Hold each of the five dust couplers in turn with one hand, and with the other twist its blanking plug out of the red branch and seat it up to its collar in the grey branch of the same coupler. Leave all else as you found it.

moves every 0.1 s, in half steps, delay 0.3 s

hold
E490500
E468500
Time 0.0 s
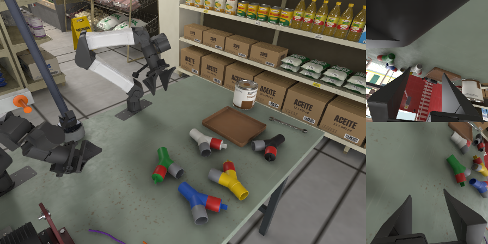C536 R428639407566567535574448458075 L479634499545578457568501574075

E443500
E433500
E446500
hold
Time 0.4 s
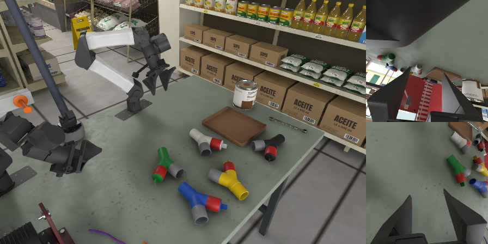C536 R428639407566567535574448459075 L479634499545578457568501574075

hold
hold
hold
hold
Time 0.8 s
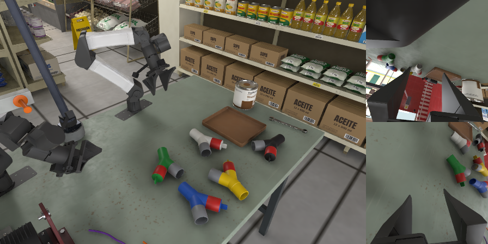C536 R428639407566567535574448459075 L479634499545578457568501574075

hold
R502500499499500498460 L503498501500500500481
R509496504495496496460 L514488503501496502500
R519490507489494490462 L531472509500490504500
R531486512481488484500 L563454515498480508500
R542478519475484478500 L592442516496472509500
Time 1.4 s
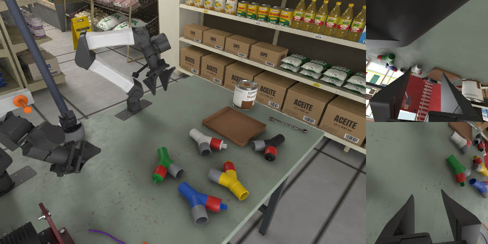C536 R428639408566566535574447459042 L479634498545578457567502574056

R551472522469480472500 L612440513495466510500
R556468526467478469500 L622442507495462510500
R556468529465478470500 L630450497493462511500
R554470530465478470500 L637458486492462510500
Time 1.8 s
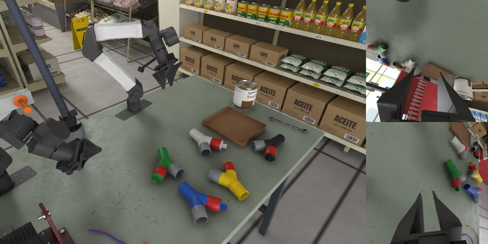C536 R433637410570564532571436473026 L492626501547580462555507583056

R553474529465478470500 L640466479490464506500
R553476529465478470500 L640476475489464505500
R551476530465478470500 L638488469489464505500
R549472531467478469500 L637498463489464505500
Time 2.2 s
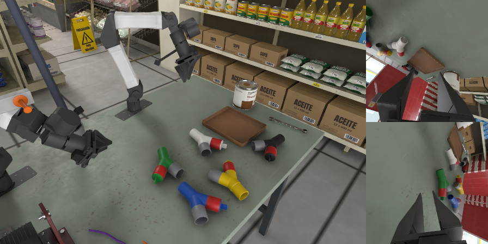C536 R442633415576558529561421496026 L515618499549581469534515593056

R549472531467478469500 L635504452488466503500
R550472532466478472500 L633508446487466501500
R550474532466480472500 L631514438486468499500
R552474531465480470500 L631524434486466499500
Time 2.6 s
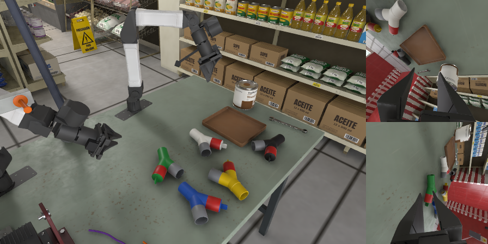C536 R449630420582550529546413520026 L538617494553581474513522597056

R554474530467478469500 L628536426486468499500
R554472530467478469500 L623544422483468499500
R554470530467478469500 L615546415482468497500
R550470532465478470500 L606546413482468497500
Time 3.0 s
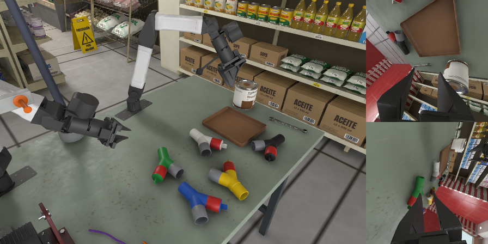C536 R457627425586542530528413542026 L559621484558578478494531595056

R548472532465478470500 L600548410480470498500
R546474533468476471500 L596554408479470496500
R550476532468476471500 L591562404479470496500
R552476534468476471500 L585570398477470498500
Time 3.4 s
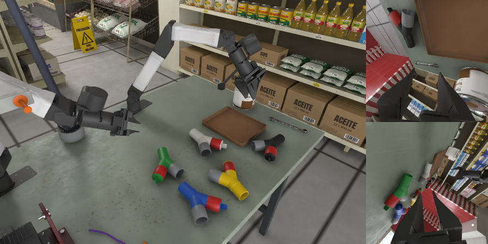C536 R465623429588533534507421561026 L578628470564575481478541588056

R550476535468478471500 L575570404480474498500
R545478531470480471500 L561568416480476498500
R538482528474482476500 L544562431484480501500
R533486522478484480500 L529552444487484501500
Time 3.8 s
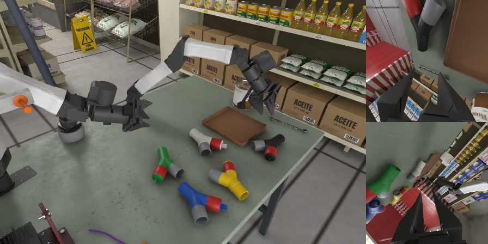C536 R473620434588526539486435575026 L593637454569570483465553577056

R524488520486488485500 L518536461
R515490517491492489500 L505526478497494502500
R510492513 L502516487
R506494510497496495500
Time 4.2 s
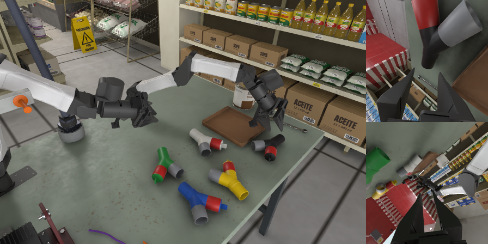C536 R478618437588521543473448581026 L599644444572568484459560568056

hold
hold
L509498504497500495500
L515500509496502493500
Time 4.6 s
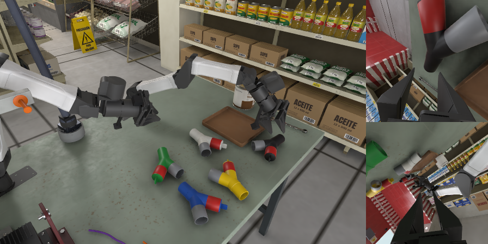C536 R479617437587521544471450582026 L599646444571569484457560568056

L512524504
L509542504
L509534495497500495500
L510520486497500495487
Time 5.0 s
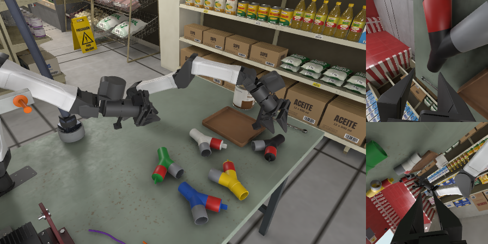C536 R479617437587521544471450582026 L601649444572568483459561568056

L505526492500498500500
L494546499502498508500
L493550500504500510500
L492540498
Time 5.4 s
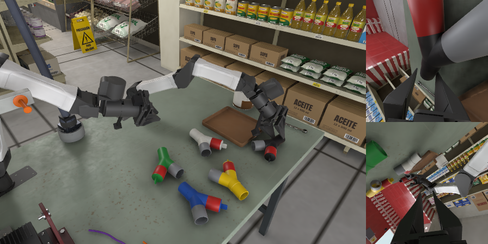C536 R479617437587521544471450582026 L601654443572567482459562567043

hold
L493534500503500505460
L493534500503500505460
L492536498502500508490
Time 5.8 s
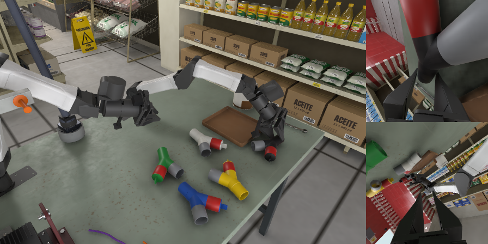C536 R479617437587521544471450582026 L601657443571568483458561568043

L490536499502500508490
L491536501502500508490
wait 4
L485506502
L480476503503500505500
L476440503502502503500
L473406502500504500500
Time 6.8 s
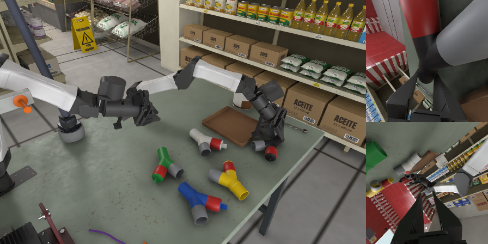C536 R479617437587521544471450582026 L601656443572568483458561567037

L464388506497508499500
L451384509496514498500
L426400510497524502500
L405424514499530510500
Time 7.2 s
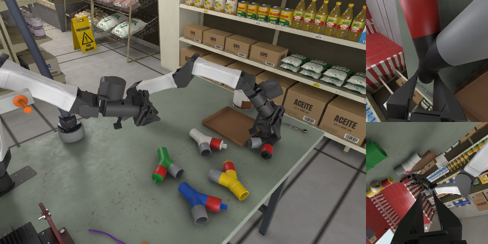C536 R479617437587521544471450582026 L596652445567573484455556570037

L389446514502536515500
L381466512503540520500
L370478510505542523500
L365482506505542523500
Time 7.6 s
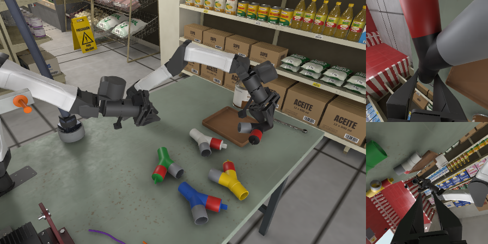C536 R479617437587521544471450582026 L581640446559576474464554576037

L363480510505540523500
L364476511504540521500
L362474508502542522500
R506496510 L361476503502542522500
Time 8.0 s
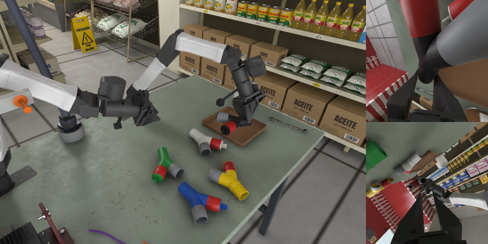C536 R479617437587521544471450582026 L559639448540585466476545586037

R511494510501500497500 L370480503502540522500
R516492514503502498500 L380480504502536518500
R524490520505502497500 L400482505501530516500
R530488529507502496500 L420484507500524512500
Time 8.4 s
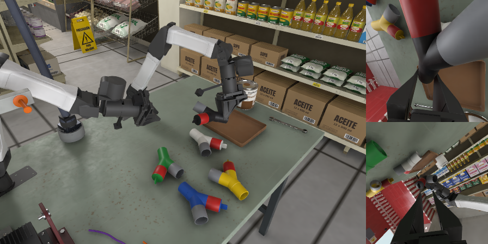C536 R479617437587521544471450582026 L537637450519591462490540591037

R528488527 L445486506498516508500
R524490523 L462488503499512506500
R517492516
hold
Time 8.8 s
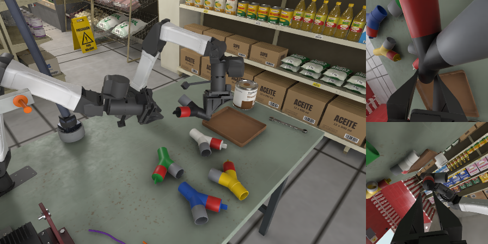C536 R483616441588519543471449581026 L524636451506592462500538593037

R507498507502502499500
hold
hold
R511500510
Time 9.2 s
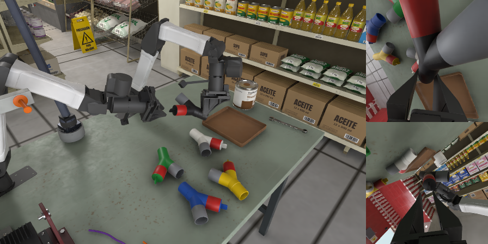C536 R484615442588518543471448581026 L523636451505593463502537593037

R517500516503502498500
R525500525505502497500
R531502530505502497500
R533502531
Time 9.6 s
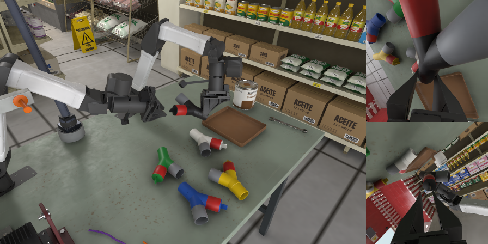C536 R485616443589518543472448581026 L523636451505593463502537593037

R531504528
R528506523502502499500
R523508519501502502500
R517506513
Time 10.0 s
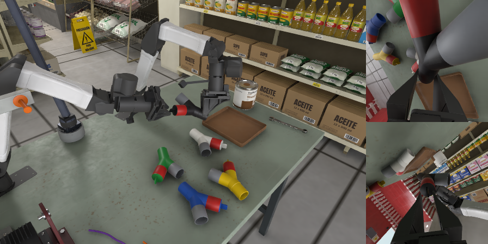C536 R489617447589517542472447580026 L523636451505593463502537593037

hold
hold
R503506505499500503474
hold
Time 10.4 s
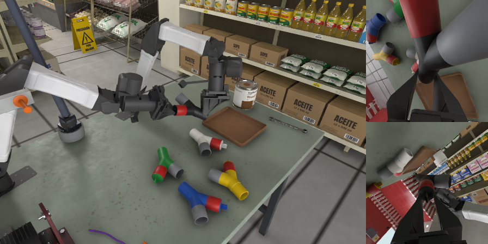C536 R492617448589516542472447580026 L523636451505593463502537593037

hold
R503508505
hold
hold
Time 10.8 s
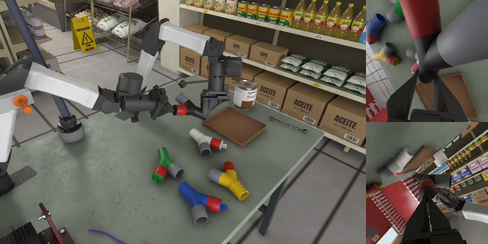C536 R492617448589517542472447580003 L523636452504593463502537593037

R503508498505500504500 L498492497498502497500
R503508493510502508500 L512494500498500489500
R496512498520502513500 L537496507502500477500
R493512497529502520500 L562498513507498465500
R490508495537504522500 L577498514508498460500
R490502495542504523500 L588498514509496457500
R487494494548506524500 L591496514
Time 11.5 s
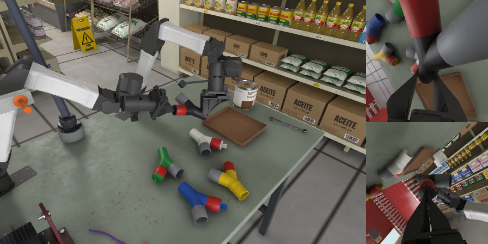C536 R492617448589517542475441577003 L523636453506593464502536593037

R485486495551506525500
R482482494551506525500 L585496511
R476476491551506522500 L578496508503498463500
R471474487551506522500 L561492504501498471500
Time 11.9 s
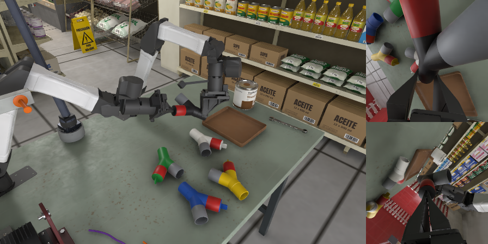C536 R491617447589517542486423562003 L523637453507594465503535594037

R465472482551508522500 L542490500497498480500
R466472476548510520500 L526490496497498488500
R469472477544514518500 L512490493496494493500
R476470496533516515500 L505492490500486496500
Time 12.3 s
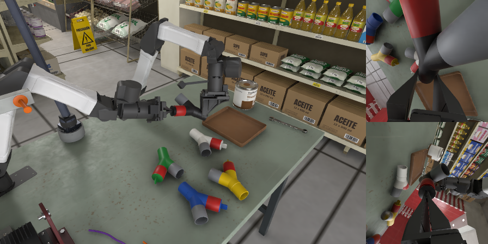C536 R489616446589518541501408539003 L523637452507593465503535594037

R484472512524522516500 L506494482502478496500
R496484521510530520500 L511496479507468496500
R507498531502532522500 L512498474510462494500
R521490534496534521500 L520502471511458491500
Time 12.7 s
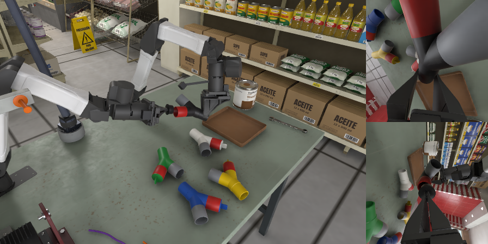C536 R485612444591519536513403518004 L524637451510593465497535594037

R532480532497532514500 L524504471511460491500
R535488526497526511500 L521502477508468490500
R530506514496518509500 L516500483506478494500
R526512505497510507500
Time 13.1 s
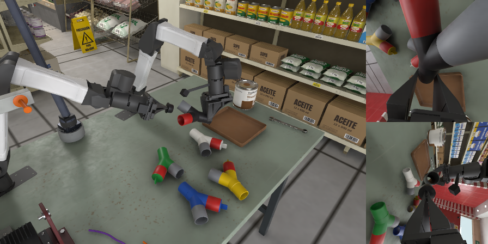C536 R487612449593532518529406515003 L527638447520595475477529593037

R524510497 L510498489498494497500
R516502499500502500500
L505500492499498498500
hold
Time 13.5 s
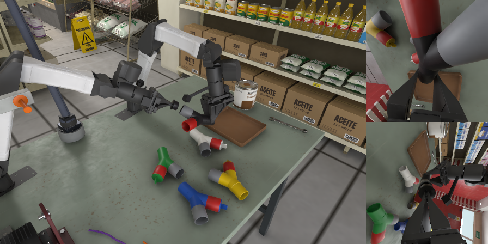C536 R492612449593535510534407514003 L529638445524595480469527591037

hold
R509506495500500500500
R510512494
R516510492498500497500
R524508493499500494500
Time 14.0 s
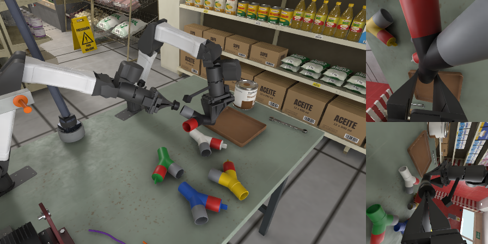C536 R492612449593535510534407514003 L529638445525595480468527591037

R528510492
R531514493
R528516488498506501500
R523516484498512504500
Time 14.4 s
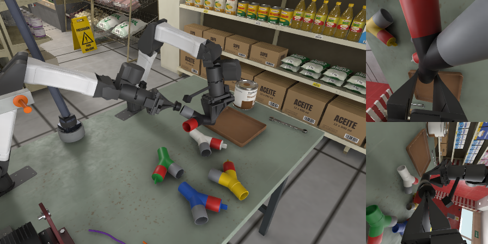C536 R494613448594533510532406514003 L529638445525595480468527591037

R518518491494516506500
R514518501494520509500 L499500494
R518520503490528511500
R519520505488530512500
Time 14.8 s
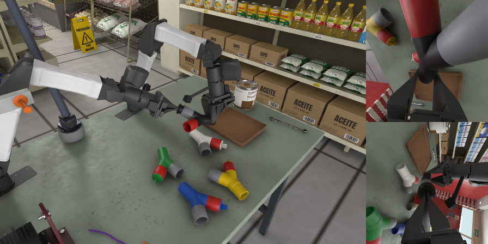C536 R497615448594535507534407514003 L530638445526595480468528591037

R518518506487526510500
R512516504490520506500
hold
R507514503
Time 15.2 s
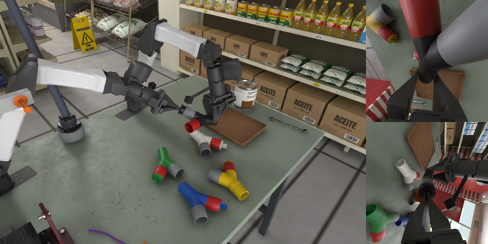C536 R499616448591540491541410514003 L532638445528594481468528590037

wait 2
R510512496497502499500 L472500496498504513500
R513514490493502500500 L460500496499506517500
R515532479487504501500 L431498498499510529500
R520550464479506504500 L398498502500514542500
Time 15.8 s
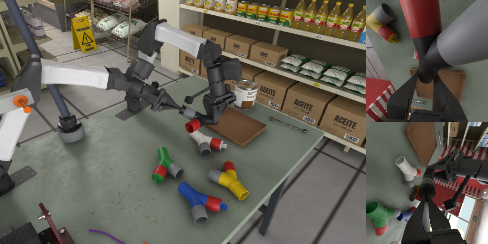C536 R500616448590540486542410514003 L532638445528594480468528590037

R527562448474508504500 L368492506500518554500
R534568437471510506500 L344486514502522564500
R539568429465510508500 L326482518502524572500
R545570425457510510500 L309480522504524580500
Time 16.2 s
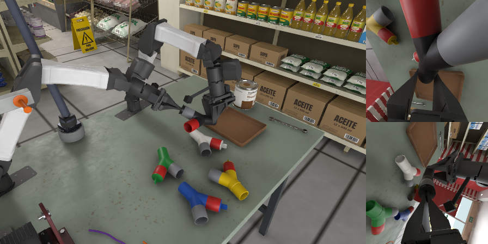C536 R500617448591539486542412521003 L529638445525595480468527591037

R548572426451508512500 L299478525505526584500
R549570427446508512500 L294474528505526584500
R547566431444506511500 L288468530506528586500
R547566431441504511500 L284468527
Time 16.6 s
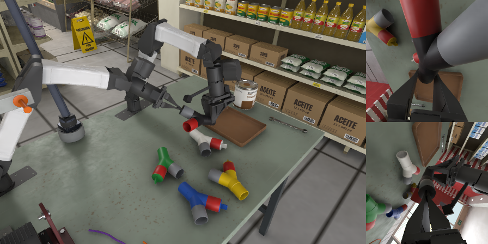C536 R501618447591539485541417539003 L528638445522595480467527591037

R546564434445502510500 L287470528
R546560437451504509500 L295472526507528583500
R541556442465506505500 L316478522507526573500
R536548447479510501500 L342484518506524562500
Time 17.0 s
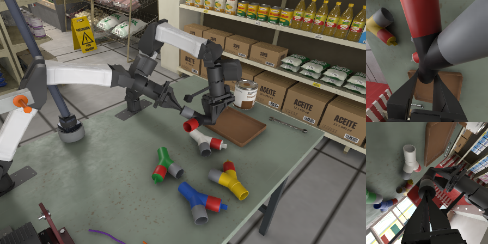C536 R501619448591538485539432563003 L528638445522595479467527590037

R530534458492510498500 L376490513505520546500
R524520466500508496500 L411496508504516533500
R516512476502506496500 L447498502503510517500
R509504488503500498500 L479500496502506503500
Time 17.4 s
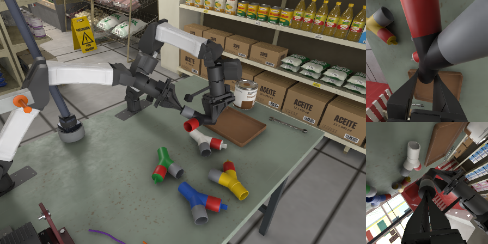C536 R501618449591538485537439570003 L529638446523595479467527590037

R501496497502498499500 L507500489500502493500
R496492505502494499500 L529500487499498484500
L527500486498498485500
R497492502502496499500 L518500487498500489500
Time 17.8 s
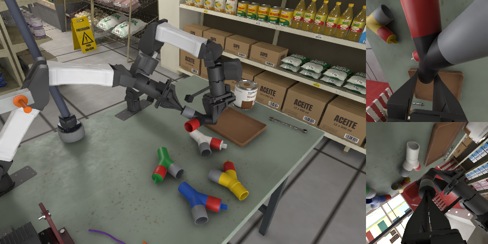C536 R501618449592537486536437569003 L531638446526595480467528590037

R499490498502498499500 L507496489499502494500
R499490498502498499500 L499496491499504498500
L498496492
hold
hold
R500490500502498499523
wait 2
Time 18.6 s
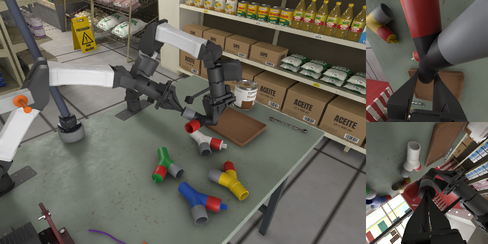C536 R502619449592537486536437569003 L531638445526594480467528590037

hold
R491490501
R476490507500500500500
R457486506498500501500 L502498496499502498500
R435472509498500501500 L512498500498500497500
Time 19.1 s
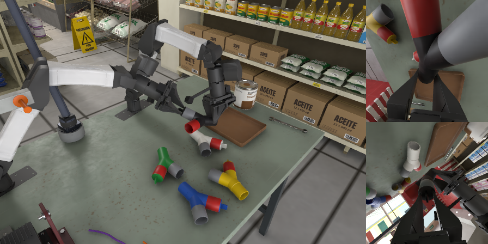C536 R501619449592537486536437569026 L531638445526594480467528590037

R423464505489500502500 L532500502498494492500
R423470493479498504500 L559504504495488489500
R429482480465498505500 L593508506492482484500
R435496467458498507500 L625506505489478479500
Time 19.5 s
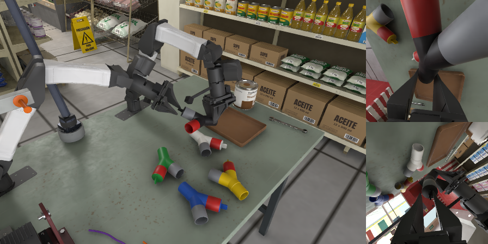C536 R495618450591538486537439570026 L532638446527594480467529590037

R439502462452500511500 L641504500489476474500
R439504462452500511500 L645500495488476472500
R440502464451498509500 L646500492487474471500
R440502464451498509500 L648500493487474471500
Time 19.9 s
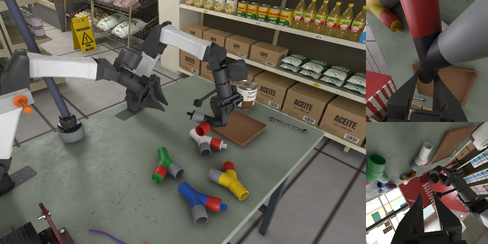C536 R484616447590538479538455581026 L547640447538590480462535586037

R445498464451498509500 L652500495487474471500
R450492465454498505500 L654498499488474472500
R450492465454498505500 L646504501487476475500
R450494465454498505500 L630518502489480479500
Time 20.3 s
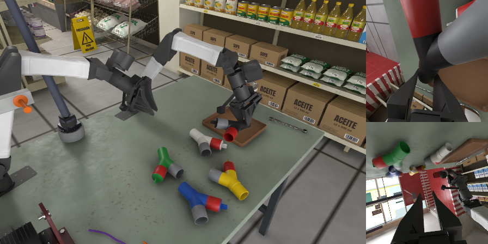C536 R474618441588537469539482590026 L570641446555581481458547578037

R448498466454498505500 L603544500491484485500
R446498465453498508500 L574566494
R446498465455498507500 L549574491
R448496466457500506500 L534568493
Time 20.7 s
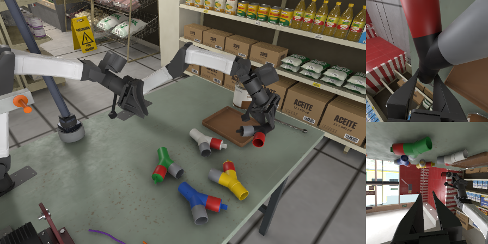C536 R466619435587531461538510592026 L594641445569571483457558569037

R455494469461500505500 L525550499
R462494472467500504500 L514546501
R470494478475498501500 L505548504501498506511
R480492487484498501500
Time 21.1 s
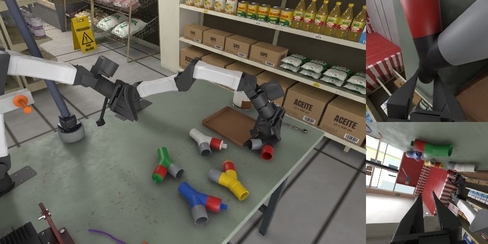C536 R457620429585524454536536586026 L602650444572568483458561567037

R489492493490500499500
L499534506
hold
L502520508
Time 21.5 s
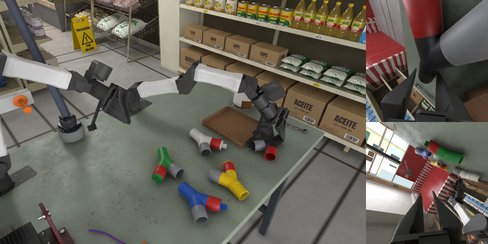C536 R453620426585520451534550580026 L603652443572567483458562566048

hold
hold
hold
hold
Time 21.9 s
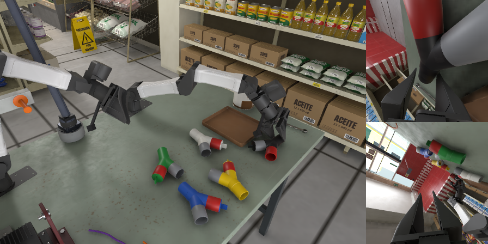C536 R453620425585519451534551579026 L603656443570569484456560567048

hold
hold
L496490500499498498500
L486472497
L473444498502500499500
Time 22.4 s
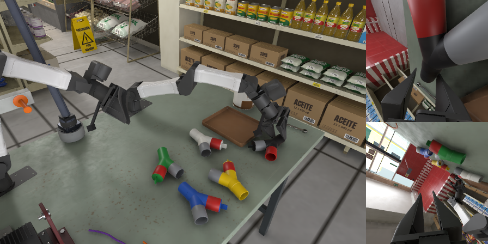C536 R453620425585519451534551579026 L603655443571569483457561567048

L465412489503504498508
L458398470507512496500
L447416453512520497500
L434446435520530502500
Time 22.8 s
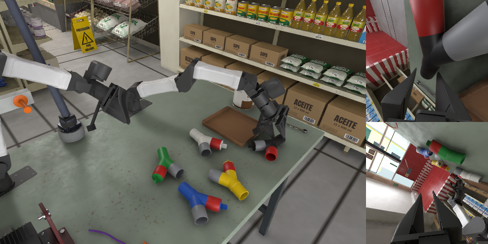C536 R453620425585519451534551579026 L599651443570570484456559568056

L424458422525536503500
L415468416529538501500
L407488418531540504500
L401506427534540505500
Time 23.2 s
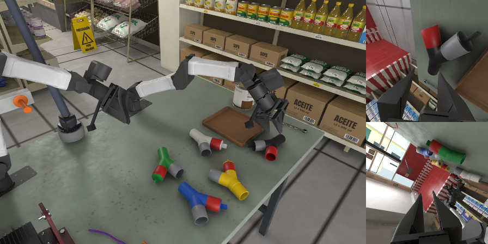C536 R453620425585519451534551579026 L589638433568571480468553578056

L399512435534540505500
L402516440533540503500
L403510442532540502500
L409480441527542495500
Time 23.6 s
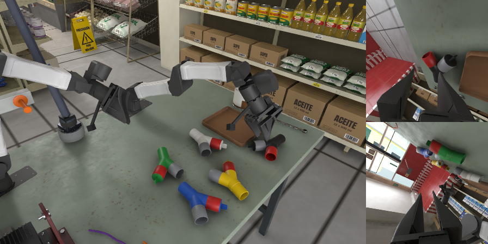C536 R453620425585519451534551579026 L574634419563574476488539591056

L415466442524542493500
L417476445524542493500
L414508452528542497500
L412540456532542499500
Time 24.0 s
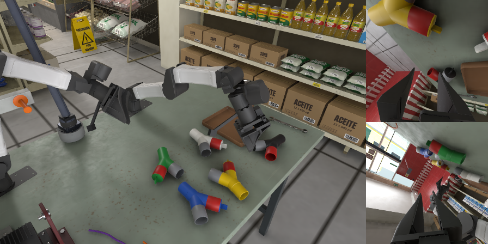C536 R453620426585519451534551579026 L559635409557579475510523597056

L414550456531542497500
L419536461526540493500
L423520467521538492500
L435500474514534489500
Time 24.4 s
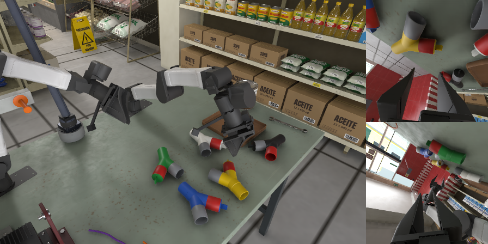C536 R453620425585519451534551579026 L545639400552581475534508594056

L447492479510528489500
L461490486504520491500
L475492490502512492500
L486492492
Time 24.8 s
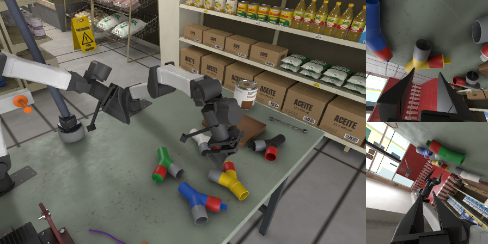C536 R453620425585519451534551579026 L532645396548584476552495585056

hold
hold
L500474496
L501466494491502494500
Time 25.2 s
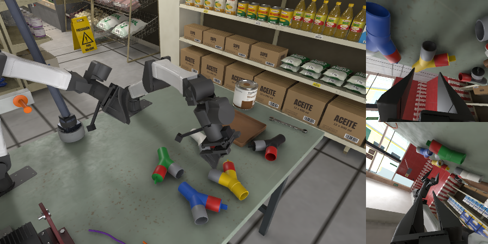C536 R453620425585519451534551579026 L529648395548585476556492582056

L505480492492502495500
L504510495494502499500
L503542501498502501500
L505566504499500503500
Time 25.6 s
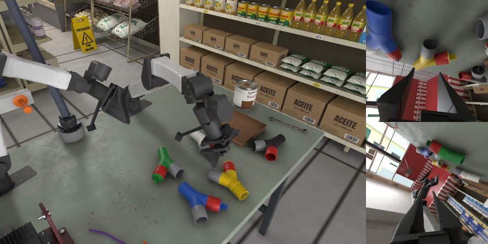C536 R453620425585519451534551579026 L529648396548585476556492582056

L508574505501500502500
L510572505501500502500
L510562505
L507556507
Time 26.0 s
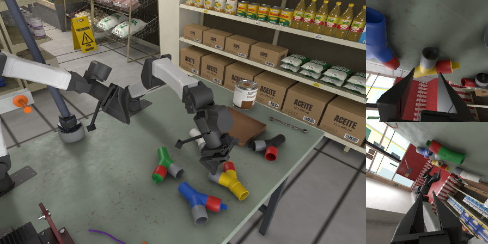C536 R453620425585519451534551579026 L529658396546586477556492582056

L502550511
L497542511
hold
L496532512506502506460
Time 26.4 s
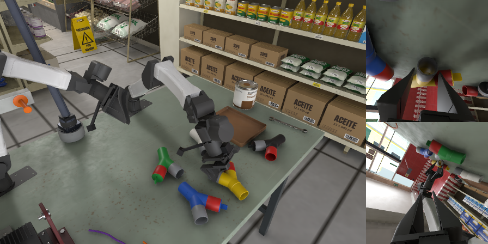C536 R453620426585519451534551579026 L531663395547584475556493583056

L494532513506502506460
L493540519509500506460
L493546528514500508490
L493544528514500508490
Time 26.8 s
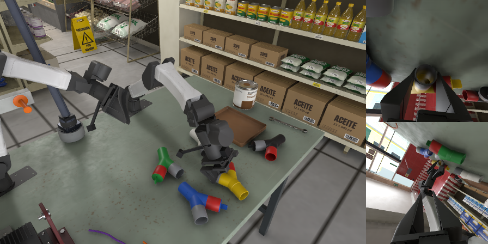C536 R453620426585519451534551579026 L532662393548583472557495582040

L493544528513500506490
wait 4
L495518515509500504500
L496486505504500502500
L489446497501504502500
L485408488494508499500
L484412501496516498500
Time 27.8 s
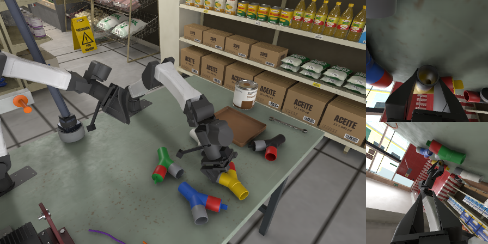C536 R453620426585519451534551579026 L531661394547584473557495582040

L478432521499526498500
L468450539501534497500
L456464551502540499500
L455480556499542498500
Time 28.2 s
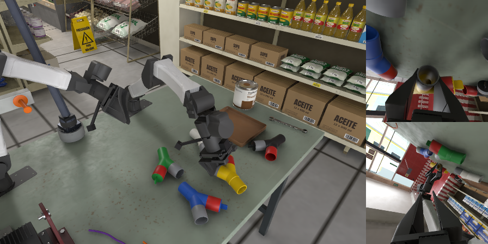C536 R453620426585519451534551579026 L528653395543585471563495578040

L457496560499540498500
L465520554499532498500
L474540542499522498500
L488560526499512498500
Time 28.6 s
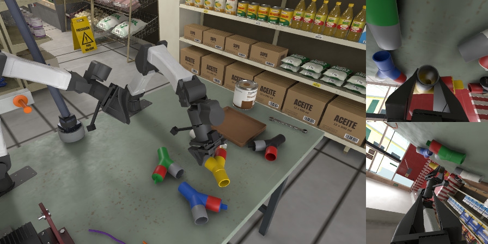C536 R453620426585519451534551579026 L519651405534587464579494560040

L497568514499506498500
L505556504499502498500
L501550506502502499514
L496550512
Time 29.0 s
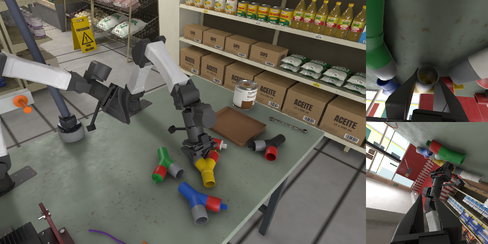C536 R453620426585519451534551579026 L516661410530587462585494553040

L493552516
hold
hold
L486552511507500507500
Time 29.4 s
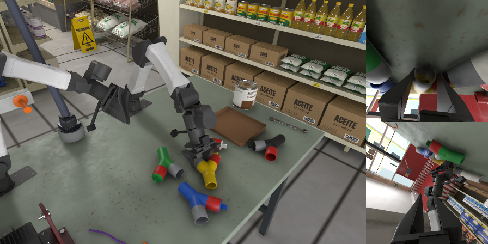C536 R453620426585519451534551579026 L518662409533585460585492553054

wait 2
R491496496503500501500 L489510505502502503500
R486500492506498501500 L490470499498502501500
R477500486511500503500 L487440501499504498500
R472498482515502502500 L483416499501506497508
R471496480515502502500 L494410475500514496500
R475498482511502503500 L507420451501522494500
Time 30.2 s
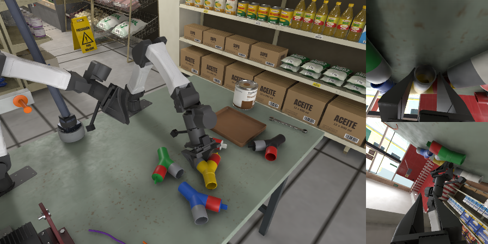C536 R452621425585521451534549580026 L517661410532586460585492552054

L518442435506530494500
L521476428513538494500
L520508434518540496500
L514526442523542495500
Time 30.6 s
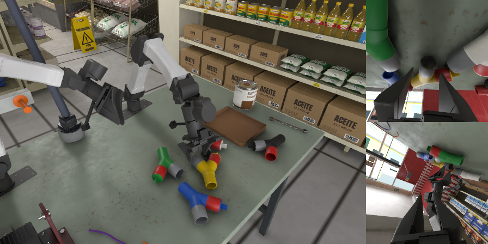C536 R448620422584525452535543583026 L516649407530587460589490545062

L510530452521540496500
L505528459520538497500
L502526468516532499500
L496526479514526501500
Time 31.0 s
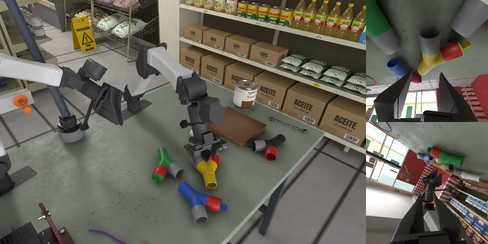C536 R448620422584525452535543583026 L521647395526588461596482523062

L493524488512518500500
L492522495508514502500
L493520500507508503500
hold
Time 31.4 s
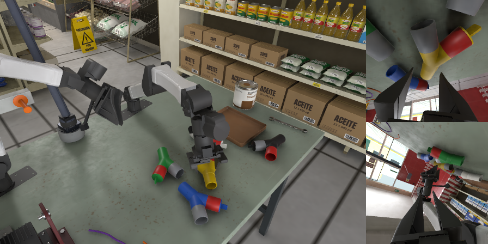C536 R448620422584525452535543583026 L523649389522590463597478505062

hold
hold
hold
hold
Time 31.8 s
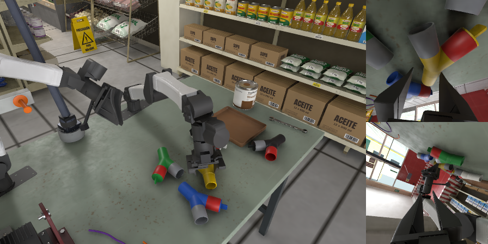C536 R448620422584525452535543583026 L522651389521591464598479502062

hold
hold
hold
hold
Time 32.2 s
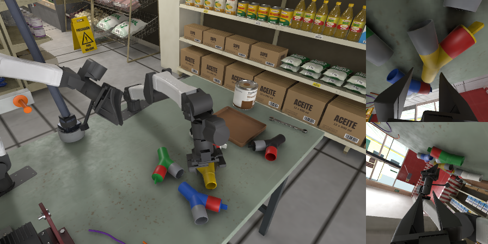C536 R448620422584525452535543583026 L522652390520591465598479502062

L495504496
hold
hold
hold
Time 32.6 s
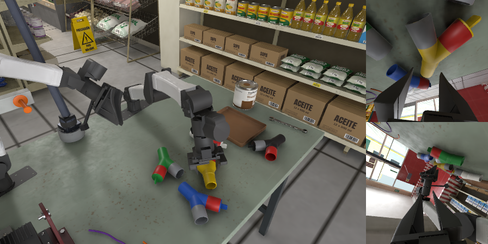C536 R448620422584525452535543583026 L522651389520591464598479502062

L499518491498504501500
L506528487496504500500
L513544480492504498500
L520542476488504496500
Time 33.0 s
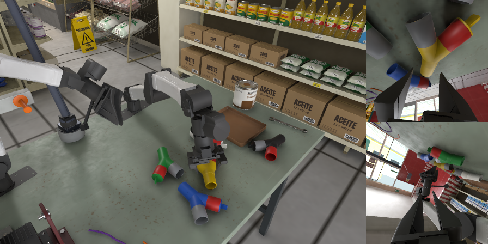C536 R448620422584525452535543583026 L523651389521591464598479502062

L520530476
L518514480
L513504487
hold
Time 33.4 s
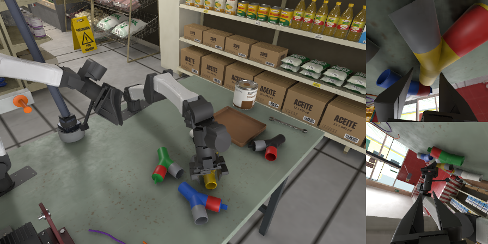C536 R448620422584525452535543583026 L524662386520590462598479500062

hold
L510518496497500499460
L510520496499500498460
L510520496499500498460
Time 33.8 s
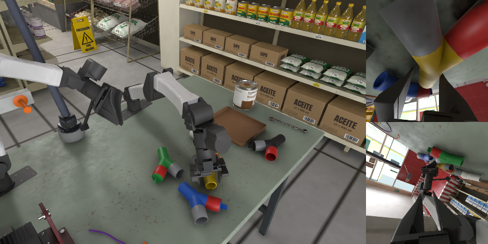C536 R448620422584525452535543583026 L525660385521589459597477501062

L511518498499500498462
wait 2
L499496510502500499500
L490472518
L482440528503500501500
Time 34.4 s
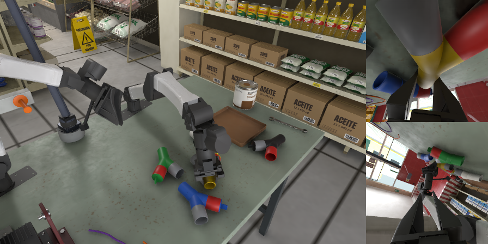C536 R448620422584525452535543583026 L525661385521589459597478501037

L481410526498498501500
L474398523495494503500
L467402518490490506500
L466424517488480512500
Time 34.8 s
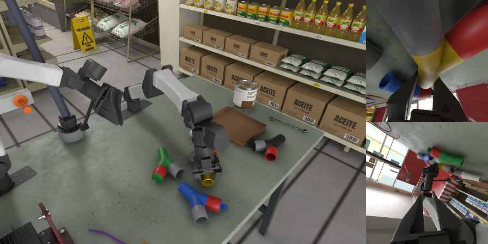C536 R448620422584525452535543583026 L522657389519591462598480500037

L465450515490472518500
L463476516494466525500
L462492514496462528500
L461492517498460527500
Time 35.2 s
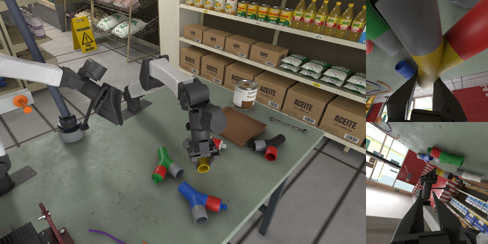C536 R448620422584525452535543583026 L517646392517590460598487511037

L464490518497460525500
L466484517497460525500
L466480514495460526500
L470480512497458525500
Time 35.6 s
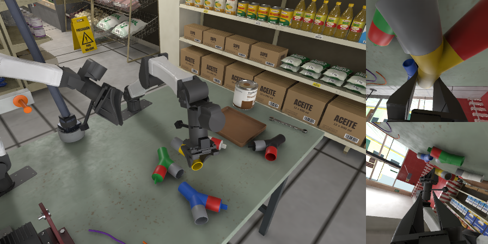C536 R448620422584525452535543583026 L511647394511592462594502533037

L470480512498458527500
L470482512500458526500
L467482511500460526500
L464482510500460526500
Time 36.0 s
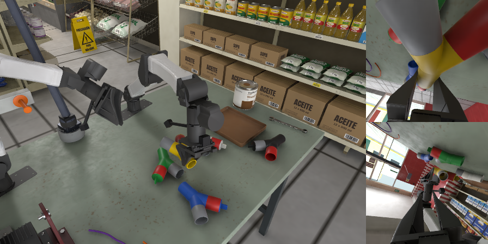C536 R448620422584525452535543583026 L506647395506593463582516554037

L466482509500460526500
L466480509501458525500
L468478508501458525500
L468476508502458527500
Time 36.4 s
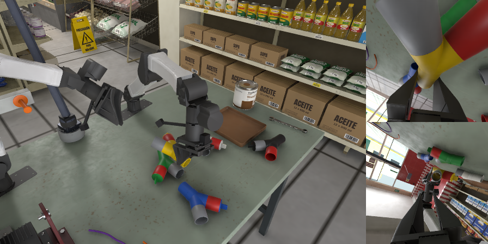C536 R448620422584525452535543583026 L500646396500594465564527572037

R497500495 L468476508502458527500
R500500493 L468476506504460526500
R505504492 L470476504504460526500
R513510487500500500500 L473476505503460524500
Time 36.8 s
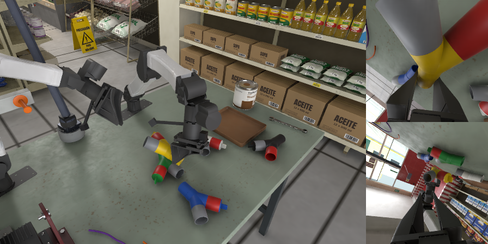C536 R448620422584525452535543583026 L495645397495594467541532585037

R521516485498500501500 L473476505503462524500
R529520482 L477476505504466521500
R529522482 L480478503503470520500
R524524485 L483480503502476515500
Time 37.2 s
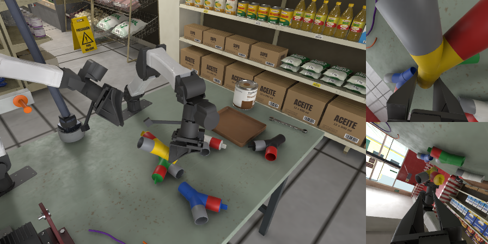C536 R450621421584525452535543583026 L491644397490594469516533593037

R516522488 L486482504501480513500
L490482504501486509500
L490482504500490507500
hold
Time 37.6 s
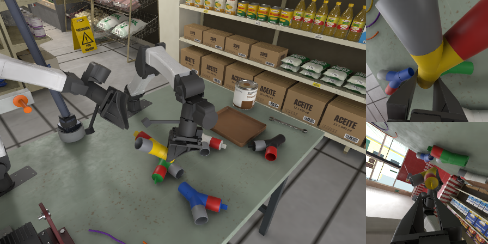C536 R454622418584525452535543583026 L488643397487594470499531595037

hold
hold
R509510499501500502500
R518508498503500501500
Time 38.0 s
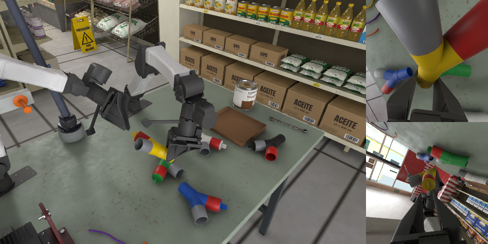C536 R454622418584525452535543583026 L488643397486594470495530595037

R530510496
R540512492504500500500
R542510488
R541508486
R537506487
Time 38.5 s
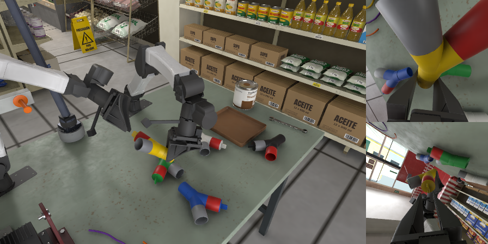C536 R457624417584525451535543583026 L488643397486594470495530595037

R530504491
R520502495
hold
hold
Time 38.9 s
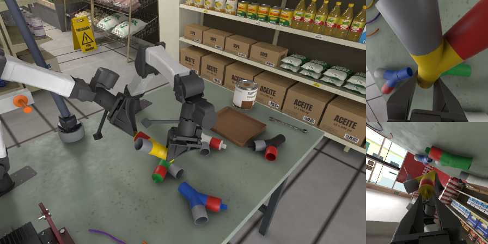C536 R462626414584526451535542583026 L488643397486594470495530595037

R512500500502500499474
hold
hold
hold
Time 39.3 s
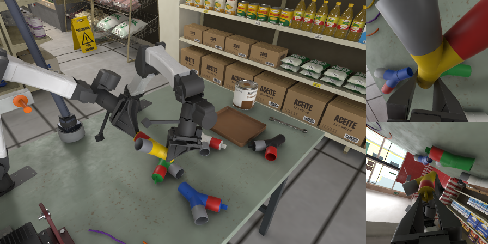C536 R463626414583526451535542583017 L488643397486594470495530595037

hold
R511500503502500499500
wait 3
R507498507498498501500 L502486499497496502500
R502496511490496504500 L515490493495494496500
R497496514482492509500 L535492481490490487500
R492494514473490514500 L557492467485484479500
R490494518467488518500 L575492461481482474500
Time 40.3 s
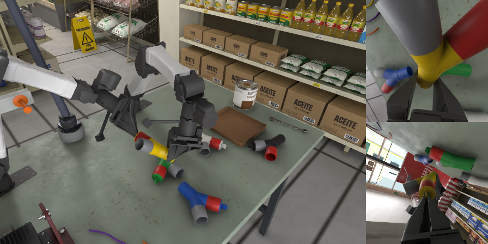C536 R463626414584526451535542583003 L489643397487595470495529595037

R485492521462486519500 L584490457478480469500
R484490524459484521500 L586490456
R482490525457484522500 L584490457481480469500
R479492523454484524500 L582492458
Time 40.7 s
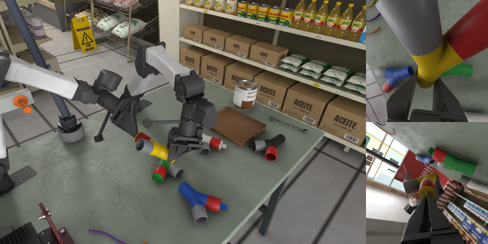C536 R463626413583526451530554579003 L490643396489594469494531595037

R475494520453484527500 L579492461482482471500
R470496521451482528500 L568492465485484476500
R467496518453484527500 L554492474488488481500
R467490518458486524500 L531490486492492491500
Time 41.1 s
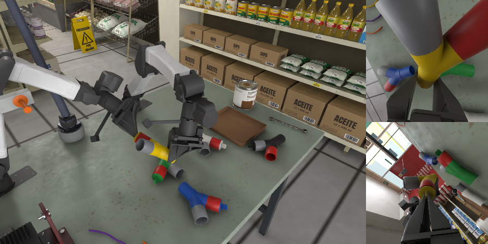C536 R462626413583525450517573566003 L490643396490594468494532595037

R468484506462490521500 L498492504501500502500
R469484496465490519500 L477494509503508505500
R468484494470490516500 L466494509504516502500
R471484492482490509500 L467490499497524495500
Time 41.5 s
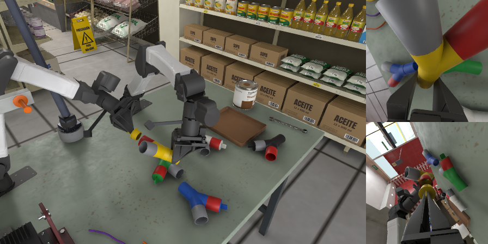C536 R457625417584525452500588547003 L493643394493594465494534594037

R474486488495490503500 L468486489493530488500
R476486473503492498500 L471484483488532481500
R476488461505492497500 L476480480485534476500
R476488458507492496500 L481476477484534474500
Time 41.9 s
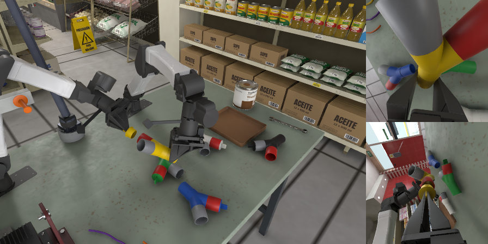C536 R453624416585526453489594532003 L489643396491594468502532595037

R477490455504492495500 L484472474481534474500
R480492456504492495500 L484474474481534474500
R481496458504490495500 L484474474481534474500
R486498462504490495500 L485476476484532474500
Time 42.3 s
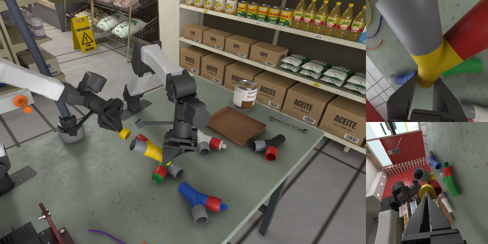C536 R449622410587525458490593534003 L485642392496593464524536590037

R490502469504492495500 L486478478485528476500
R498512478502494499500 L488482484487522482500
R505518485499496503500 L491484489490514487500
R509510492500498500500 L495484491493508493500
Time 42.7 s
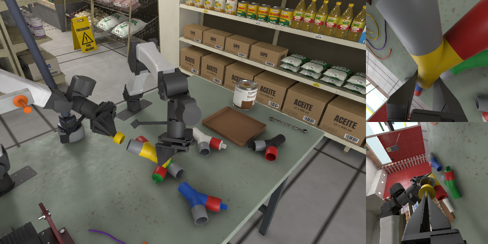C536 R446621404590523463490593535003 L484640388501590457546538580037

R512502497
R509502499
L497482495
hold
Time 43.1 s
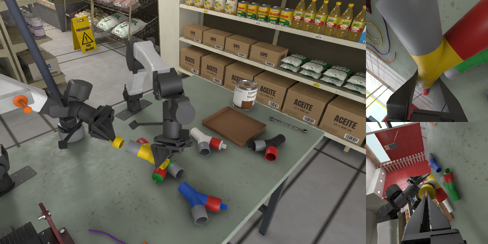C536 R447622402591523464490593535003 L483640387503589454554537575037

hold
R508506502501500502500
R511506503503500501500
R517506504
R522504505502502499500
R526504505
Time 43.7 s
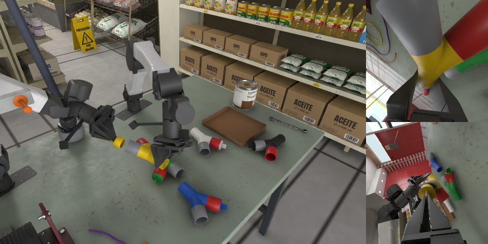C536 R447623402590523464490593535003 L483640387503589454554537575037

R528504504502500499500
R526506505502496499500
R526506508503492501500
R519508505506484506500
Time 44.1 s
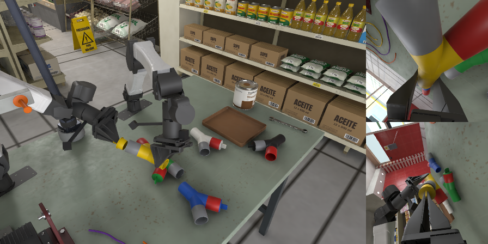C536 R450625402590524464489593535003 L482640387503589454554537575037

R514510501508478509500
R511508495509472511500
R509506492509468511500
R507504493509472511500
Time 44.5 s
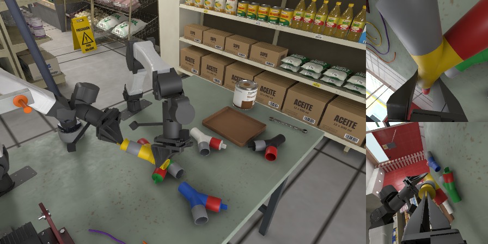C536 R453626402591525468487592536003 L484640386506588454555536575037

R506504494508478509500
hold
R502506499502492503500
hold
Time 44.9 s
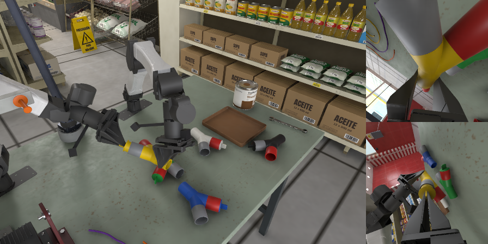C536 R454625401593531483477590538003 L485640386508588453555536576037

hold
R500504500504496500500 L467484504497506511500
R501504502510498496500 L454484509501506516500
R505502504516496492500 L427480515502510527500
R510502505521496489500 L394472523504514540500
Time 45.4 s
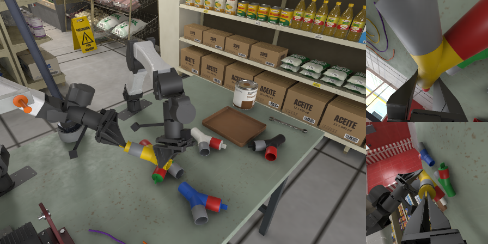C536 R455625401594532486475589538003 L485640386508588453555536576037

R514502508525496487500 L366464526506518552500
R520502509528496488500 L346456532508520559500
R525494510535496485500 L332448533508522566500
R532486511544498484500 L320444536508524570500
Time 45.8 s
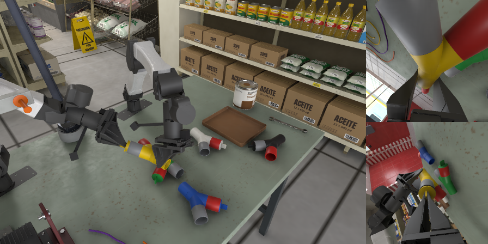C536 R455625401595529489479587545003 L483640387504589454554536576037

R533486508550502486500 L309440538508524575500
R532486506553506486500 L302438537510526576500
R532482506554508485500 L299436540511526578500
R535474507556508484500 L297436541
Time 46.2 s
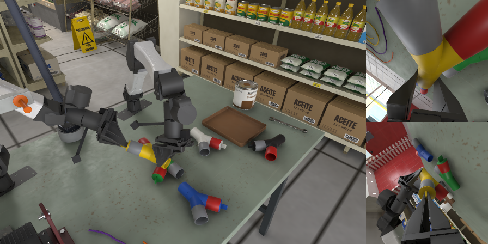C536 R456626402596527491483579560003 L482640388502589455553537576037

R534472505558508483500
R534470502556510484500 L302438540510526576500
R532472502547508485500 L316444536508524570500
R529474501534506486500 L331452531506524562500
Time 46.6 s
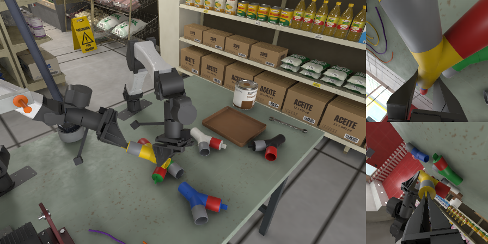C536 R456626402596527491489563577003 L482640388502589455553537576037

R522482501517504489500 L360460521503520547500
R517490501505502492500 L393468510499516533500
R512494500500502496500 L429470499495512519500
R509496499498504497500 L463474493494508506500
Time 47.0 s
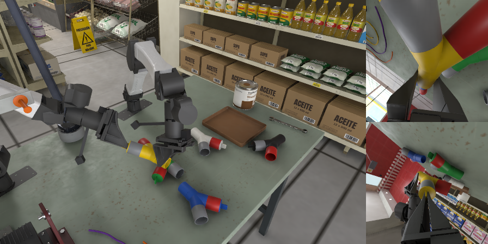C536 R457626402596528492492552585003 L483641388502590455553537577037

R506498499499504498500 L494478490492504495500
R502498496499504498500 L516480488492500486500
L516480488492498486500
L509480488492500491500
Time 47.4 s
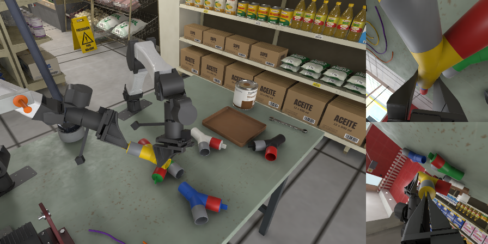C536 R457627402596528490493553584003 L484641388504589455554536576037

R504500500 L498482489495500496500
R506500501 L492482491494502499500
L490482492496502500500
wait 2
R507500500501502497523
hold
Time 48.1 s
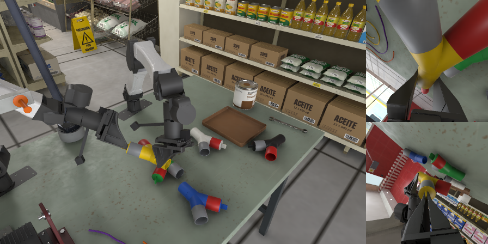C536 R456627402596528490494554584003 L484641387505589454554536576037

R506498501 L490482492
hold
R502498499
R486498499500502500500
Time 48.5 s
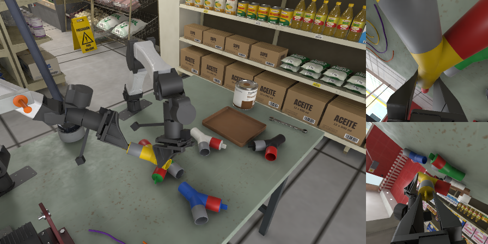C536 R457627402596527490494554584026 L485640387506588454554536576037

R467496499501500502500
R447486505 L489490497
R438474510500496504500 L493494500500504500500
R462456519498490508500 L505498504503508498500
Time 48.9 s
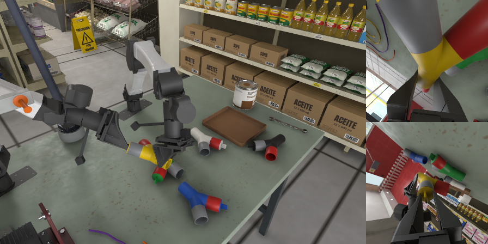C536 R455626402595528490494554584026 L485640387507588453555536576037

R491446524494480513500 L520500506505512492500
R524430532494472518500 L533496503504522488500
R541412540497464518500 L542494503506530482500
R550406540498462520500 L550492505506536480500
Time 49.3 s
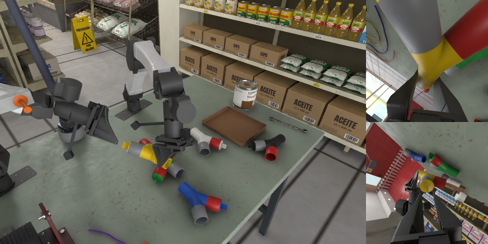C536 R449622404594533494486554583026 L486640388507589454558534574037

R547412534496460521500 L552492508508538479500
R534418533498460523500 L550490509507538477500
R525420529499460522500 L548490510507538477500
R513420525502460522500 L548490510507538477500
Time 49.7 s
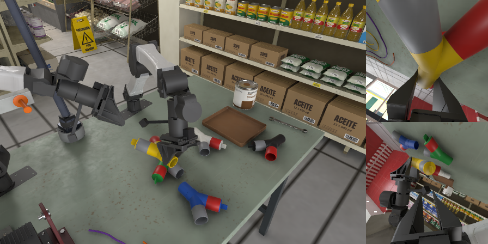C536 R456606412590542515463553576026 L493638388508589455575524562037

R504420518505458520500 L550496509508538479500
R495420515508458516500 L551506503507538477500
R486424516509460515500 L552516501507538477500
R478430514511464514500 L551526503507538477500
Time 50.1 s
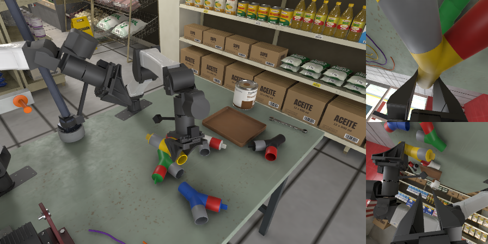C536 R459592417578551536439546565026 L501636389510589456590511543037

R473436510512468512500 L551528506508538479500
R470446504511472510500 L551532506510538478500
R471458502510476508500 L551542506510538478500
R475470501509482506500 L551546503510538478500
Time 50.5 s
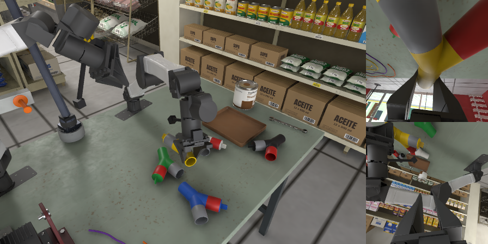C536 R456579419564553555423538552026 L509639389512589456598497521037

R479480501508486505500 L551552503509534480500
R488488500505492504500 L545562500509526485500
R494494499 L538566493508518490500
L529576489
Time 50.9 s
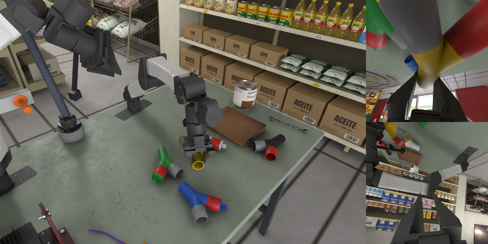C536 R452572420555552565417533544026 L516644390514589457599484499037

R499500498 L523582488
L518568487
L513552490502500499525
L510538494
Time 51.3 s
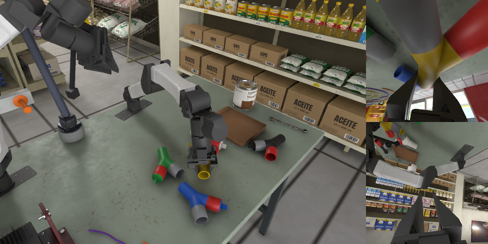C536 R451571420554552566416531544026 L521656388514590459598481490037

hold
hold
L507518500
hold
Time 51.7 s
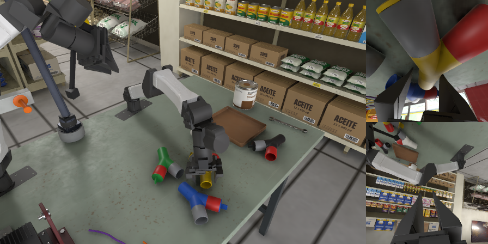C536 R451571420554552566416531544026 L521661387514590459598481490062

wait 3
L507488503499500498500
L506458506
L502428511497498499500
L496406509494494499500
L484412501492488502500
L471426495489480505500
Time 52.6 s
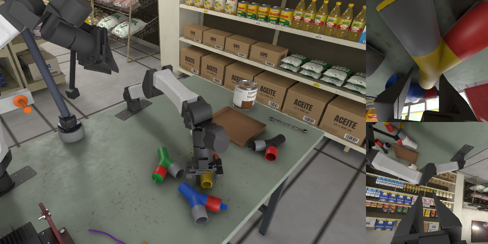C536 R451571420554552566416531544026 L521659387513591460598481490062

L468448487486470508500
L463464478483466511500
L459478476481462512500
L459486476481460512500
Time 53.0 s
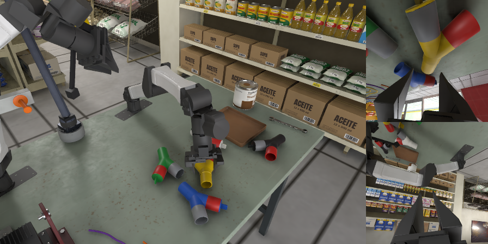C536 R451571420554552566416531544026 L518648388514590458599484499062

L462484476481458512500
L464482475480458513500
L467484478481460512500
L469486479483462511500
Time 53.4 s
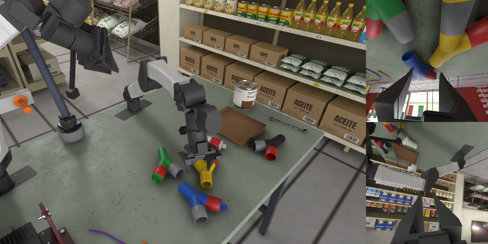C536 R451571420554552566416531544026 L512647384517587454597492522062

L471486480485466509500
L472486482486470508500
L477486486488476507500
L483484487489480505500
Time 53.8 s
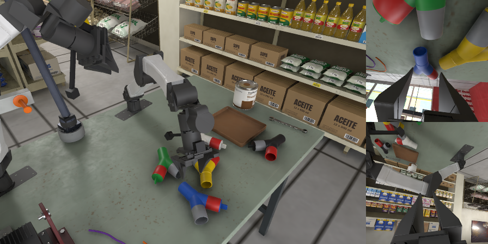C536 R451571420554552566416531544026 L507646381522584451589503545062

L486482490490486504500
L490484492492490502500
hold
hold
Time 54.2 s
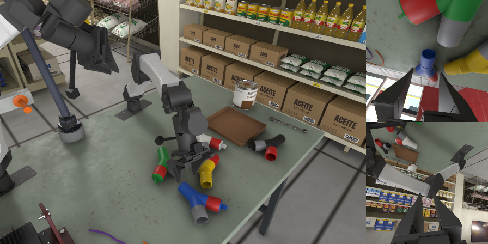C536 R451571420554552566416531544026 L503646379525583450582509557062

hold
L497506495499498498500
L498530492502498499500
L500548488
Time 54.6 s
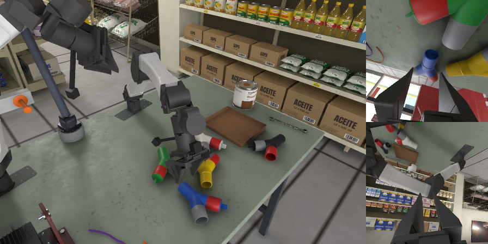C536 R451571420554552566416531544026 L503646378525583450580511559062

L503564486
L504578488503498501500
L504582491
L500568493
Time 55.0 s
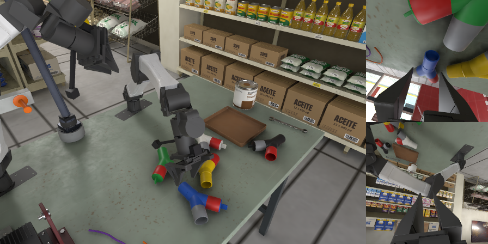C536 R451571420554552566416531544026 L503650376526582449580511559062

L498550497
L500532500
hold
hold
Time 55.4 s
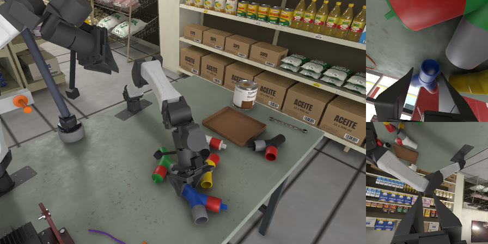C536 R451571420554552566416531544026 L504659375526583450580511559062

L497520502503498501460
L498520501503498501460
L498520501503498501460
L498518501503498501490
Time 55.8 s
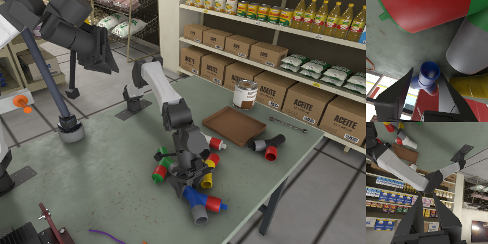C536 R451571420554552566416531544026 L504659375526582450580511559049

L498518501503498501490
L498518501503500501490
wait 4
L499488498500498500500
L498458497497500499500
L500428496
L499404494495504496500
L489398497492510495500
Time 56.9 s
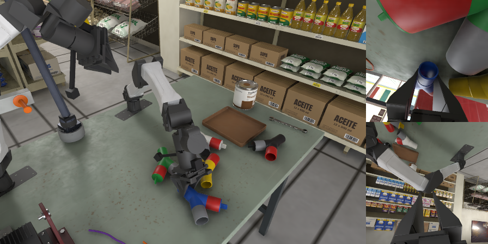C536 R451571420554552566416531544026 L504659375526583450580511559037

L482410509492516495500
L471420522489524490500
L470422531483532484500
L466428544480536479500
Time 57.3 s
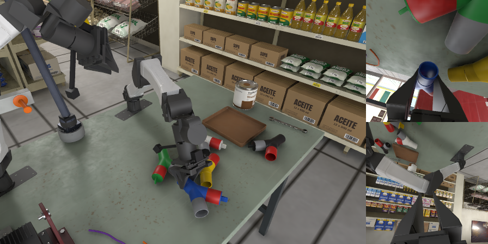C536 R451571420554552566416531544026 L503649376525583450581510557037

L466432552479538478500
L464440560480540479500
L463446565483542480500
L461450566483542480500
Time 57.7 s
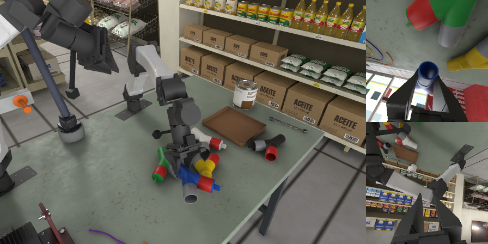C536 R451571420554552566416531544026 L499639383522579442590507542037

L464448567482540478500
L467446565482540478500
L468446562482542478500
L464448564483542480500
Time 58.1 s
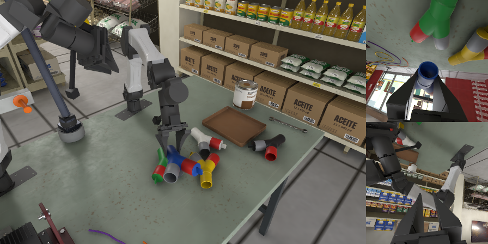C536 R451571420554552566416531544026 L491632395514573433598499519037

L461452566486542481500
L459454567485542479500
L459456567485542479500
L458458568486542481500
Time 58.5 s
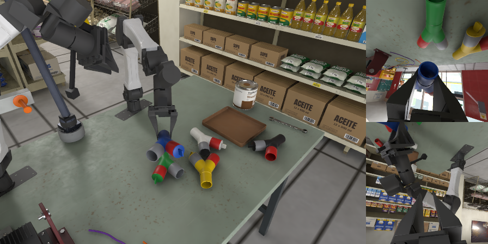C536 R451571420554552566416531544026 L485626407504567426599489496037

L458458568486542481500
L458460568486542481500
L458460568486542481500
R497500499502496499500 L458454568483542480500
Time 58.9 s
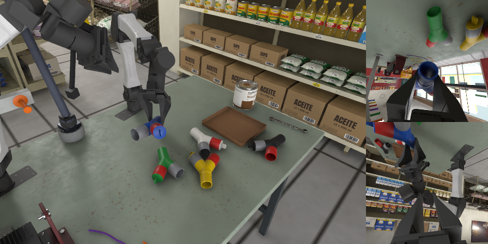C536 R451571420554552566416531544026 L478619418493562422593477473037

R493500500 L459448567483542480500
R485512502503492501500 L458450566485540479500
R474522504503488501500 L456458562487538482500
R465530505506484501500 L459458551487536482500
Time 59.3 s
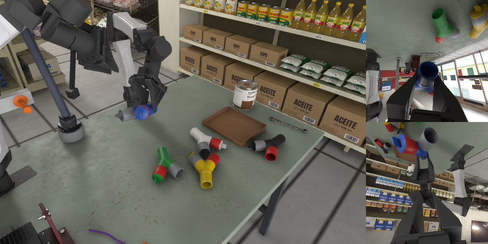C536 R451571420553551567415532543026 L471612430481558420581464454037

R462530507506482501500 L466458540486530485500
R466530507506482501500 L472462531487526487500
R474528507504484500500 L477468528488520488500
R483520503504488500500 L482472520490516492500
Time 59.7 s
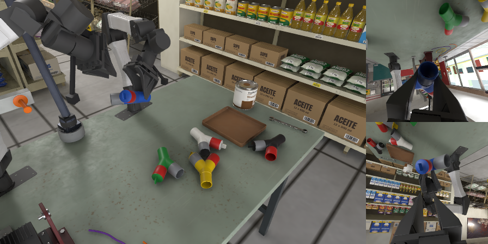C536 R447576421547552571412528538026 L464608440470557423566454440037

R490512499 L488478515491512494500
R494502499 L491480508
hold
hold
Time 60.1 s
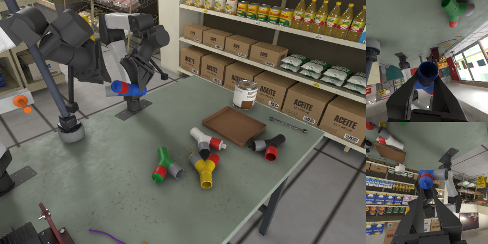C536 R443581422540551576408526531026 L461605445465556425557449435037

hold
R498498508501498497500
R500504519499498498500
R503508528
R505512539
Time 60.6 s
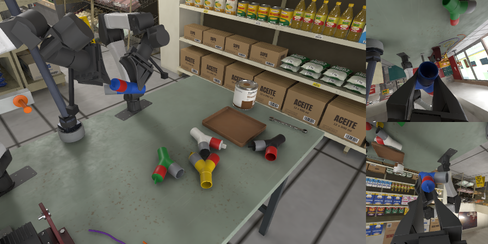C536 R443582422539551576408525530026 L460605446464556425556449435037

R509514541502498499500
R510516536
R509516530
R509518525500500500474
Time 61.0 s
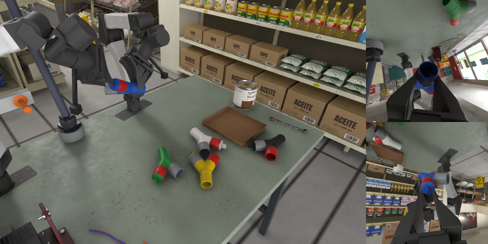C536 R444584427539552576408525530026 L460605446464556425556449435037

R505516516499500503500
R502510508
hold
hold
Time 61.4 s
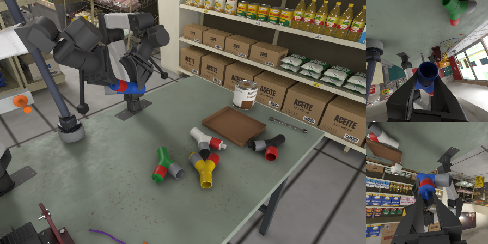C536 R445587432538551577408525529009 L460605446464556425556449435037

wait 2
R503504498501504506500 L500490504497500499500
R504498491504510510500 L503500512503496498500
R499492484506518517500 L507516526515492498500
R499486479510524524500 L514532541526488496500
R497482476513530529500 L516540549532486494500
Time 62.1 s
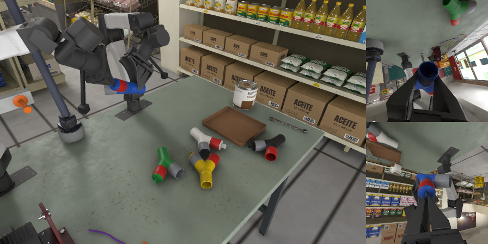C536 R445587431538551577408524530003 L460605447464557426556449434037

R497478472514534531500 L519542550532484492500
R496474467517536532500 L521540546530486491500
R497474464519538535500
R495476465518538536500 L521536538527486490500
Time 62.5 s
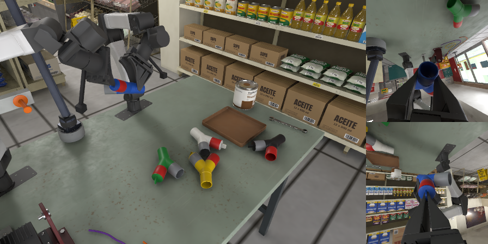C536 R445588432537552577408507539003 L459606449464559428558453433037

R494476464519536538500 L520534532525488491500
R494474464518534536500 L516524523516490492500
R493476469520530537500 L508508509505496497500
R491486482521524538500 L498488489493502500500
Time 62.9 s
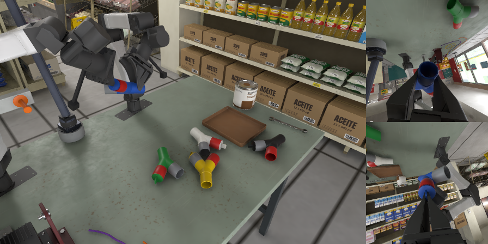C536 R445586430538552576417482553003 L460607449466561428558453433037

R492496484520520540500 L493476476486504504500
R486496481515520528500 L490468469484502512500
R477488481510522513500 L487466463487500520500
R460484492508520498500 L485466467495494529500
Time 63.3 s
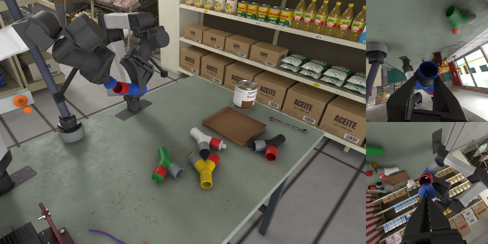C536 R443583425540551576432461562003 L461607449467561428558453433037

R444482501504520488500 L485468472500488535500
R444480504503520482500 L487470475504482540500
R450480507501520478500 L488472477505480539500
R461482512500520481500 L487472480505482539500
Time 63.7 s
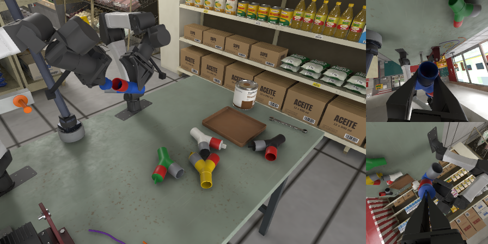C536 R438581423547550573442455568003 L459603444462554425567461437037

R472484512501518483500 L486474481504484537500
R485490514502514487500 L487476482502488529500
R496496512501510490500 L491478485500492519500
R507504512500506496500 L495480489496498509500
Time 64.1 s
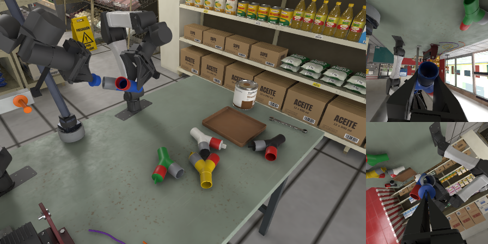C536 R431578425560544567445461574003 L458601442459549423582482445037

R512510509500502500500
R511510507
hold
hold
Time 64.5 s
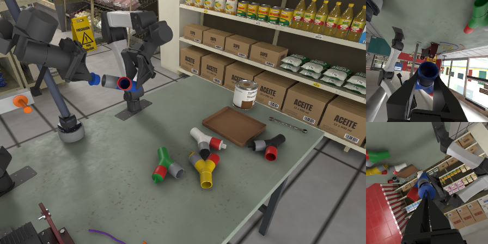C536 R431578426564542564447463577003 L457600441459548422585489449037

hold
R508504505
R510500508499502503500
R517498513
R522496517
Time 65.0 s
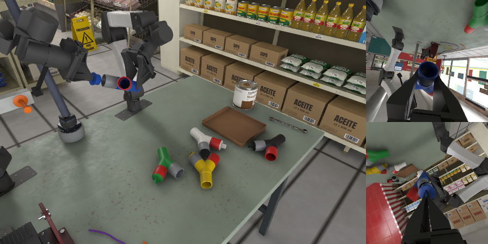C536 R431578427564542565447463576003 L457600441459548422585489449037

R525504518499502498500
R526510515499506498500
R524502509500510493500
R520496506500516488500
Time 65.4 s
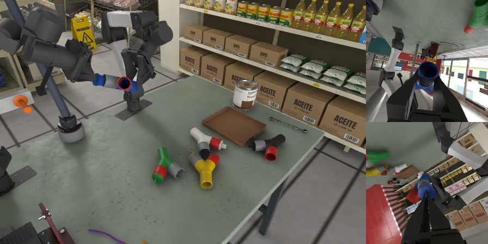C536 R434580429564544564449462577003 L457600441459548422585489449037

R514496510501524483500
R511496517501530478500
R511498517502528480500
R509498518504520483500
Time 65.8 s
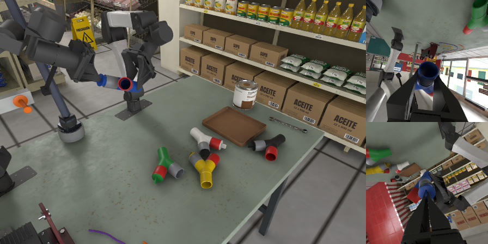C536 R436580429571542557454465582003 L458600441460549422586489449037

hold
hold
hold
R506494510500498493500 L485478491490508506500
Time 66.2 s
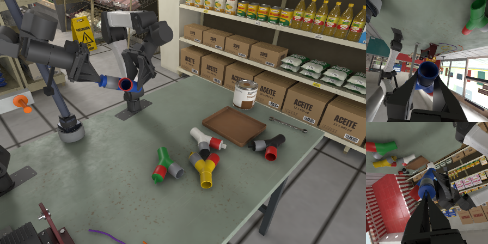C536 R436580430581536546464469588003 L458601441461549422586489450037

R507494507498498489500 L477472489486510508500
R512500509493496485500 L459456490481518514500
R518508515489492486500 L438440491473528521500
R526516519485490483500 L420424493466538528500
R533524519480490482500 L410414495462544530500
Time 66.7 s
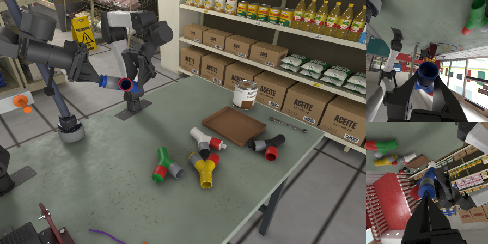C536 R436580430582534545463471588003 L458600441461548422586489450037

R540534522474488481500 L402408497460548534500
R544544529465484482500 L393404502458550535500
R546548533460480480500 L387400507459554537500
R541546536455476476500 L380400511461556540500
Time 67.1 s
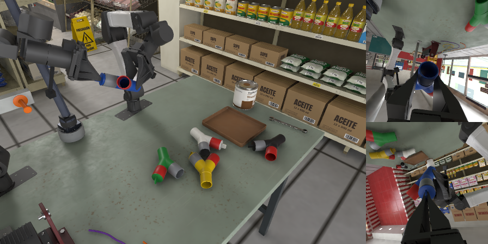C536 R436579431583530547457481588003 L457598439458544421585488448037

R536542536454474475500 L376400513462558542500
R530536538454474475500
R527534535458474477500 L378408516464554541500
R524534535465476482500 L384416518469550538500
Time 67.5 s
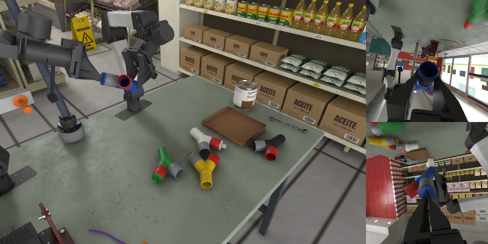C536 R437580431583530547450503587003 L458597438458543420585486449037

R522524529479482489500 L400430517476542534500
R519516523492488498500 L420446514484532527500
R518518517494492501500 L443464514491520520500
R514516508495494503500 L465484512498508513500
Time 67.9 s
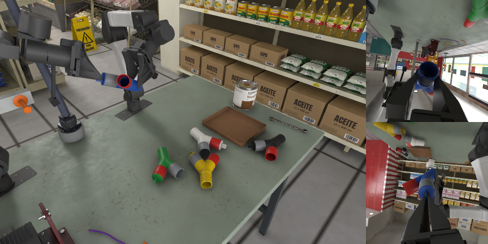C536 R437580431584529547446524581003 L458597438458543420584485448037

R508512505495496503500 L486498511504498507500
R500506500494496501500 L504510510510492501500
R499506498 L506510506509492499500
R500504500 L505508504
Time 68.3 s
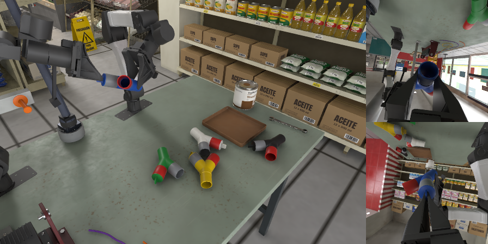C536 R437580431583530547446524581003 L458598439460547421584486448037

R502502503 L501502502501494502500
R503502505 L494498499499498506500
R504502502496496500500 L492498498499500506500
R504500502
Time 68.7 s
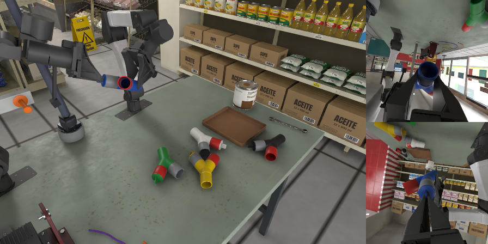C536 R437581431583531546446524581003 L458599440461549422585487449037

hold
hold
R504502502496496500523
hold
hold
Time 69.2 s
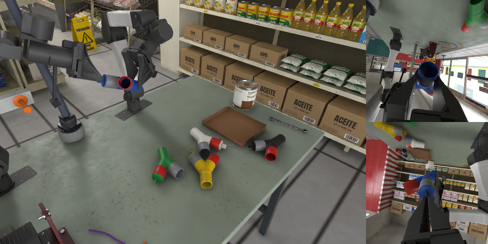C536 R437581431583531546446524581003 L458599440461548422585487449037

hold
R494492499499498498500
R480478491502498499500
R462468476502500496500 L498496497
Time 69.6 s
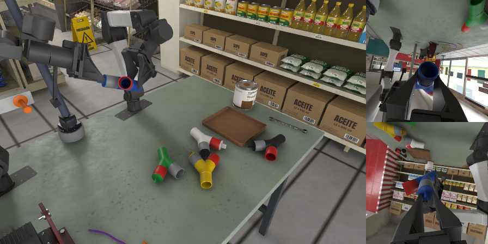C536 R437581431583531547445525580026 L458599440461548422586487450037

R444460462 L502492492497500499500
R453462454502502492500 L512490481502498499500
R484478458499502491500 L527490467508490502500
R519498467495502491500 L542492450515482505500
R545520474491502494500 L555496438519474507500
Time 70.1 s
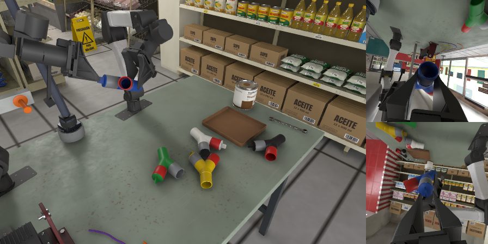C536 R432578427583531547446525580026 L458599440461549422586488450037

R550526481492502495500 L564502428522470510500
R542522488493502497500 L568510420524466509500
R526516493 L569518413524462509500
R514510496497500499500 L570524408523460507500
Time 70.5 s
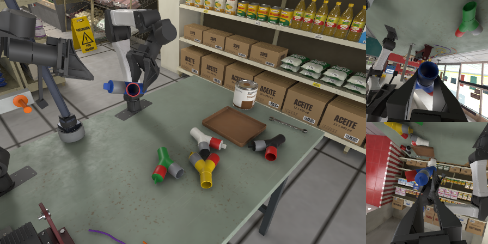C536 R434577421585527545449530580026 L466600433468556424591497459037

L569532403521460508500
L566544401519460507500
L563552400518458506500
L560556399518456506500
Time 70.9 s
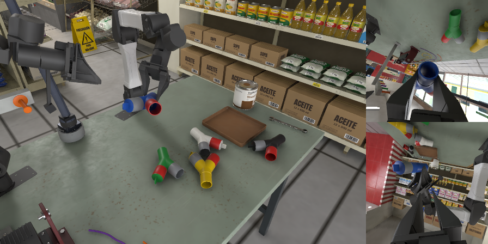C536 R438578420586527543450532580026 L478605420481567429598508481037

L561558397515456505500
L557564394511456503500
L554572396510454501500
L546580399510454501500
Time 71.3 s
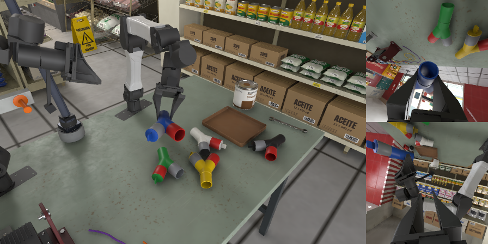C536 R438578420586527543450532580026 L489615404495576435599513507037

L542586401507452500500
L539592403504452500500
L530598416503456498500
L519604436503466498500
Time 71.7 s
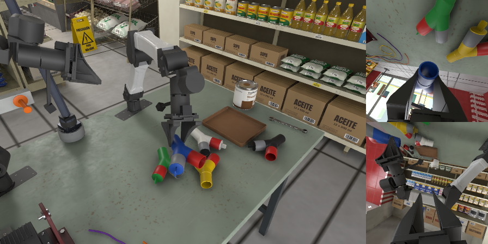C536 R438578420586527543450532580026 L498629389510581443593513535037

L510594459502476499500
L506572475496486498500
L503562486
L501572494499498498500
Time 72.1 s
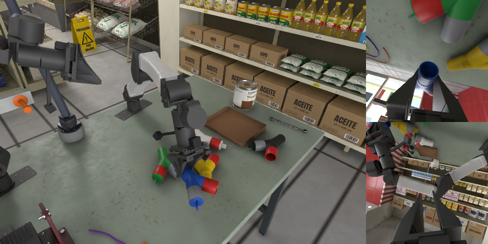C536 R438578420586527543450532580026 L502646377523584451582510557037

L501558497502500499525
L502534492
L501520490
hold
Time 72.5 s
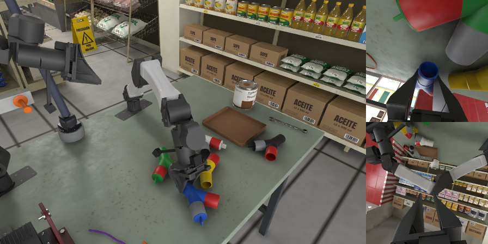C536 R438578420586527543450532580026 L503659376525584452579510560041

hold
hold
hold
hold
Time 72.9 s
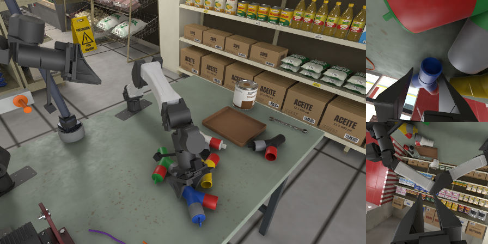C536 R438578420586527543450532580026 L504659374526582450580511560062

L494492501500500500500
L490460504497500499500
L487430510496502498500
L484406517498504497500
L477400528496512493500
L471406541494520490500
L461424566494528487500
L454450589497532483500
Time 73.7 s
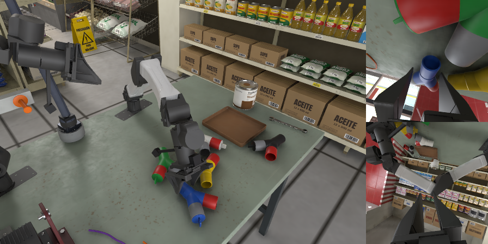C536 R438578420586527543450532580026 L502652377525583451580510559062

L447476605500534481500
L443494613500536481500
L442502611501534483500
L443506606501532483500
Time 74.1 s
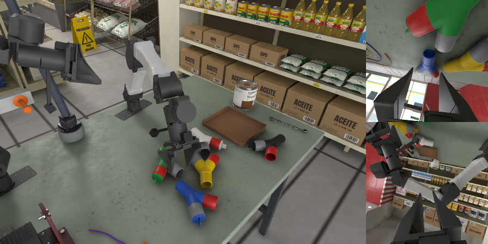C536 R438578420586527543450532580026 L496640389525580445589504546062

L453508592499528484500
L463510577498524485500
L472512562497520488500
R506508501 L478510549498516492500
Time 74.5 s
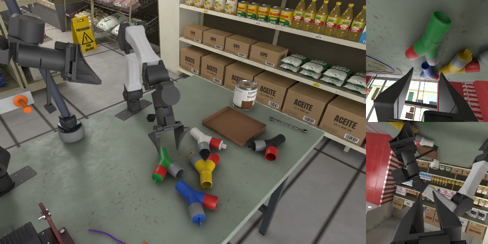C536 R438578420586527543450532580026 L487641408522579443596494529062

L483508534499512494500
L488504522498510497500
L495502510498506497500
hold
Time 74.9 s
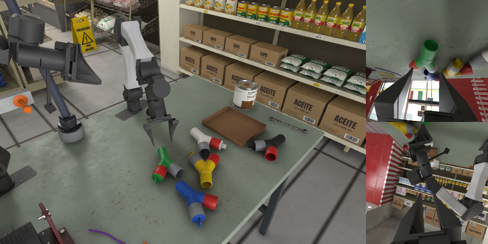C536 R438578420586527543450532580026 L483643418521578441597488519062

hold
L498496501
L498498501
L502512499500500500500
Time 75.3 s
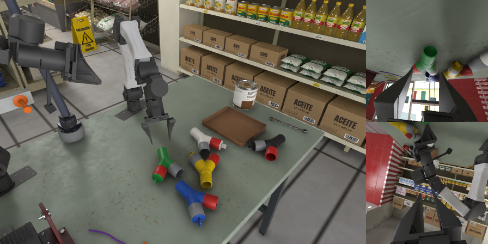C536 R438578420586527543450532580026 L482644420521578440598487517062

L505528497502500499500
L507550493503498498500
L511568491504496500500
L515574491
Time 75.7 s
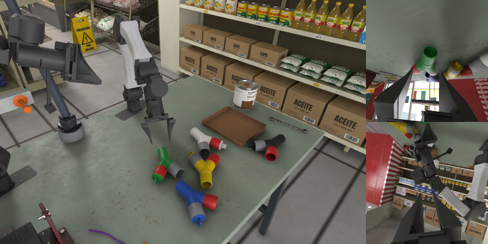C536 R438578420586527543450532580026 L482645420521577440598487517062

L512568488
L509552492
L508538498
L506526501
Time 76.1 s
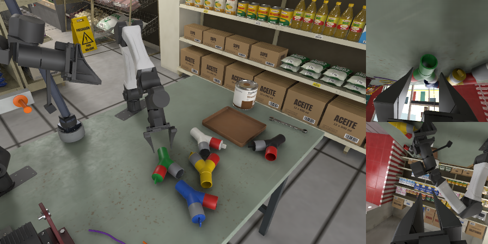C536 R438578420586527543450532580026 L484656418522578441597486518062

L505518504503496501500
hold
L503510505503498501460
L502510503503498501460
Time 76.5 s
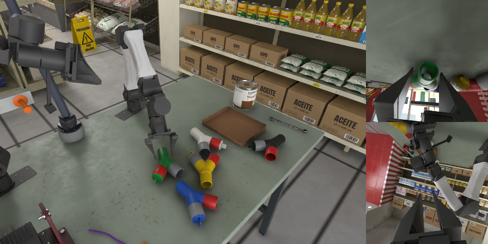C536 R438578420586527543450532580026 L484659417522578441597486518062

L504512502503498501460
L504510502503498501490
L502510503503498501490
L502510503503498501490
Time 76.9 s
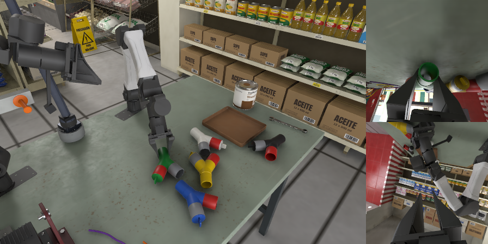C536 R438578420586527543450532580026 L484659417522578441597486518037

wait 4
R506506501 L504486500500498500500
R504504502 L506458499497498499500
R504502502 L503426498496500498500
L502394496492502498500
L504374495485508495500
L502374499481514495500
L494392513476522496500
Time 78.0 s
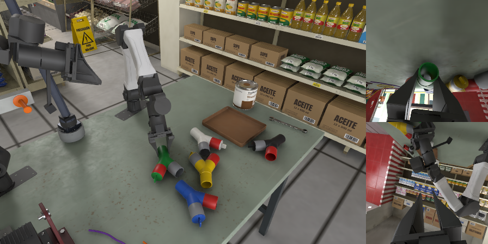C536 R438578420586527543450532580026 L484655418521580444597487518037

L487410525475530494500
L484416531471534492500
L483418537469538491500
L483418537469538491500
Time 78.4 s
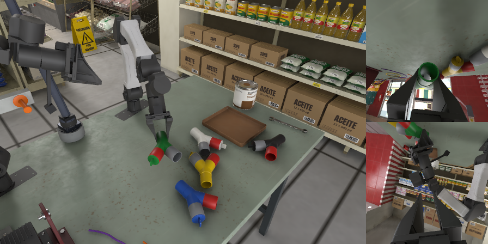C536 R438578420586527543450532580026 L483637420517574435599486510037

R504502502 L483416534469538491500
R507506503 L482412532469538491500
R510512505498500501500 L481410533469538488500
R518514515 L479410531469538488500
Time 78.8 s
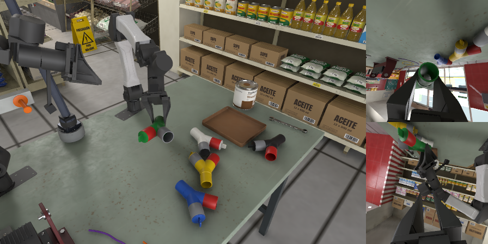C536 R438578420586527543450532580026 L481623425505561421598481492037

R525518518 L480408529469536488500
R530520522500500500500 L484416527470532490500
R527520521 L484428524473528491500
R522516517 L488446519480524494500
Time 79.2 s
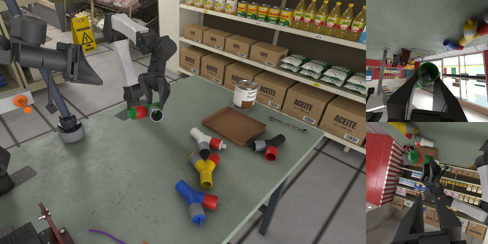C536 R440579421586527543450532580026 L477612431490549414593475474037

R515514512 L491458512485520495500
L494466509489514497500
L496474505492510498500
hold
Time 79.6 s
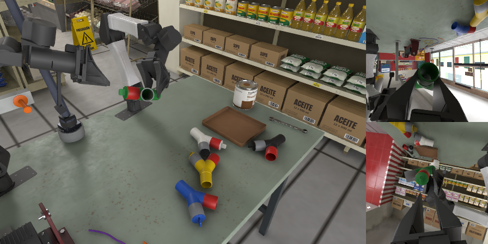C536 R443581424586527543450533580026 L475603436478539411588468464037

L500486500494504499500
hold
hold
R510506501502502503500
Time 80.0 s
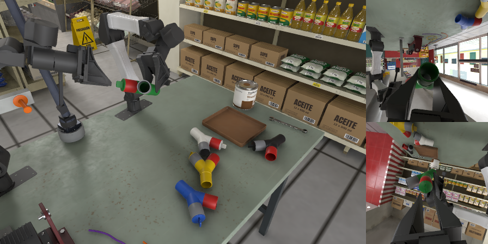C536 R444581424586527543450533580026 L475600437474537411586467461037

R515504502503504505500
R526502508502504508500
R535496511504502507500
R538492516
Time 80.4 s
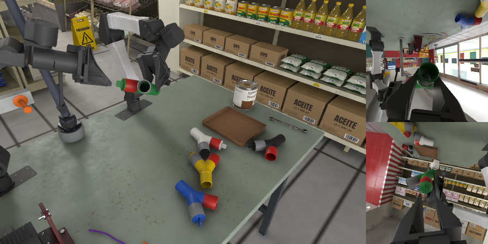C536 R444582424586527543450532580026 L475600437474537411586467461037

R535492518504502500500
R532496518
R526500515
hold
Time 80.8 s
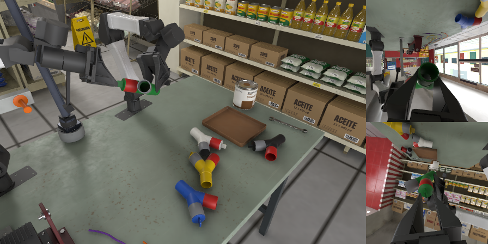C536 R449582426585530543449529581026 L475600437474537411586467461037

R510494508
hold
R507492507502500496474
hold
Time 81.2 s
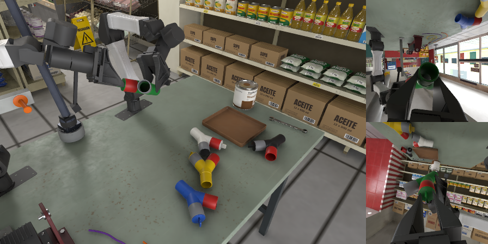C536 R452583428585530542450528582026 L475600437474537411586467461037

hold
hold
hold
hold
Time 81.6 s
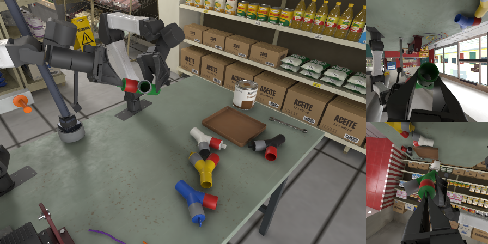C536 R453583428586529542450529582003 L475600437474537411586467461037

R504498500506502501500 L506494499498500497500
R503498493510506505500 L515498502501494494500
R496496490519508512500 L535510507508486490500
R491492489527512516500 L554520511512478485500
R486490485533516519500 L567522513515474482500
R483488484538518524500 L573524516516470481500
R483488484541518524500 L575524515
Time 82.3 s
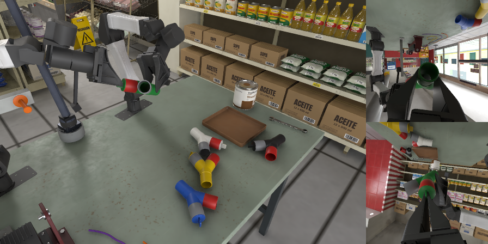C536 R452583428585530543451521584003 L475601437475538411586468461037

R480484487544518525500
R474476488544518522500 L568520512
R468470487545516519500 L565518509512476481500
R464472487545514519500 L550508505508482486500
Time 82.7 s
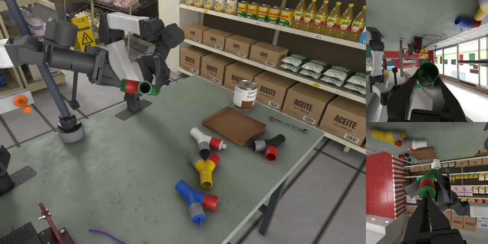C536 R452583427585530543456497590003 L476602438476539411587468462037

R460476489543512520500 L529498498501490490500
R468482489542512519500 L499482491492504495500
R475490487539510518500 L481472488487512498500
R479486485533504515500 L466464490487518494500
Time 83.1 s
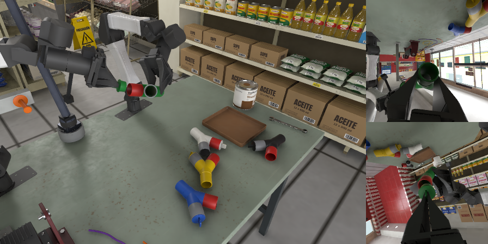C536 R448581425586531542467470590003 L479603438481543412588467465037

R479484485522494510500 L458458497486522485500
R485490483509480506500 L453458508489526474500
R494494483497470502500 L456460516489528467500
R502484485489462497500 L457464522490528461500
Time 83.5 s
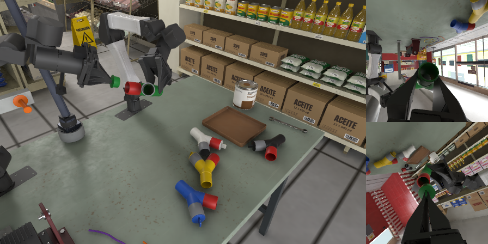C536 R445578423584529545473451583003 L475601437476540412585464461037

R509476488484460493500 L461466524492528460500
R509476492482462494500 L463470523493526462500
R509482499483466496500 L467472523494524464500
R507490512487472498500 L474476519494518471500
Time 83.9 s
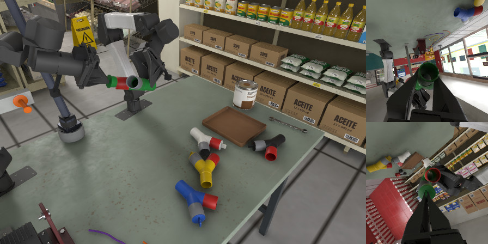C536 R445576420574531560456454578003 L469597441471543414569448450037

R506498522493480500500 L482480513495512480500
R509508518497490502500
R510512513498496504500 L492486502
R506510510
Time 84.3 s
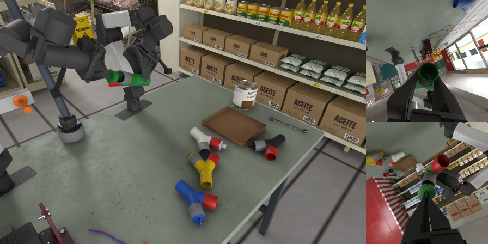C536 R446574422564535569443462572003 L464594444469546417555437445037

R504504507
hold
hold
R500498504499500498500
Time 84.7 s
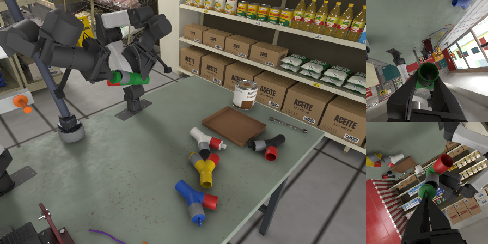C536 R447575423562536570442461572003 L464594444469547417554437444037

R495494508501502497500
R495494515
R495496519503502498500
R500508523501498502500
R504518526500494504500
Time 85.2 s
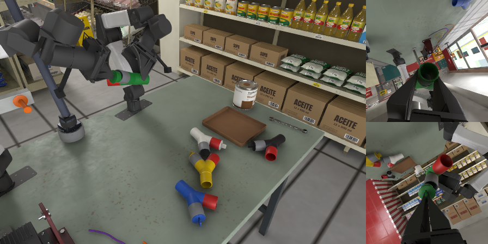C536 R447575424563536569442461572003 L464594444469547417554437444037

R502516527498486508500
R503514524497478514500
R509512518497472518500
R516512514496468521500 L495482496
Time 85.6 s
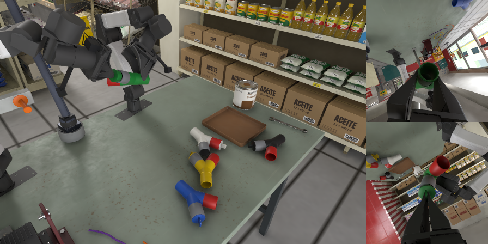C536 R447577427560537571441460571003 L464595444469547417554437444037

R515510512499472517500
R513508513500478512500
R508506514503484505500
hold
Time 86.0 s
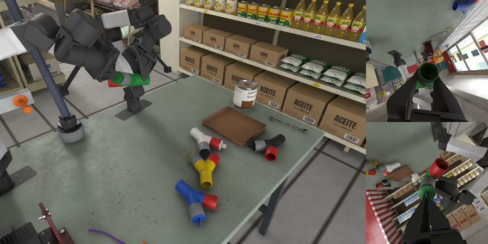C536 R449578428547546576437457565003 L465595445471549418554438443037

hold
hold
R506510513 L490470487486508497500
R506516513501490497500 L488460484482510497500
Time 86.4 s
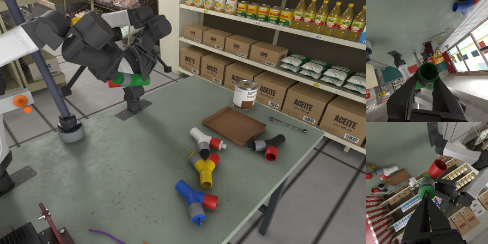C536 R449579428542547577436455562003 L465596445471549418554438443037

R506514517502484492500 L481440474469518496500
R504512521502478485500 L471416464457526496500
R504514533502472480500 L462394458447534495500
R504522540499470479500 L454380456440540495500
R507530545495468477500 L447372455437544494500
R505536551492464472500 L439366455434548496500
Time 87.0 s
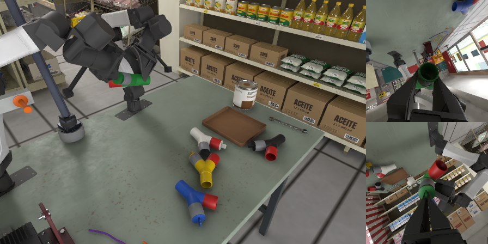C536 R449579429541544580429460558003 L465594444470547417553436444037

R506542555489462467500 L436364457434548496500
R503548559485458465500 L433364459434548496500
R499548564485456465500 L433364459
R497548563486456466500 L431366460
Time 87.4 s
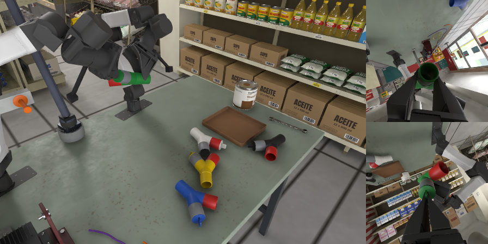C536 R450578429540541582419475553003 L466593443470545416551433446037

R492544564488458470500 L432372462439546496500
R493540561491462477500 L437380463442542498500
R498538550496472493500 L448402469453534501500
R504536540500482507500 L459428476466526502500
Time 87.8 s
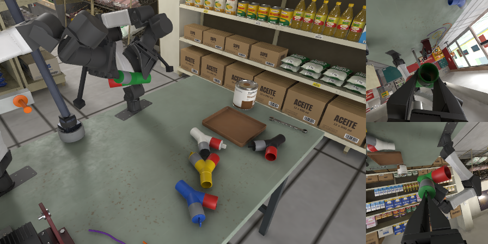C536 R450579429541540582410501544003 L466592443470545416550432446037

R503530528500490512500 L467452485479516504500
R502522518500494512500 L475476494491506505500
R502518508500498507500 L486498504501498506500
R506514501498500504500 L498516513512492504500
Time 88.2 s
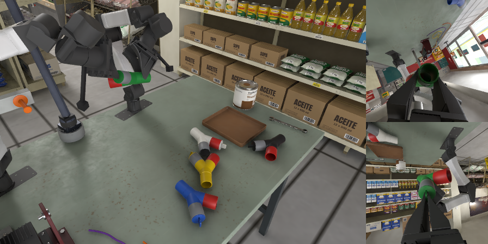C536 R450579429541541582409508541003 L465593443470545416550433446037

L503520512512492504500
L504518510
R508516505 L503510505507496503500
R506516506 L501504502502498503500
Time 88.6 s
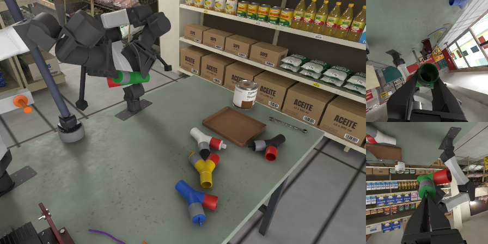C536 R449579428540541582409507541003 L464593445470547417552435445037

R507516507498498504500 L500502500
L500502500502500503500
L500502500
hold
hold
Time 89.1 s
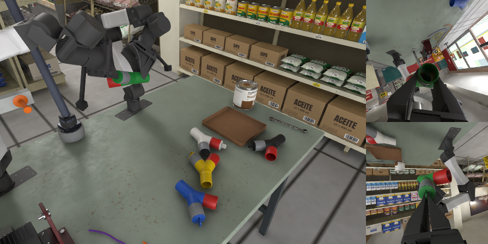C536 R449579429540542582409506541003 L465593445471547417553435445037

R506512506498500501523
hold
hold
R500514507
R499512506
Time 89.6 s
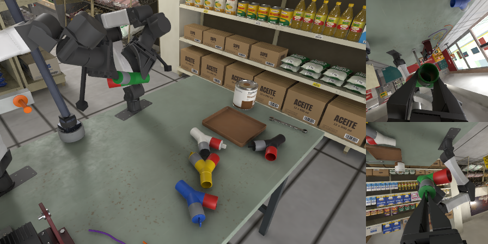C536 R450579428541542581410507542026 L464594445470548417553436444037

R491504494
R485492479500498504500
R478478460499498503500 L502496496
R479464443498498497500 L503498493498498501500
R487466440494498490500 L503504489498494501500
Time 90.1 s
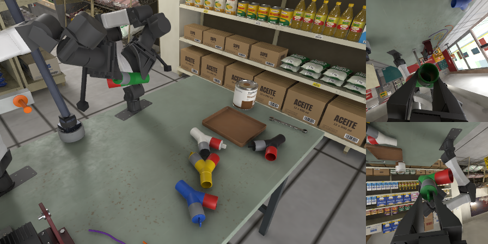C536 R449580427540543581409506541026 L464594445470548417553436444037

R495474449489498486500 L507516484500488504500
R505482462485498483500 L513534475504478510500
R512486469485498483500 L521546469507470515500
R516490476486498485500 L527558460509464518500
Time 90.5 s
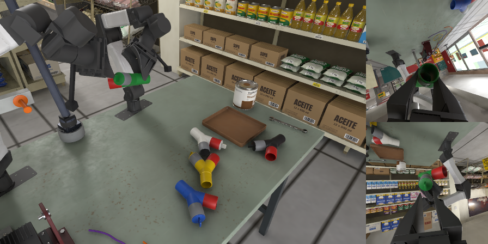C536 R446574418541544580409512540026 L465595444473548417556438445037

R513492480487500487500 L528564454512462519500
R510496486492500491500 L527566453512460519500
R509500488494500494500 L525566454512460519500
L525566454509460518500
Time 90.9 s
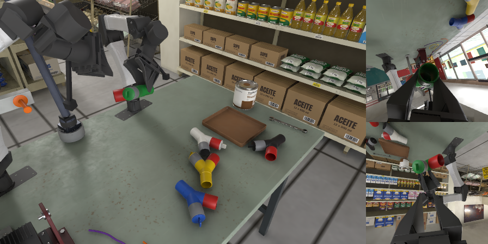C536 R447572414544545577410524537026 L469606439484553416572448454037

L527566455509460518500
L525564456511460517500
L524562459511460517500
L523560458511460517500
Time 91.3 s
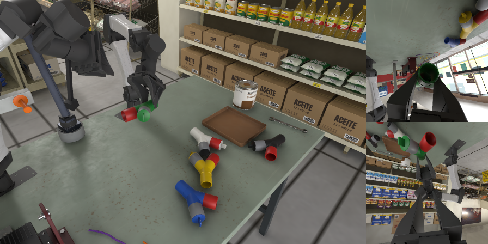C536 R448571414545545577411527536026 L474618432498558419586460469037

L525560456511460517500
L525558454509460515500
L528550450507460515500
L529546447504462514500
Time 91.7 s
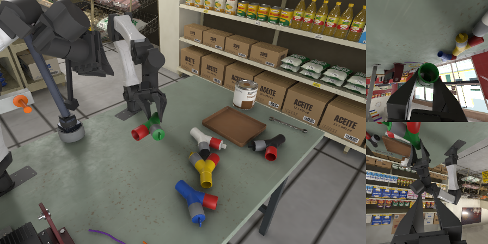C536 R448571414545545577411527536026 L478629426510565425595472488037

L527548445503464512500
L520564460504470510500
L511578477505478509500
L504578488
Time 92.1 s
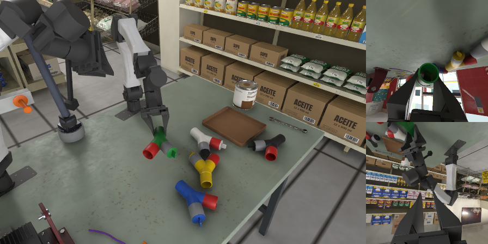C536 R448571414545545577411527536026 L482641420520573434598482509037

L500578496
L498568497
L499550494500498500525
L499530491
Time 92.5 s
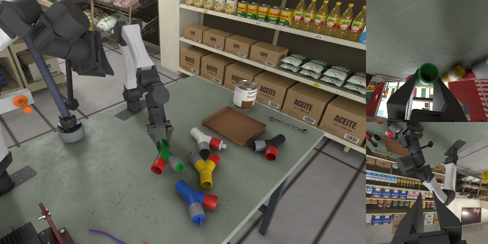C536 R448571414545545577411527536026 L484654418523575438597485517037

L499520494
L498520501
hold
hold
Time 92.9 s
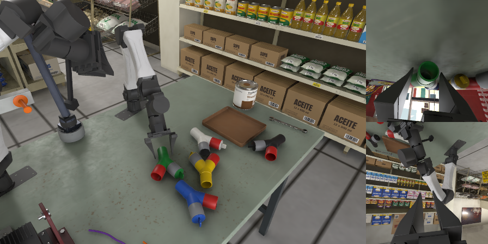C536 R448571414545545577411527536026 L484659416523574437597485518062

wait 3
L500486500498500501500
L503464501497500499500
L504434510
L511408517494500499500
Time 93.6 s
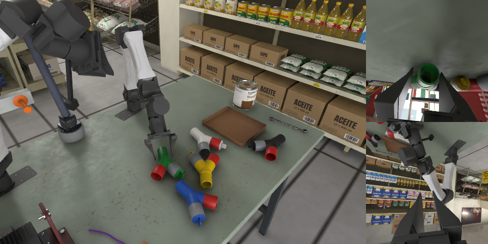C536 R448571414545545577411527536026 L484660416523575438597485518062

L528394527494496499500
L548396536496490498500
L564412550499484498500
L573430561502480499500
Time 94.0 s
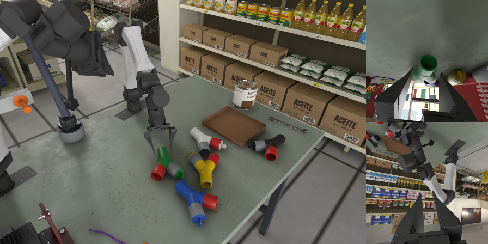C536 R448571413545545577411527536026 L485649420523575438597485519062

L581450574503478501500
L586466583503476501500
L582486591503476501500
L571506588504478502500
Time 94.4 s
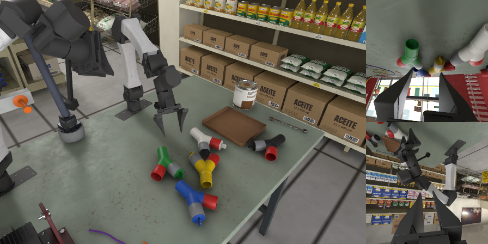C536 R448571414545545577411527536026 L497638430530576442594485529062

L559524572504482502500
L550540558502484503500
L537548548502488503500
L528548542502490503500
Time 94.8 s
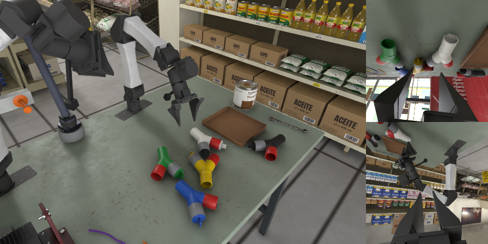C536 R448571413545545577411527536026 L510638444537577448590485542062

L518538533
L512526523502496503500
L507516512501498502500
hold
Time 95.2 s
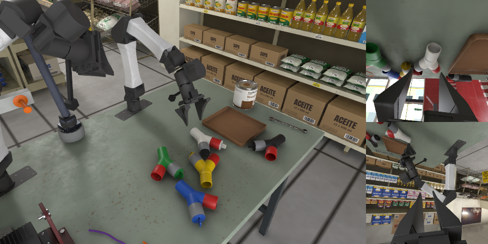C536 R448571413545545577411527536026 L516644452540578451587485547062

hold
hold
L499518498
L500530493
L503550489503500501500
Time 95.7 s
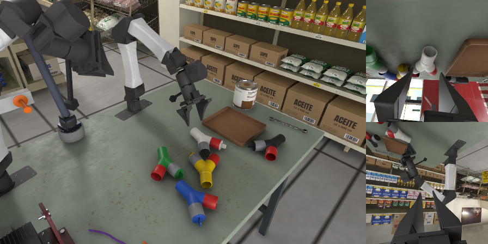C536 R448571413545545577411527536026 L517645453540578452586485548062

L508566486
L506570487503500501500
L504564488
L502552492
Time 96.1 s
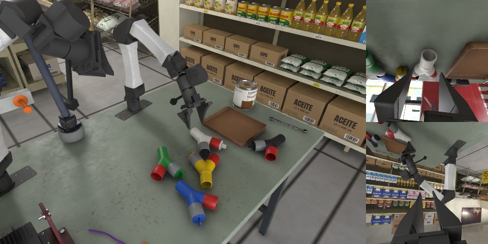C536 R448571413545545577411527536026 L517651452540578453586485548062

L503540493
hold
hold
hold
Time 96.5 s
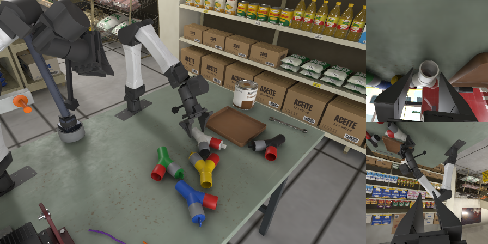C536 R448571413545545577411527536026 L519659450541578453586484548062

L494512501504498502460
L496512500504498502460
L496512500501498502460
L496510500501500502490
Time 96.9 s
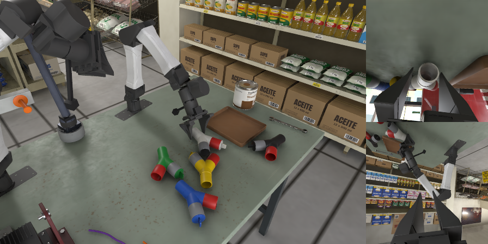C536 R448571413545545577411527536026 L519660450541578453586484548051

L496510500501500502490
L496510500501500502490
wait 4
L499486498500500500500
L502462496499500498500
L501430494498500497500
L503400489494504494500
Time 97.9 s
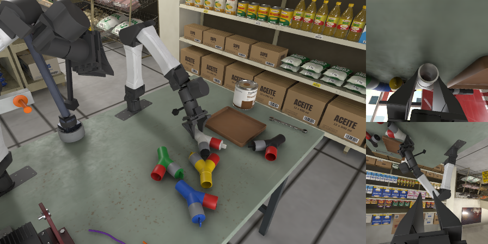C536 R448571413545545577411527536026 L519660450541578453586484548037

L500382481491510489500
L492384479488518488500
L475408482489528486500
L460430489489536486500
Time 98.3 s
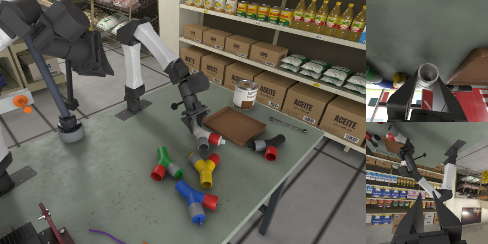C536 R448571413545545577411527536026 L518649450539579453587484547037

L455438488488542484500
L450438488487544482500
L448442488487544482500
L447442486486544481500
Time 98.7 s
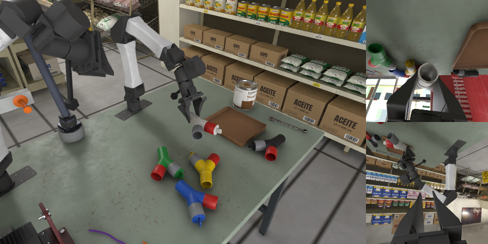C536 R448571413545545577411527536026 L513637448535574443593480532037

L449438482485544479500
L452432480485544479500
L452436483485546479500
L451438486485546479500
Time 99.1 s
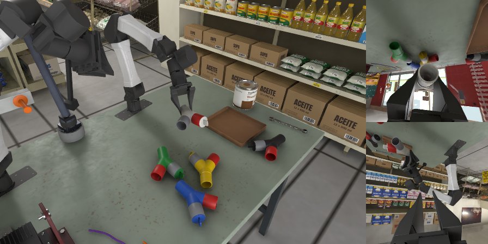C536 R448571413545545577411527536026 L505627446527566430595472510037

L451434486484544477500
L448432485484544477500
L449430487484544477500
L448430488484546477500
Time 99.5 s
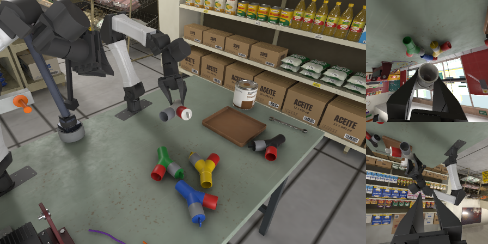C536 R448571413545545577411527536026 L496620444514560421592463488037

L448430488485546479500
L449430489485544479500
L450436488486544481500
L451442486485544483500
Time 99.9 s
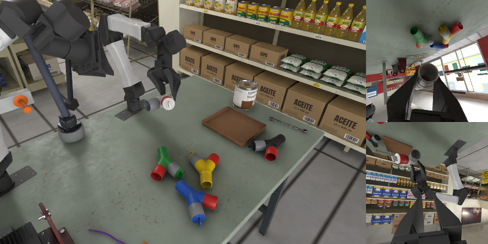C536 R448571413545545577411527536026 L488611443500554416582452469037

L451444486486544485500
R503506498 L452446487486542485500
R509514506499500503500 L456450490487536487500
R515522517498498504500 L460456492488532488500
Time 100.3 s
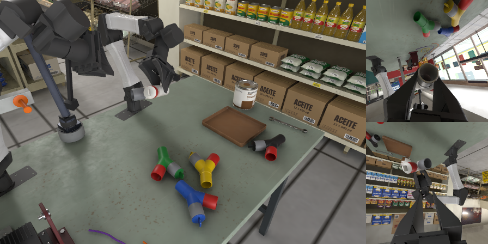C536 R448571413545545577411527536026 L480603442484549415568443454037

R520524525 L465462493489528490500
R523520533 L471466495490524492500
R521516527498498501500 L475472494491518494500
R518514517 L481476495
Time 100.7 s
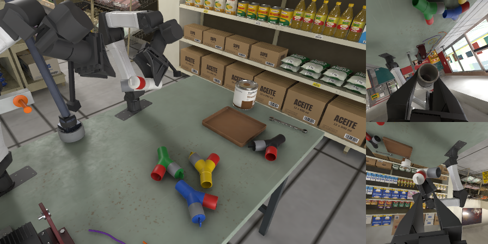C536 R450573416544546577410527535026 L474597441472547416555436446037

R512514509 L487482494494508499500
hold
R509510504 L492486495494506499500
hold
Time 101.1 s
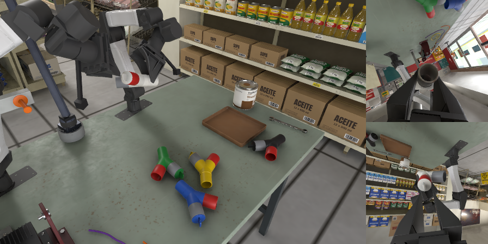C536 R451574419544546577410527534026 L472595441468547417550434444037

hold
R511508507
R517510513
R523520519499500503500
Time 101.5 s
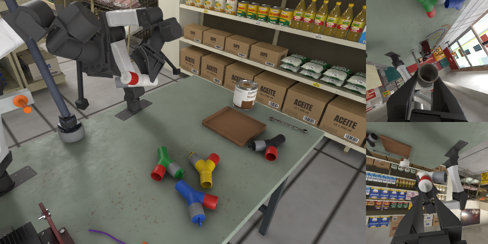C536 R452574419543546577410527534026 L472595441468547418549434443037

R524526523500498504500
R520522528501498502500
R515516528
R511512526502500499500
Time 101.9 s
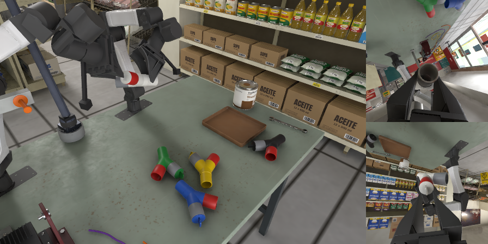C536 R454576422542547578409526534026 L472595441468547418549434443037

R507510519
R503508512
hold
R499496506
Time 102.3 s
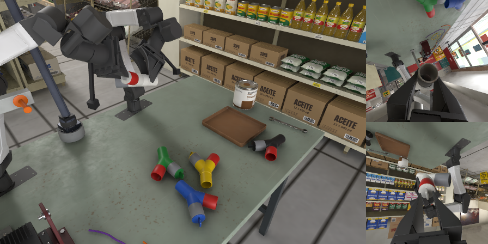C536 R456578426542546579409526533026 L472595441468547418549434443037

R499496506499500498474
hold
R499496506
hold
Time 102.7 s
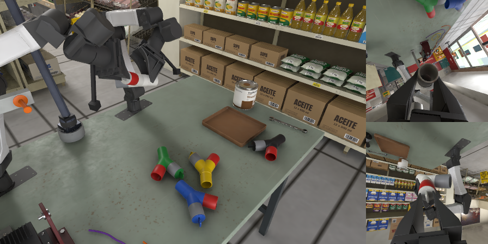C536 R456579426542546578409525534015 L472595441468547418550434443037

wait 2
R500494500496500490500 L496492498497502499500
R501492494492498486500 L502502503504498500500
R498488485485496476500 L509518515513494499500
R497484476479494466500 L516532526522488498500
R495478473474490457500 L516540530528486499500
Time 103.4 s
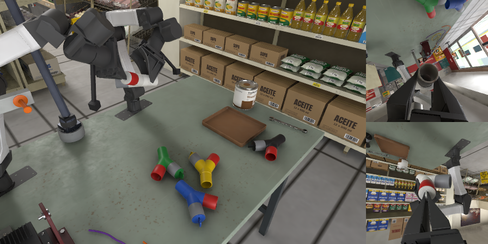C536 R456579426542546578409526533003 L472595441468548418550435443037

R492470472472488454500 L514542531529486501500
R492464472471488450500 L514540531
R494462471470486448500 L513540529
R495460465471486445500 L513538529525486503500
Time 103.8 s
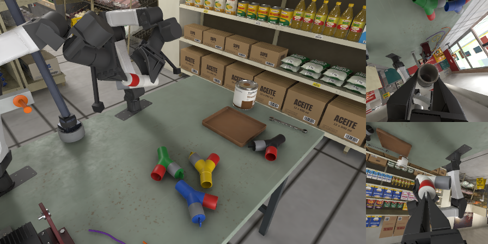C536 R457580425542547577411539525003 L473596442470550419549435442037

R494460459471484445500 L514534527524486504500
R487462456470482448500 L510526520517490504500
R481468453473482453500 L506518513510492505500
R476472454474482457500 L502510511506494506500
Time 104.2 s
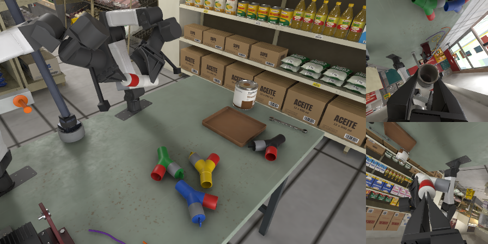C536 R456579424543547577420559509003 L473595442470550419548434442037

R476476458479484462500 L502502511501492506500
R477482474485492467500 L508498516501484509500
R479490504493498476500 L507492519498478513500
R479496523503506486500 L510486524495470515500
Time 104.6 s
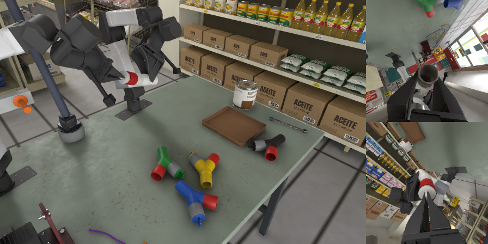C536 R454576420543546578437577490003 L472594441469547418549434443037

R481496533511512491500 L512484528494462518500
R478496540516516492500 L513482529494458520500
R479494541518518491500 L515480528495458522500
R482492539518518491500 L515480528494460520500
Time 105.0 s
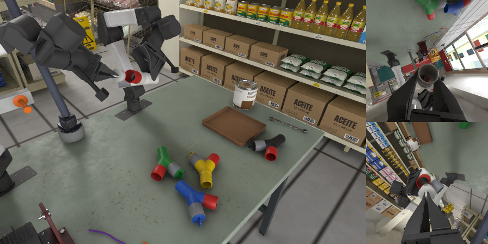C536 R451574420549542577447584488003 L474593444477545414561438451037

R486492539517518494500 L514482527495462519500
R500502535512514497500 L511486521497470514500
R511512533508510502500 L508490514496480509500
R515506524504504500500 L507494507
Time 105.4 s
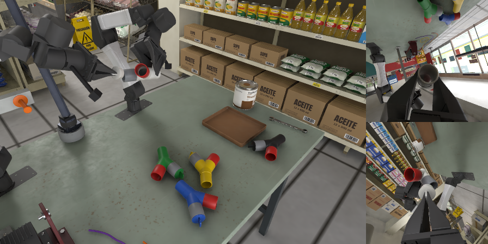C536 R448574427558533575449586501003 L476591450493541409579446469037

R513494518503502498500
R511496510
R509498506502500499500
hold
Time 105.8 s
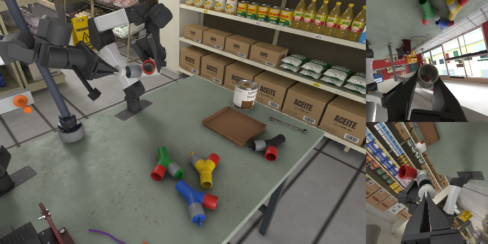C536 R449574432562529573450586508003 L477589452500541409584451478037

hold
R503498501503500498500
R502500496505500497500
R504506500507496496500
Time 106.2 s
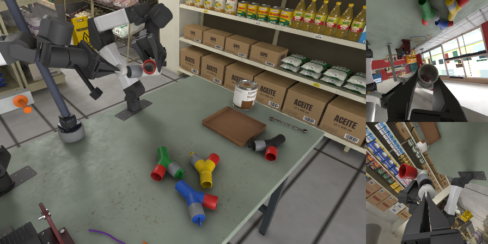C536 R450574432562529573450586508003 L477589452500541409585451478037

R507512500509496495500
R513518506
R518520515503498498500
R522512517503500498500
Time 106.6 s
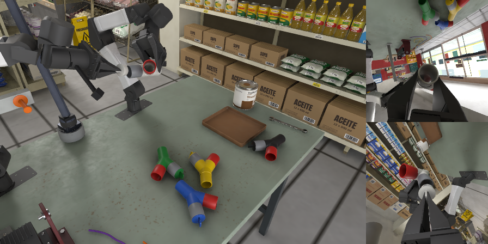C536 R451575432562527574451586510003 L477589452500541409585451478037

R526508515503506498500
R522500512506512494500 L502494499497498499500
R512494509509518488500
R508494514511522484500
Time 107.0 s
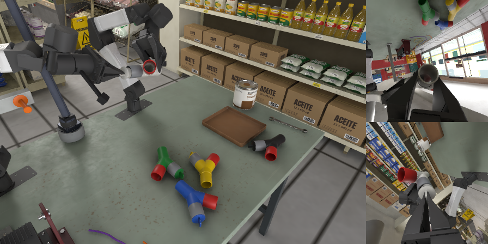C536 R453577434562523575453588512003 L477589452500541409585451478037

R500492519512524481500
R497492518513522483500
R494492518510514486500
R495492515508506490500 L487492494
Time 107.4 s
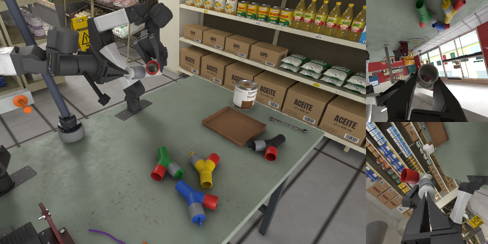C536 R455577434572518567459589520003 L479590453504542409585450481037

hold
hold
R501502509504496500500 L479490492492510502500
R507512507507494503500 L469486488490514506500
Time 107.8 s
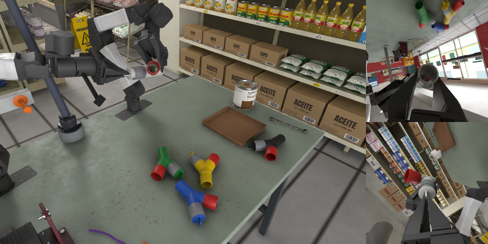C536 R455578435579511560466590528003 L479590453505542409585450481037

R509520515512488509500 L449476482483524511500
R511528529517482513500 L426466475477536516500
R512530539521478515500 L405458472472546520500
R516534544523478519500 L389452472468552524500
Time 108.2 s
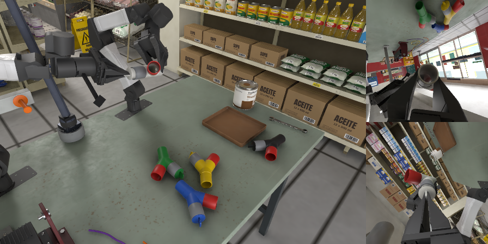C536 R456578435579511561465589530003 L478590453504542409585451481037

R517534546527480525500 L377448472466558525500
R519532550532482532500 L368446473465564527500
R520530551535486537500 L364444474462568526500
R518528552538488538500 L358440475462570526500
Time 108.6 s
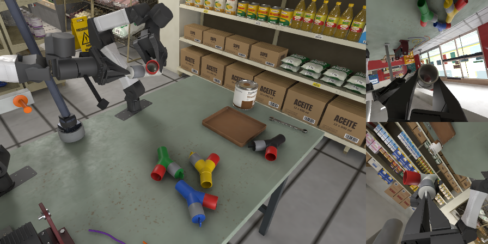C536 R456578436574507567457582539003 L477589452502540408586452481037

R515522547539488537500 L354438473460570527500
R514518545539488537500 L354438473
R515514543537490533500 L361440473464568525500
R514512541530492526500 L371442474466564521500
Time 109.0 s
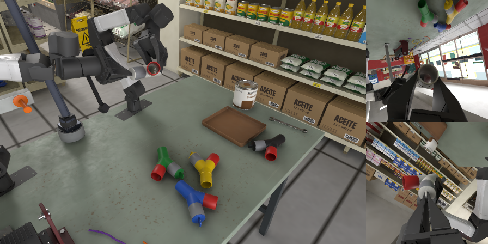C536 R457579437574508567445564554003 L477589452502539408586453481037

R510510536519492512500 L389452477470554516500
R507504531507494500500 L415458480475542509500
R504498521502496496500 L442468486482530502500
R501494513501500494500 L470478493489518497500
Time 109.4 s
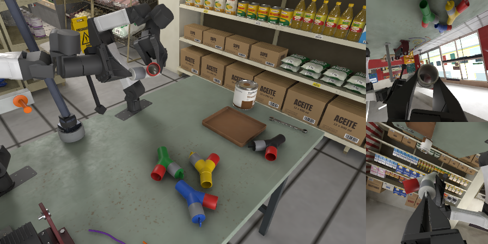C536 R457579437574509567438547562003 L477590452501541409587454481037

R500492507502502496500 L494484499495506491500
R498488501502504496500 L514490503502496487500
R497488499 L518490503502494487500
L515490502
R499490503 L508488498496498490500
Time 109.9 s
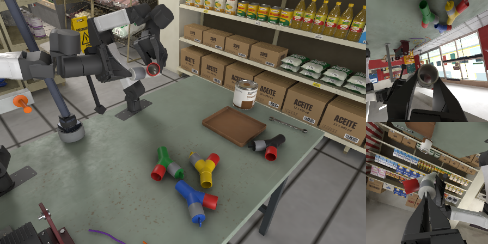C536 R457579437574509566439548562003 L478591453502542409586454480037

R500490504 L502486496495502491500
L501486494
R499492506503500498500
hold
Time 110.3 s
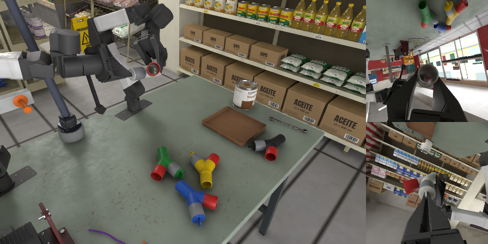C536 R457579437574509566439549562003 L478590453503542409586453481037

hold
R500490504503502498523
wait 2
R497492507502498496500
R495492503
R488500491500498500500 L500490496496502493500
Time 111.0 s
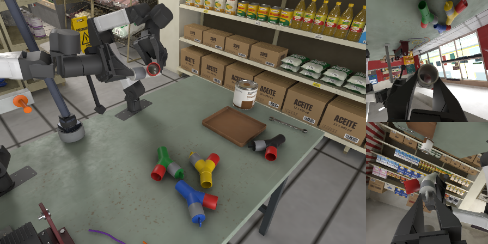C536 R457579437575509566439548563026 L478590453503543410586453481037

R475506475498498501500 L498492497497502495500
R455506457497500502500 L499496498499502498500
R441506438494506501540 L502504496498498501500
R437520424490516504540 L511520495501490506500
R437540417485526507540 L525540491504482510500
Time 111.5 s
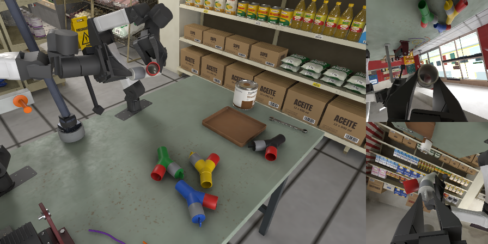C536 R454579434575509566439548562026 L478590453503542409586453481037

R443562411483534511521 L543560490508474514500
R445572407480540513500 L556574489511468517500
R444576405479542511500 L562582490512462519500
R443576404477544512500 L566588492512460519500
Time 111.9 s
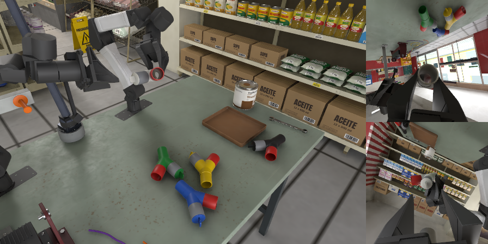C536 R444583420582515555446551567070 L481597453508546411590459487037

R443576404479542511500 L567590494510458520500
R446574409479540511500 L570590495510458520500
R454566418482534509500 L567588491512460519500
R462554427484530508500 L565586488512460519500
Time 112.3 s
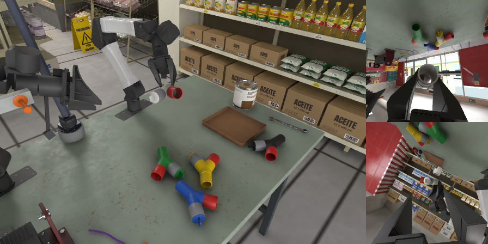C536 R435595405591526531460557572075 L492612452522555419595471506037

R469544442488524507500 L564586489512460519500
R473536456490518506500 L566586492511458517500
R480528468491512505500 L567582494511458517500
R486520478493508504500 L565580495509458515500
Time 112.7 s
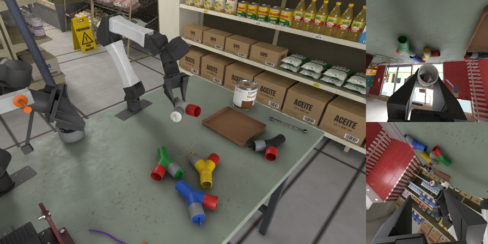C536 R428604393594532512470561573075 L503627452533564431594481528037

R492514486 L556584499508464514500
L544588499506472510500
L527586498502484508500
L511584498500492504500
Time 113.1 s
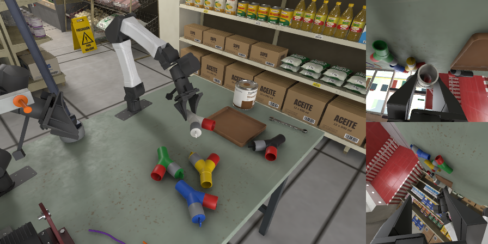C536 R426606390594533506473563573075 L513642452541573445586488549037

L502572496
L500556493499498498526
L502536492
L501520490
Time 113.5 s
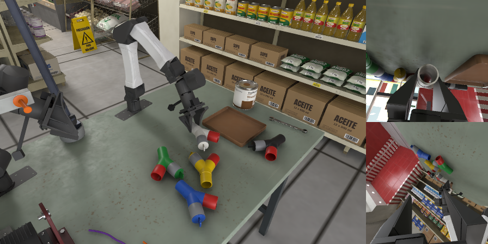C536 R426606390594533506473563573075 L516656452542575449584490554037

L498512492500502500500
hold
L496510500501500502500
hold
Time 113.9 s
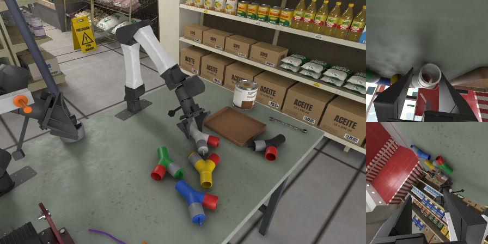C536 R426606390594533506473563573075 L516660451543574448583489554063

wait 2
L500484500499500498500
L501460502496500498500
L497432507
L491408508496502498513
L492388510
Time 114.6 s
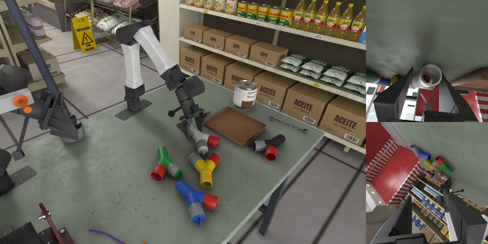C536 R426606390594533506473563573075 L516659451543574449583490555063

L491378512
L490376514498500497500
L490382514
L492402514
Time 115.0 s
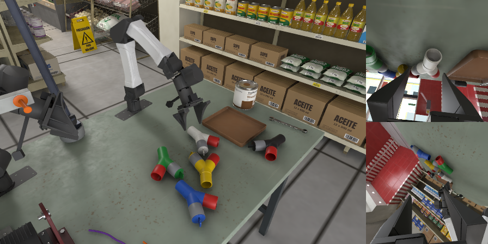C536 R426606390594533506473563573075 L514643453543574448583490554075

L497428511
L500456507
hold
hold
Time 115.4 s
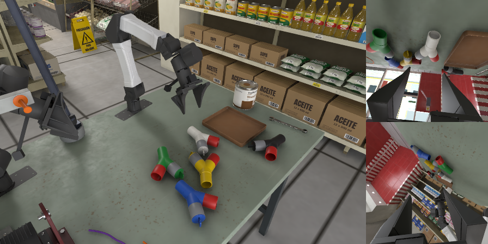C536 R426606390594533506473563573075 L513628455543574448583490555075

hold
hold
hold
hold
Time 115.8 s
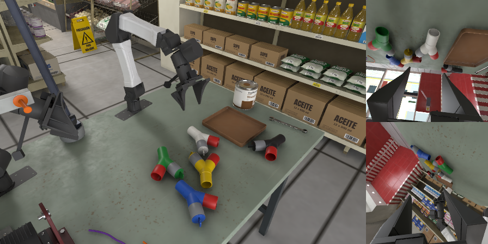C536 R426606390594533506473563573075 L513626455543574448583490555075

hold
hold
hold
hold
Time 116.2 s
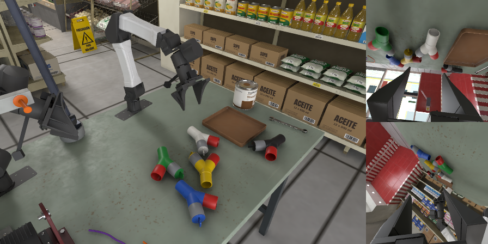C536 R426606390594533506473563573075 L513626455543574448583490555075

hold
hold
hold
hold
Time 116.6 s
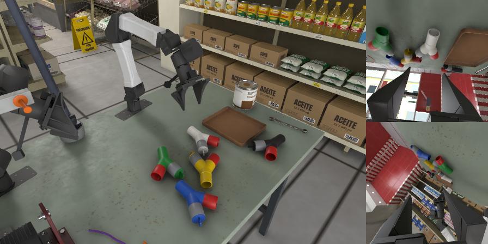C536 R426606390594533506473563573075 L513626455543574448583490555075

done
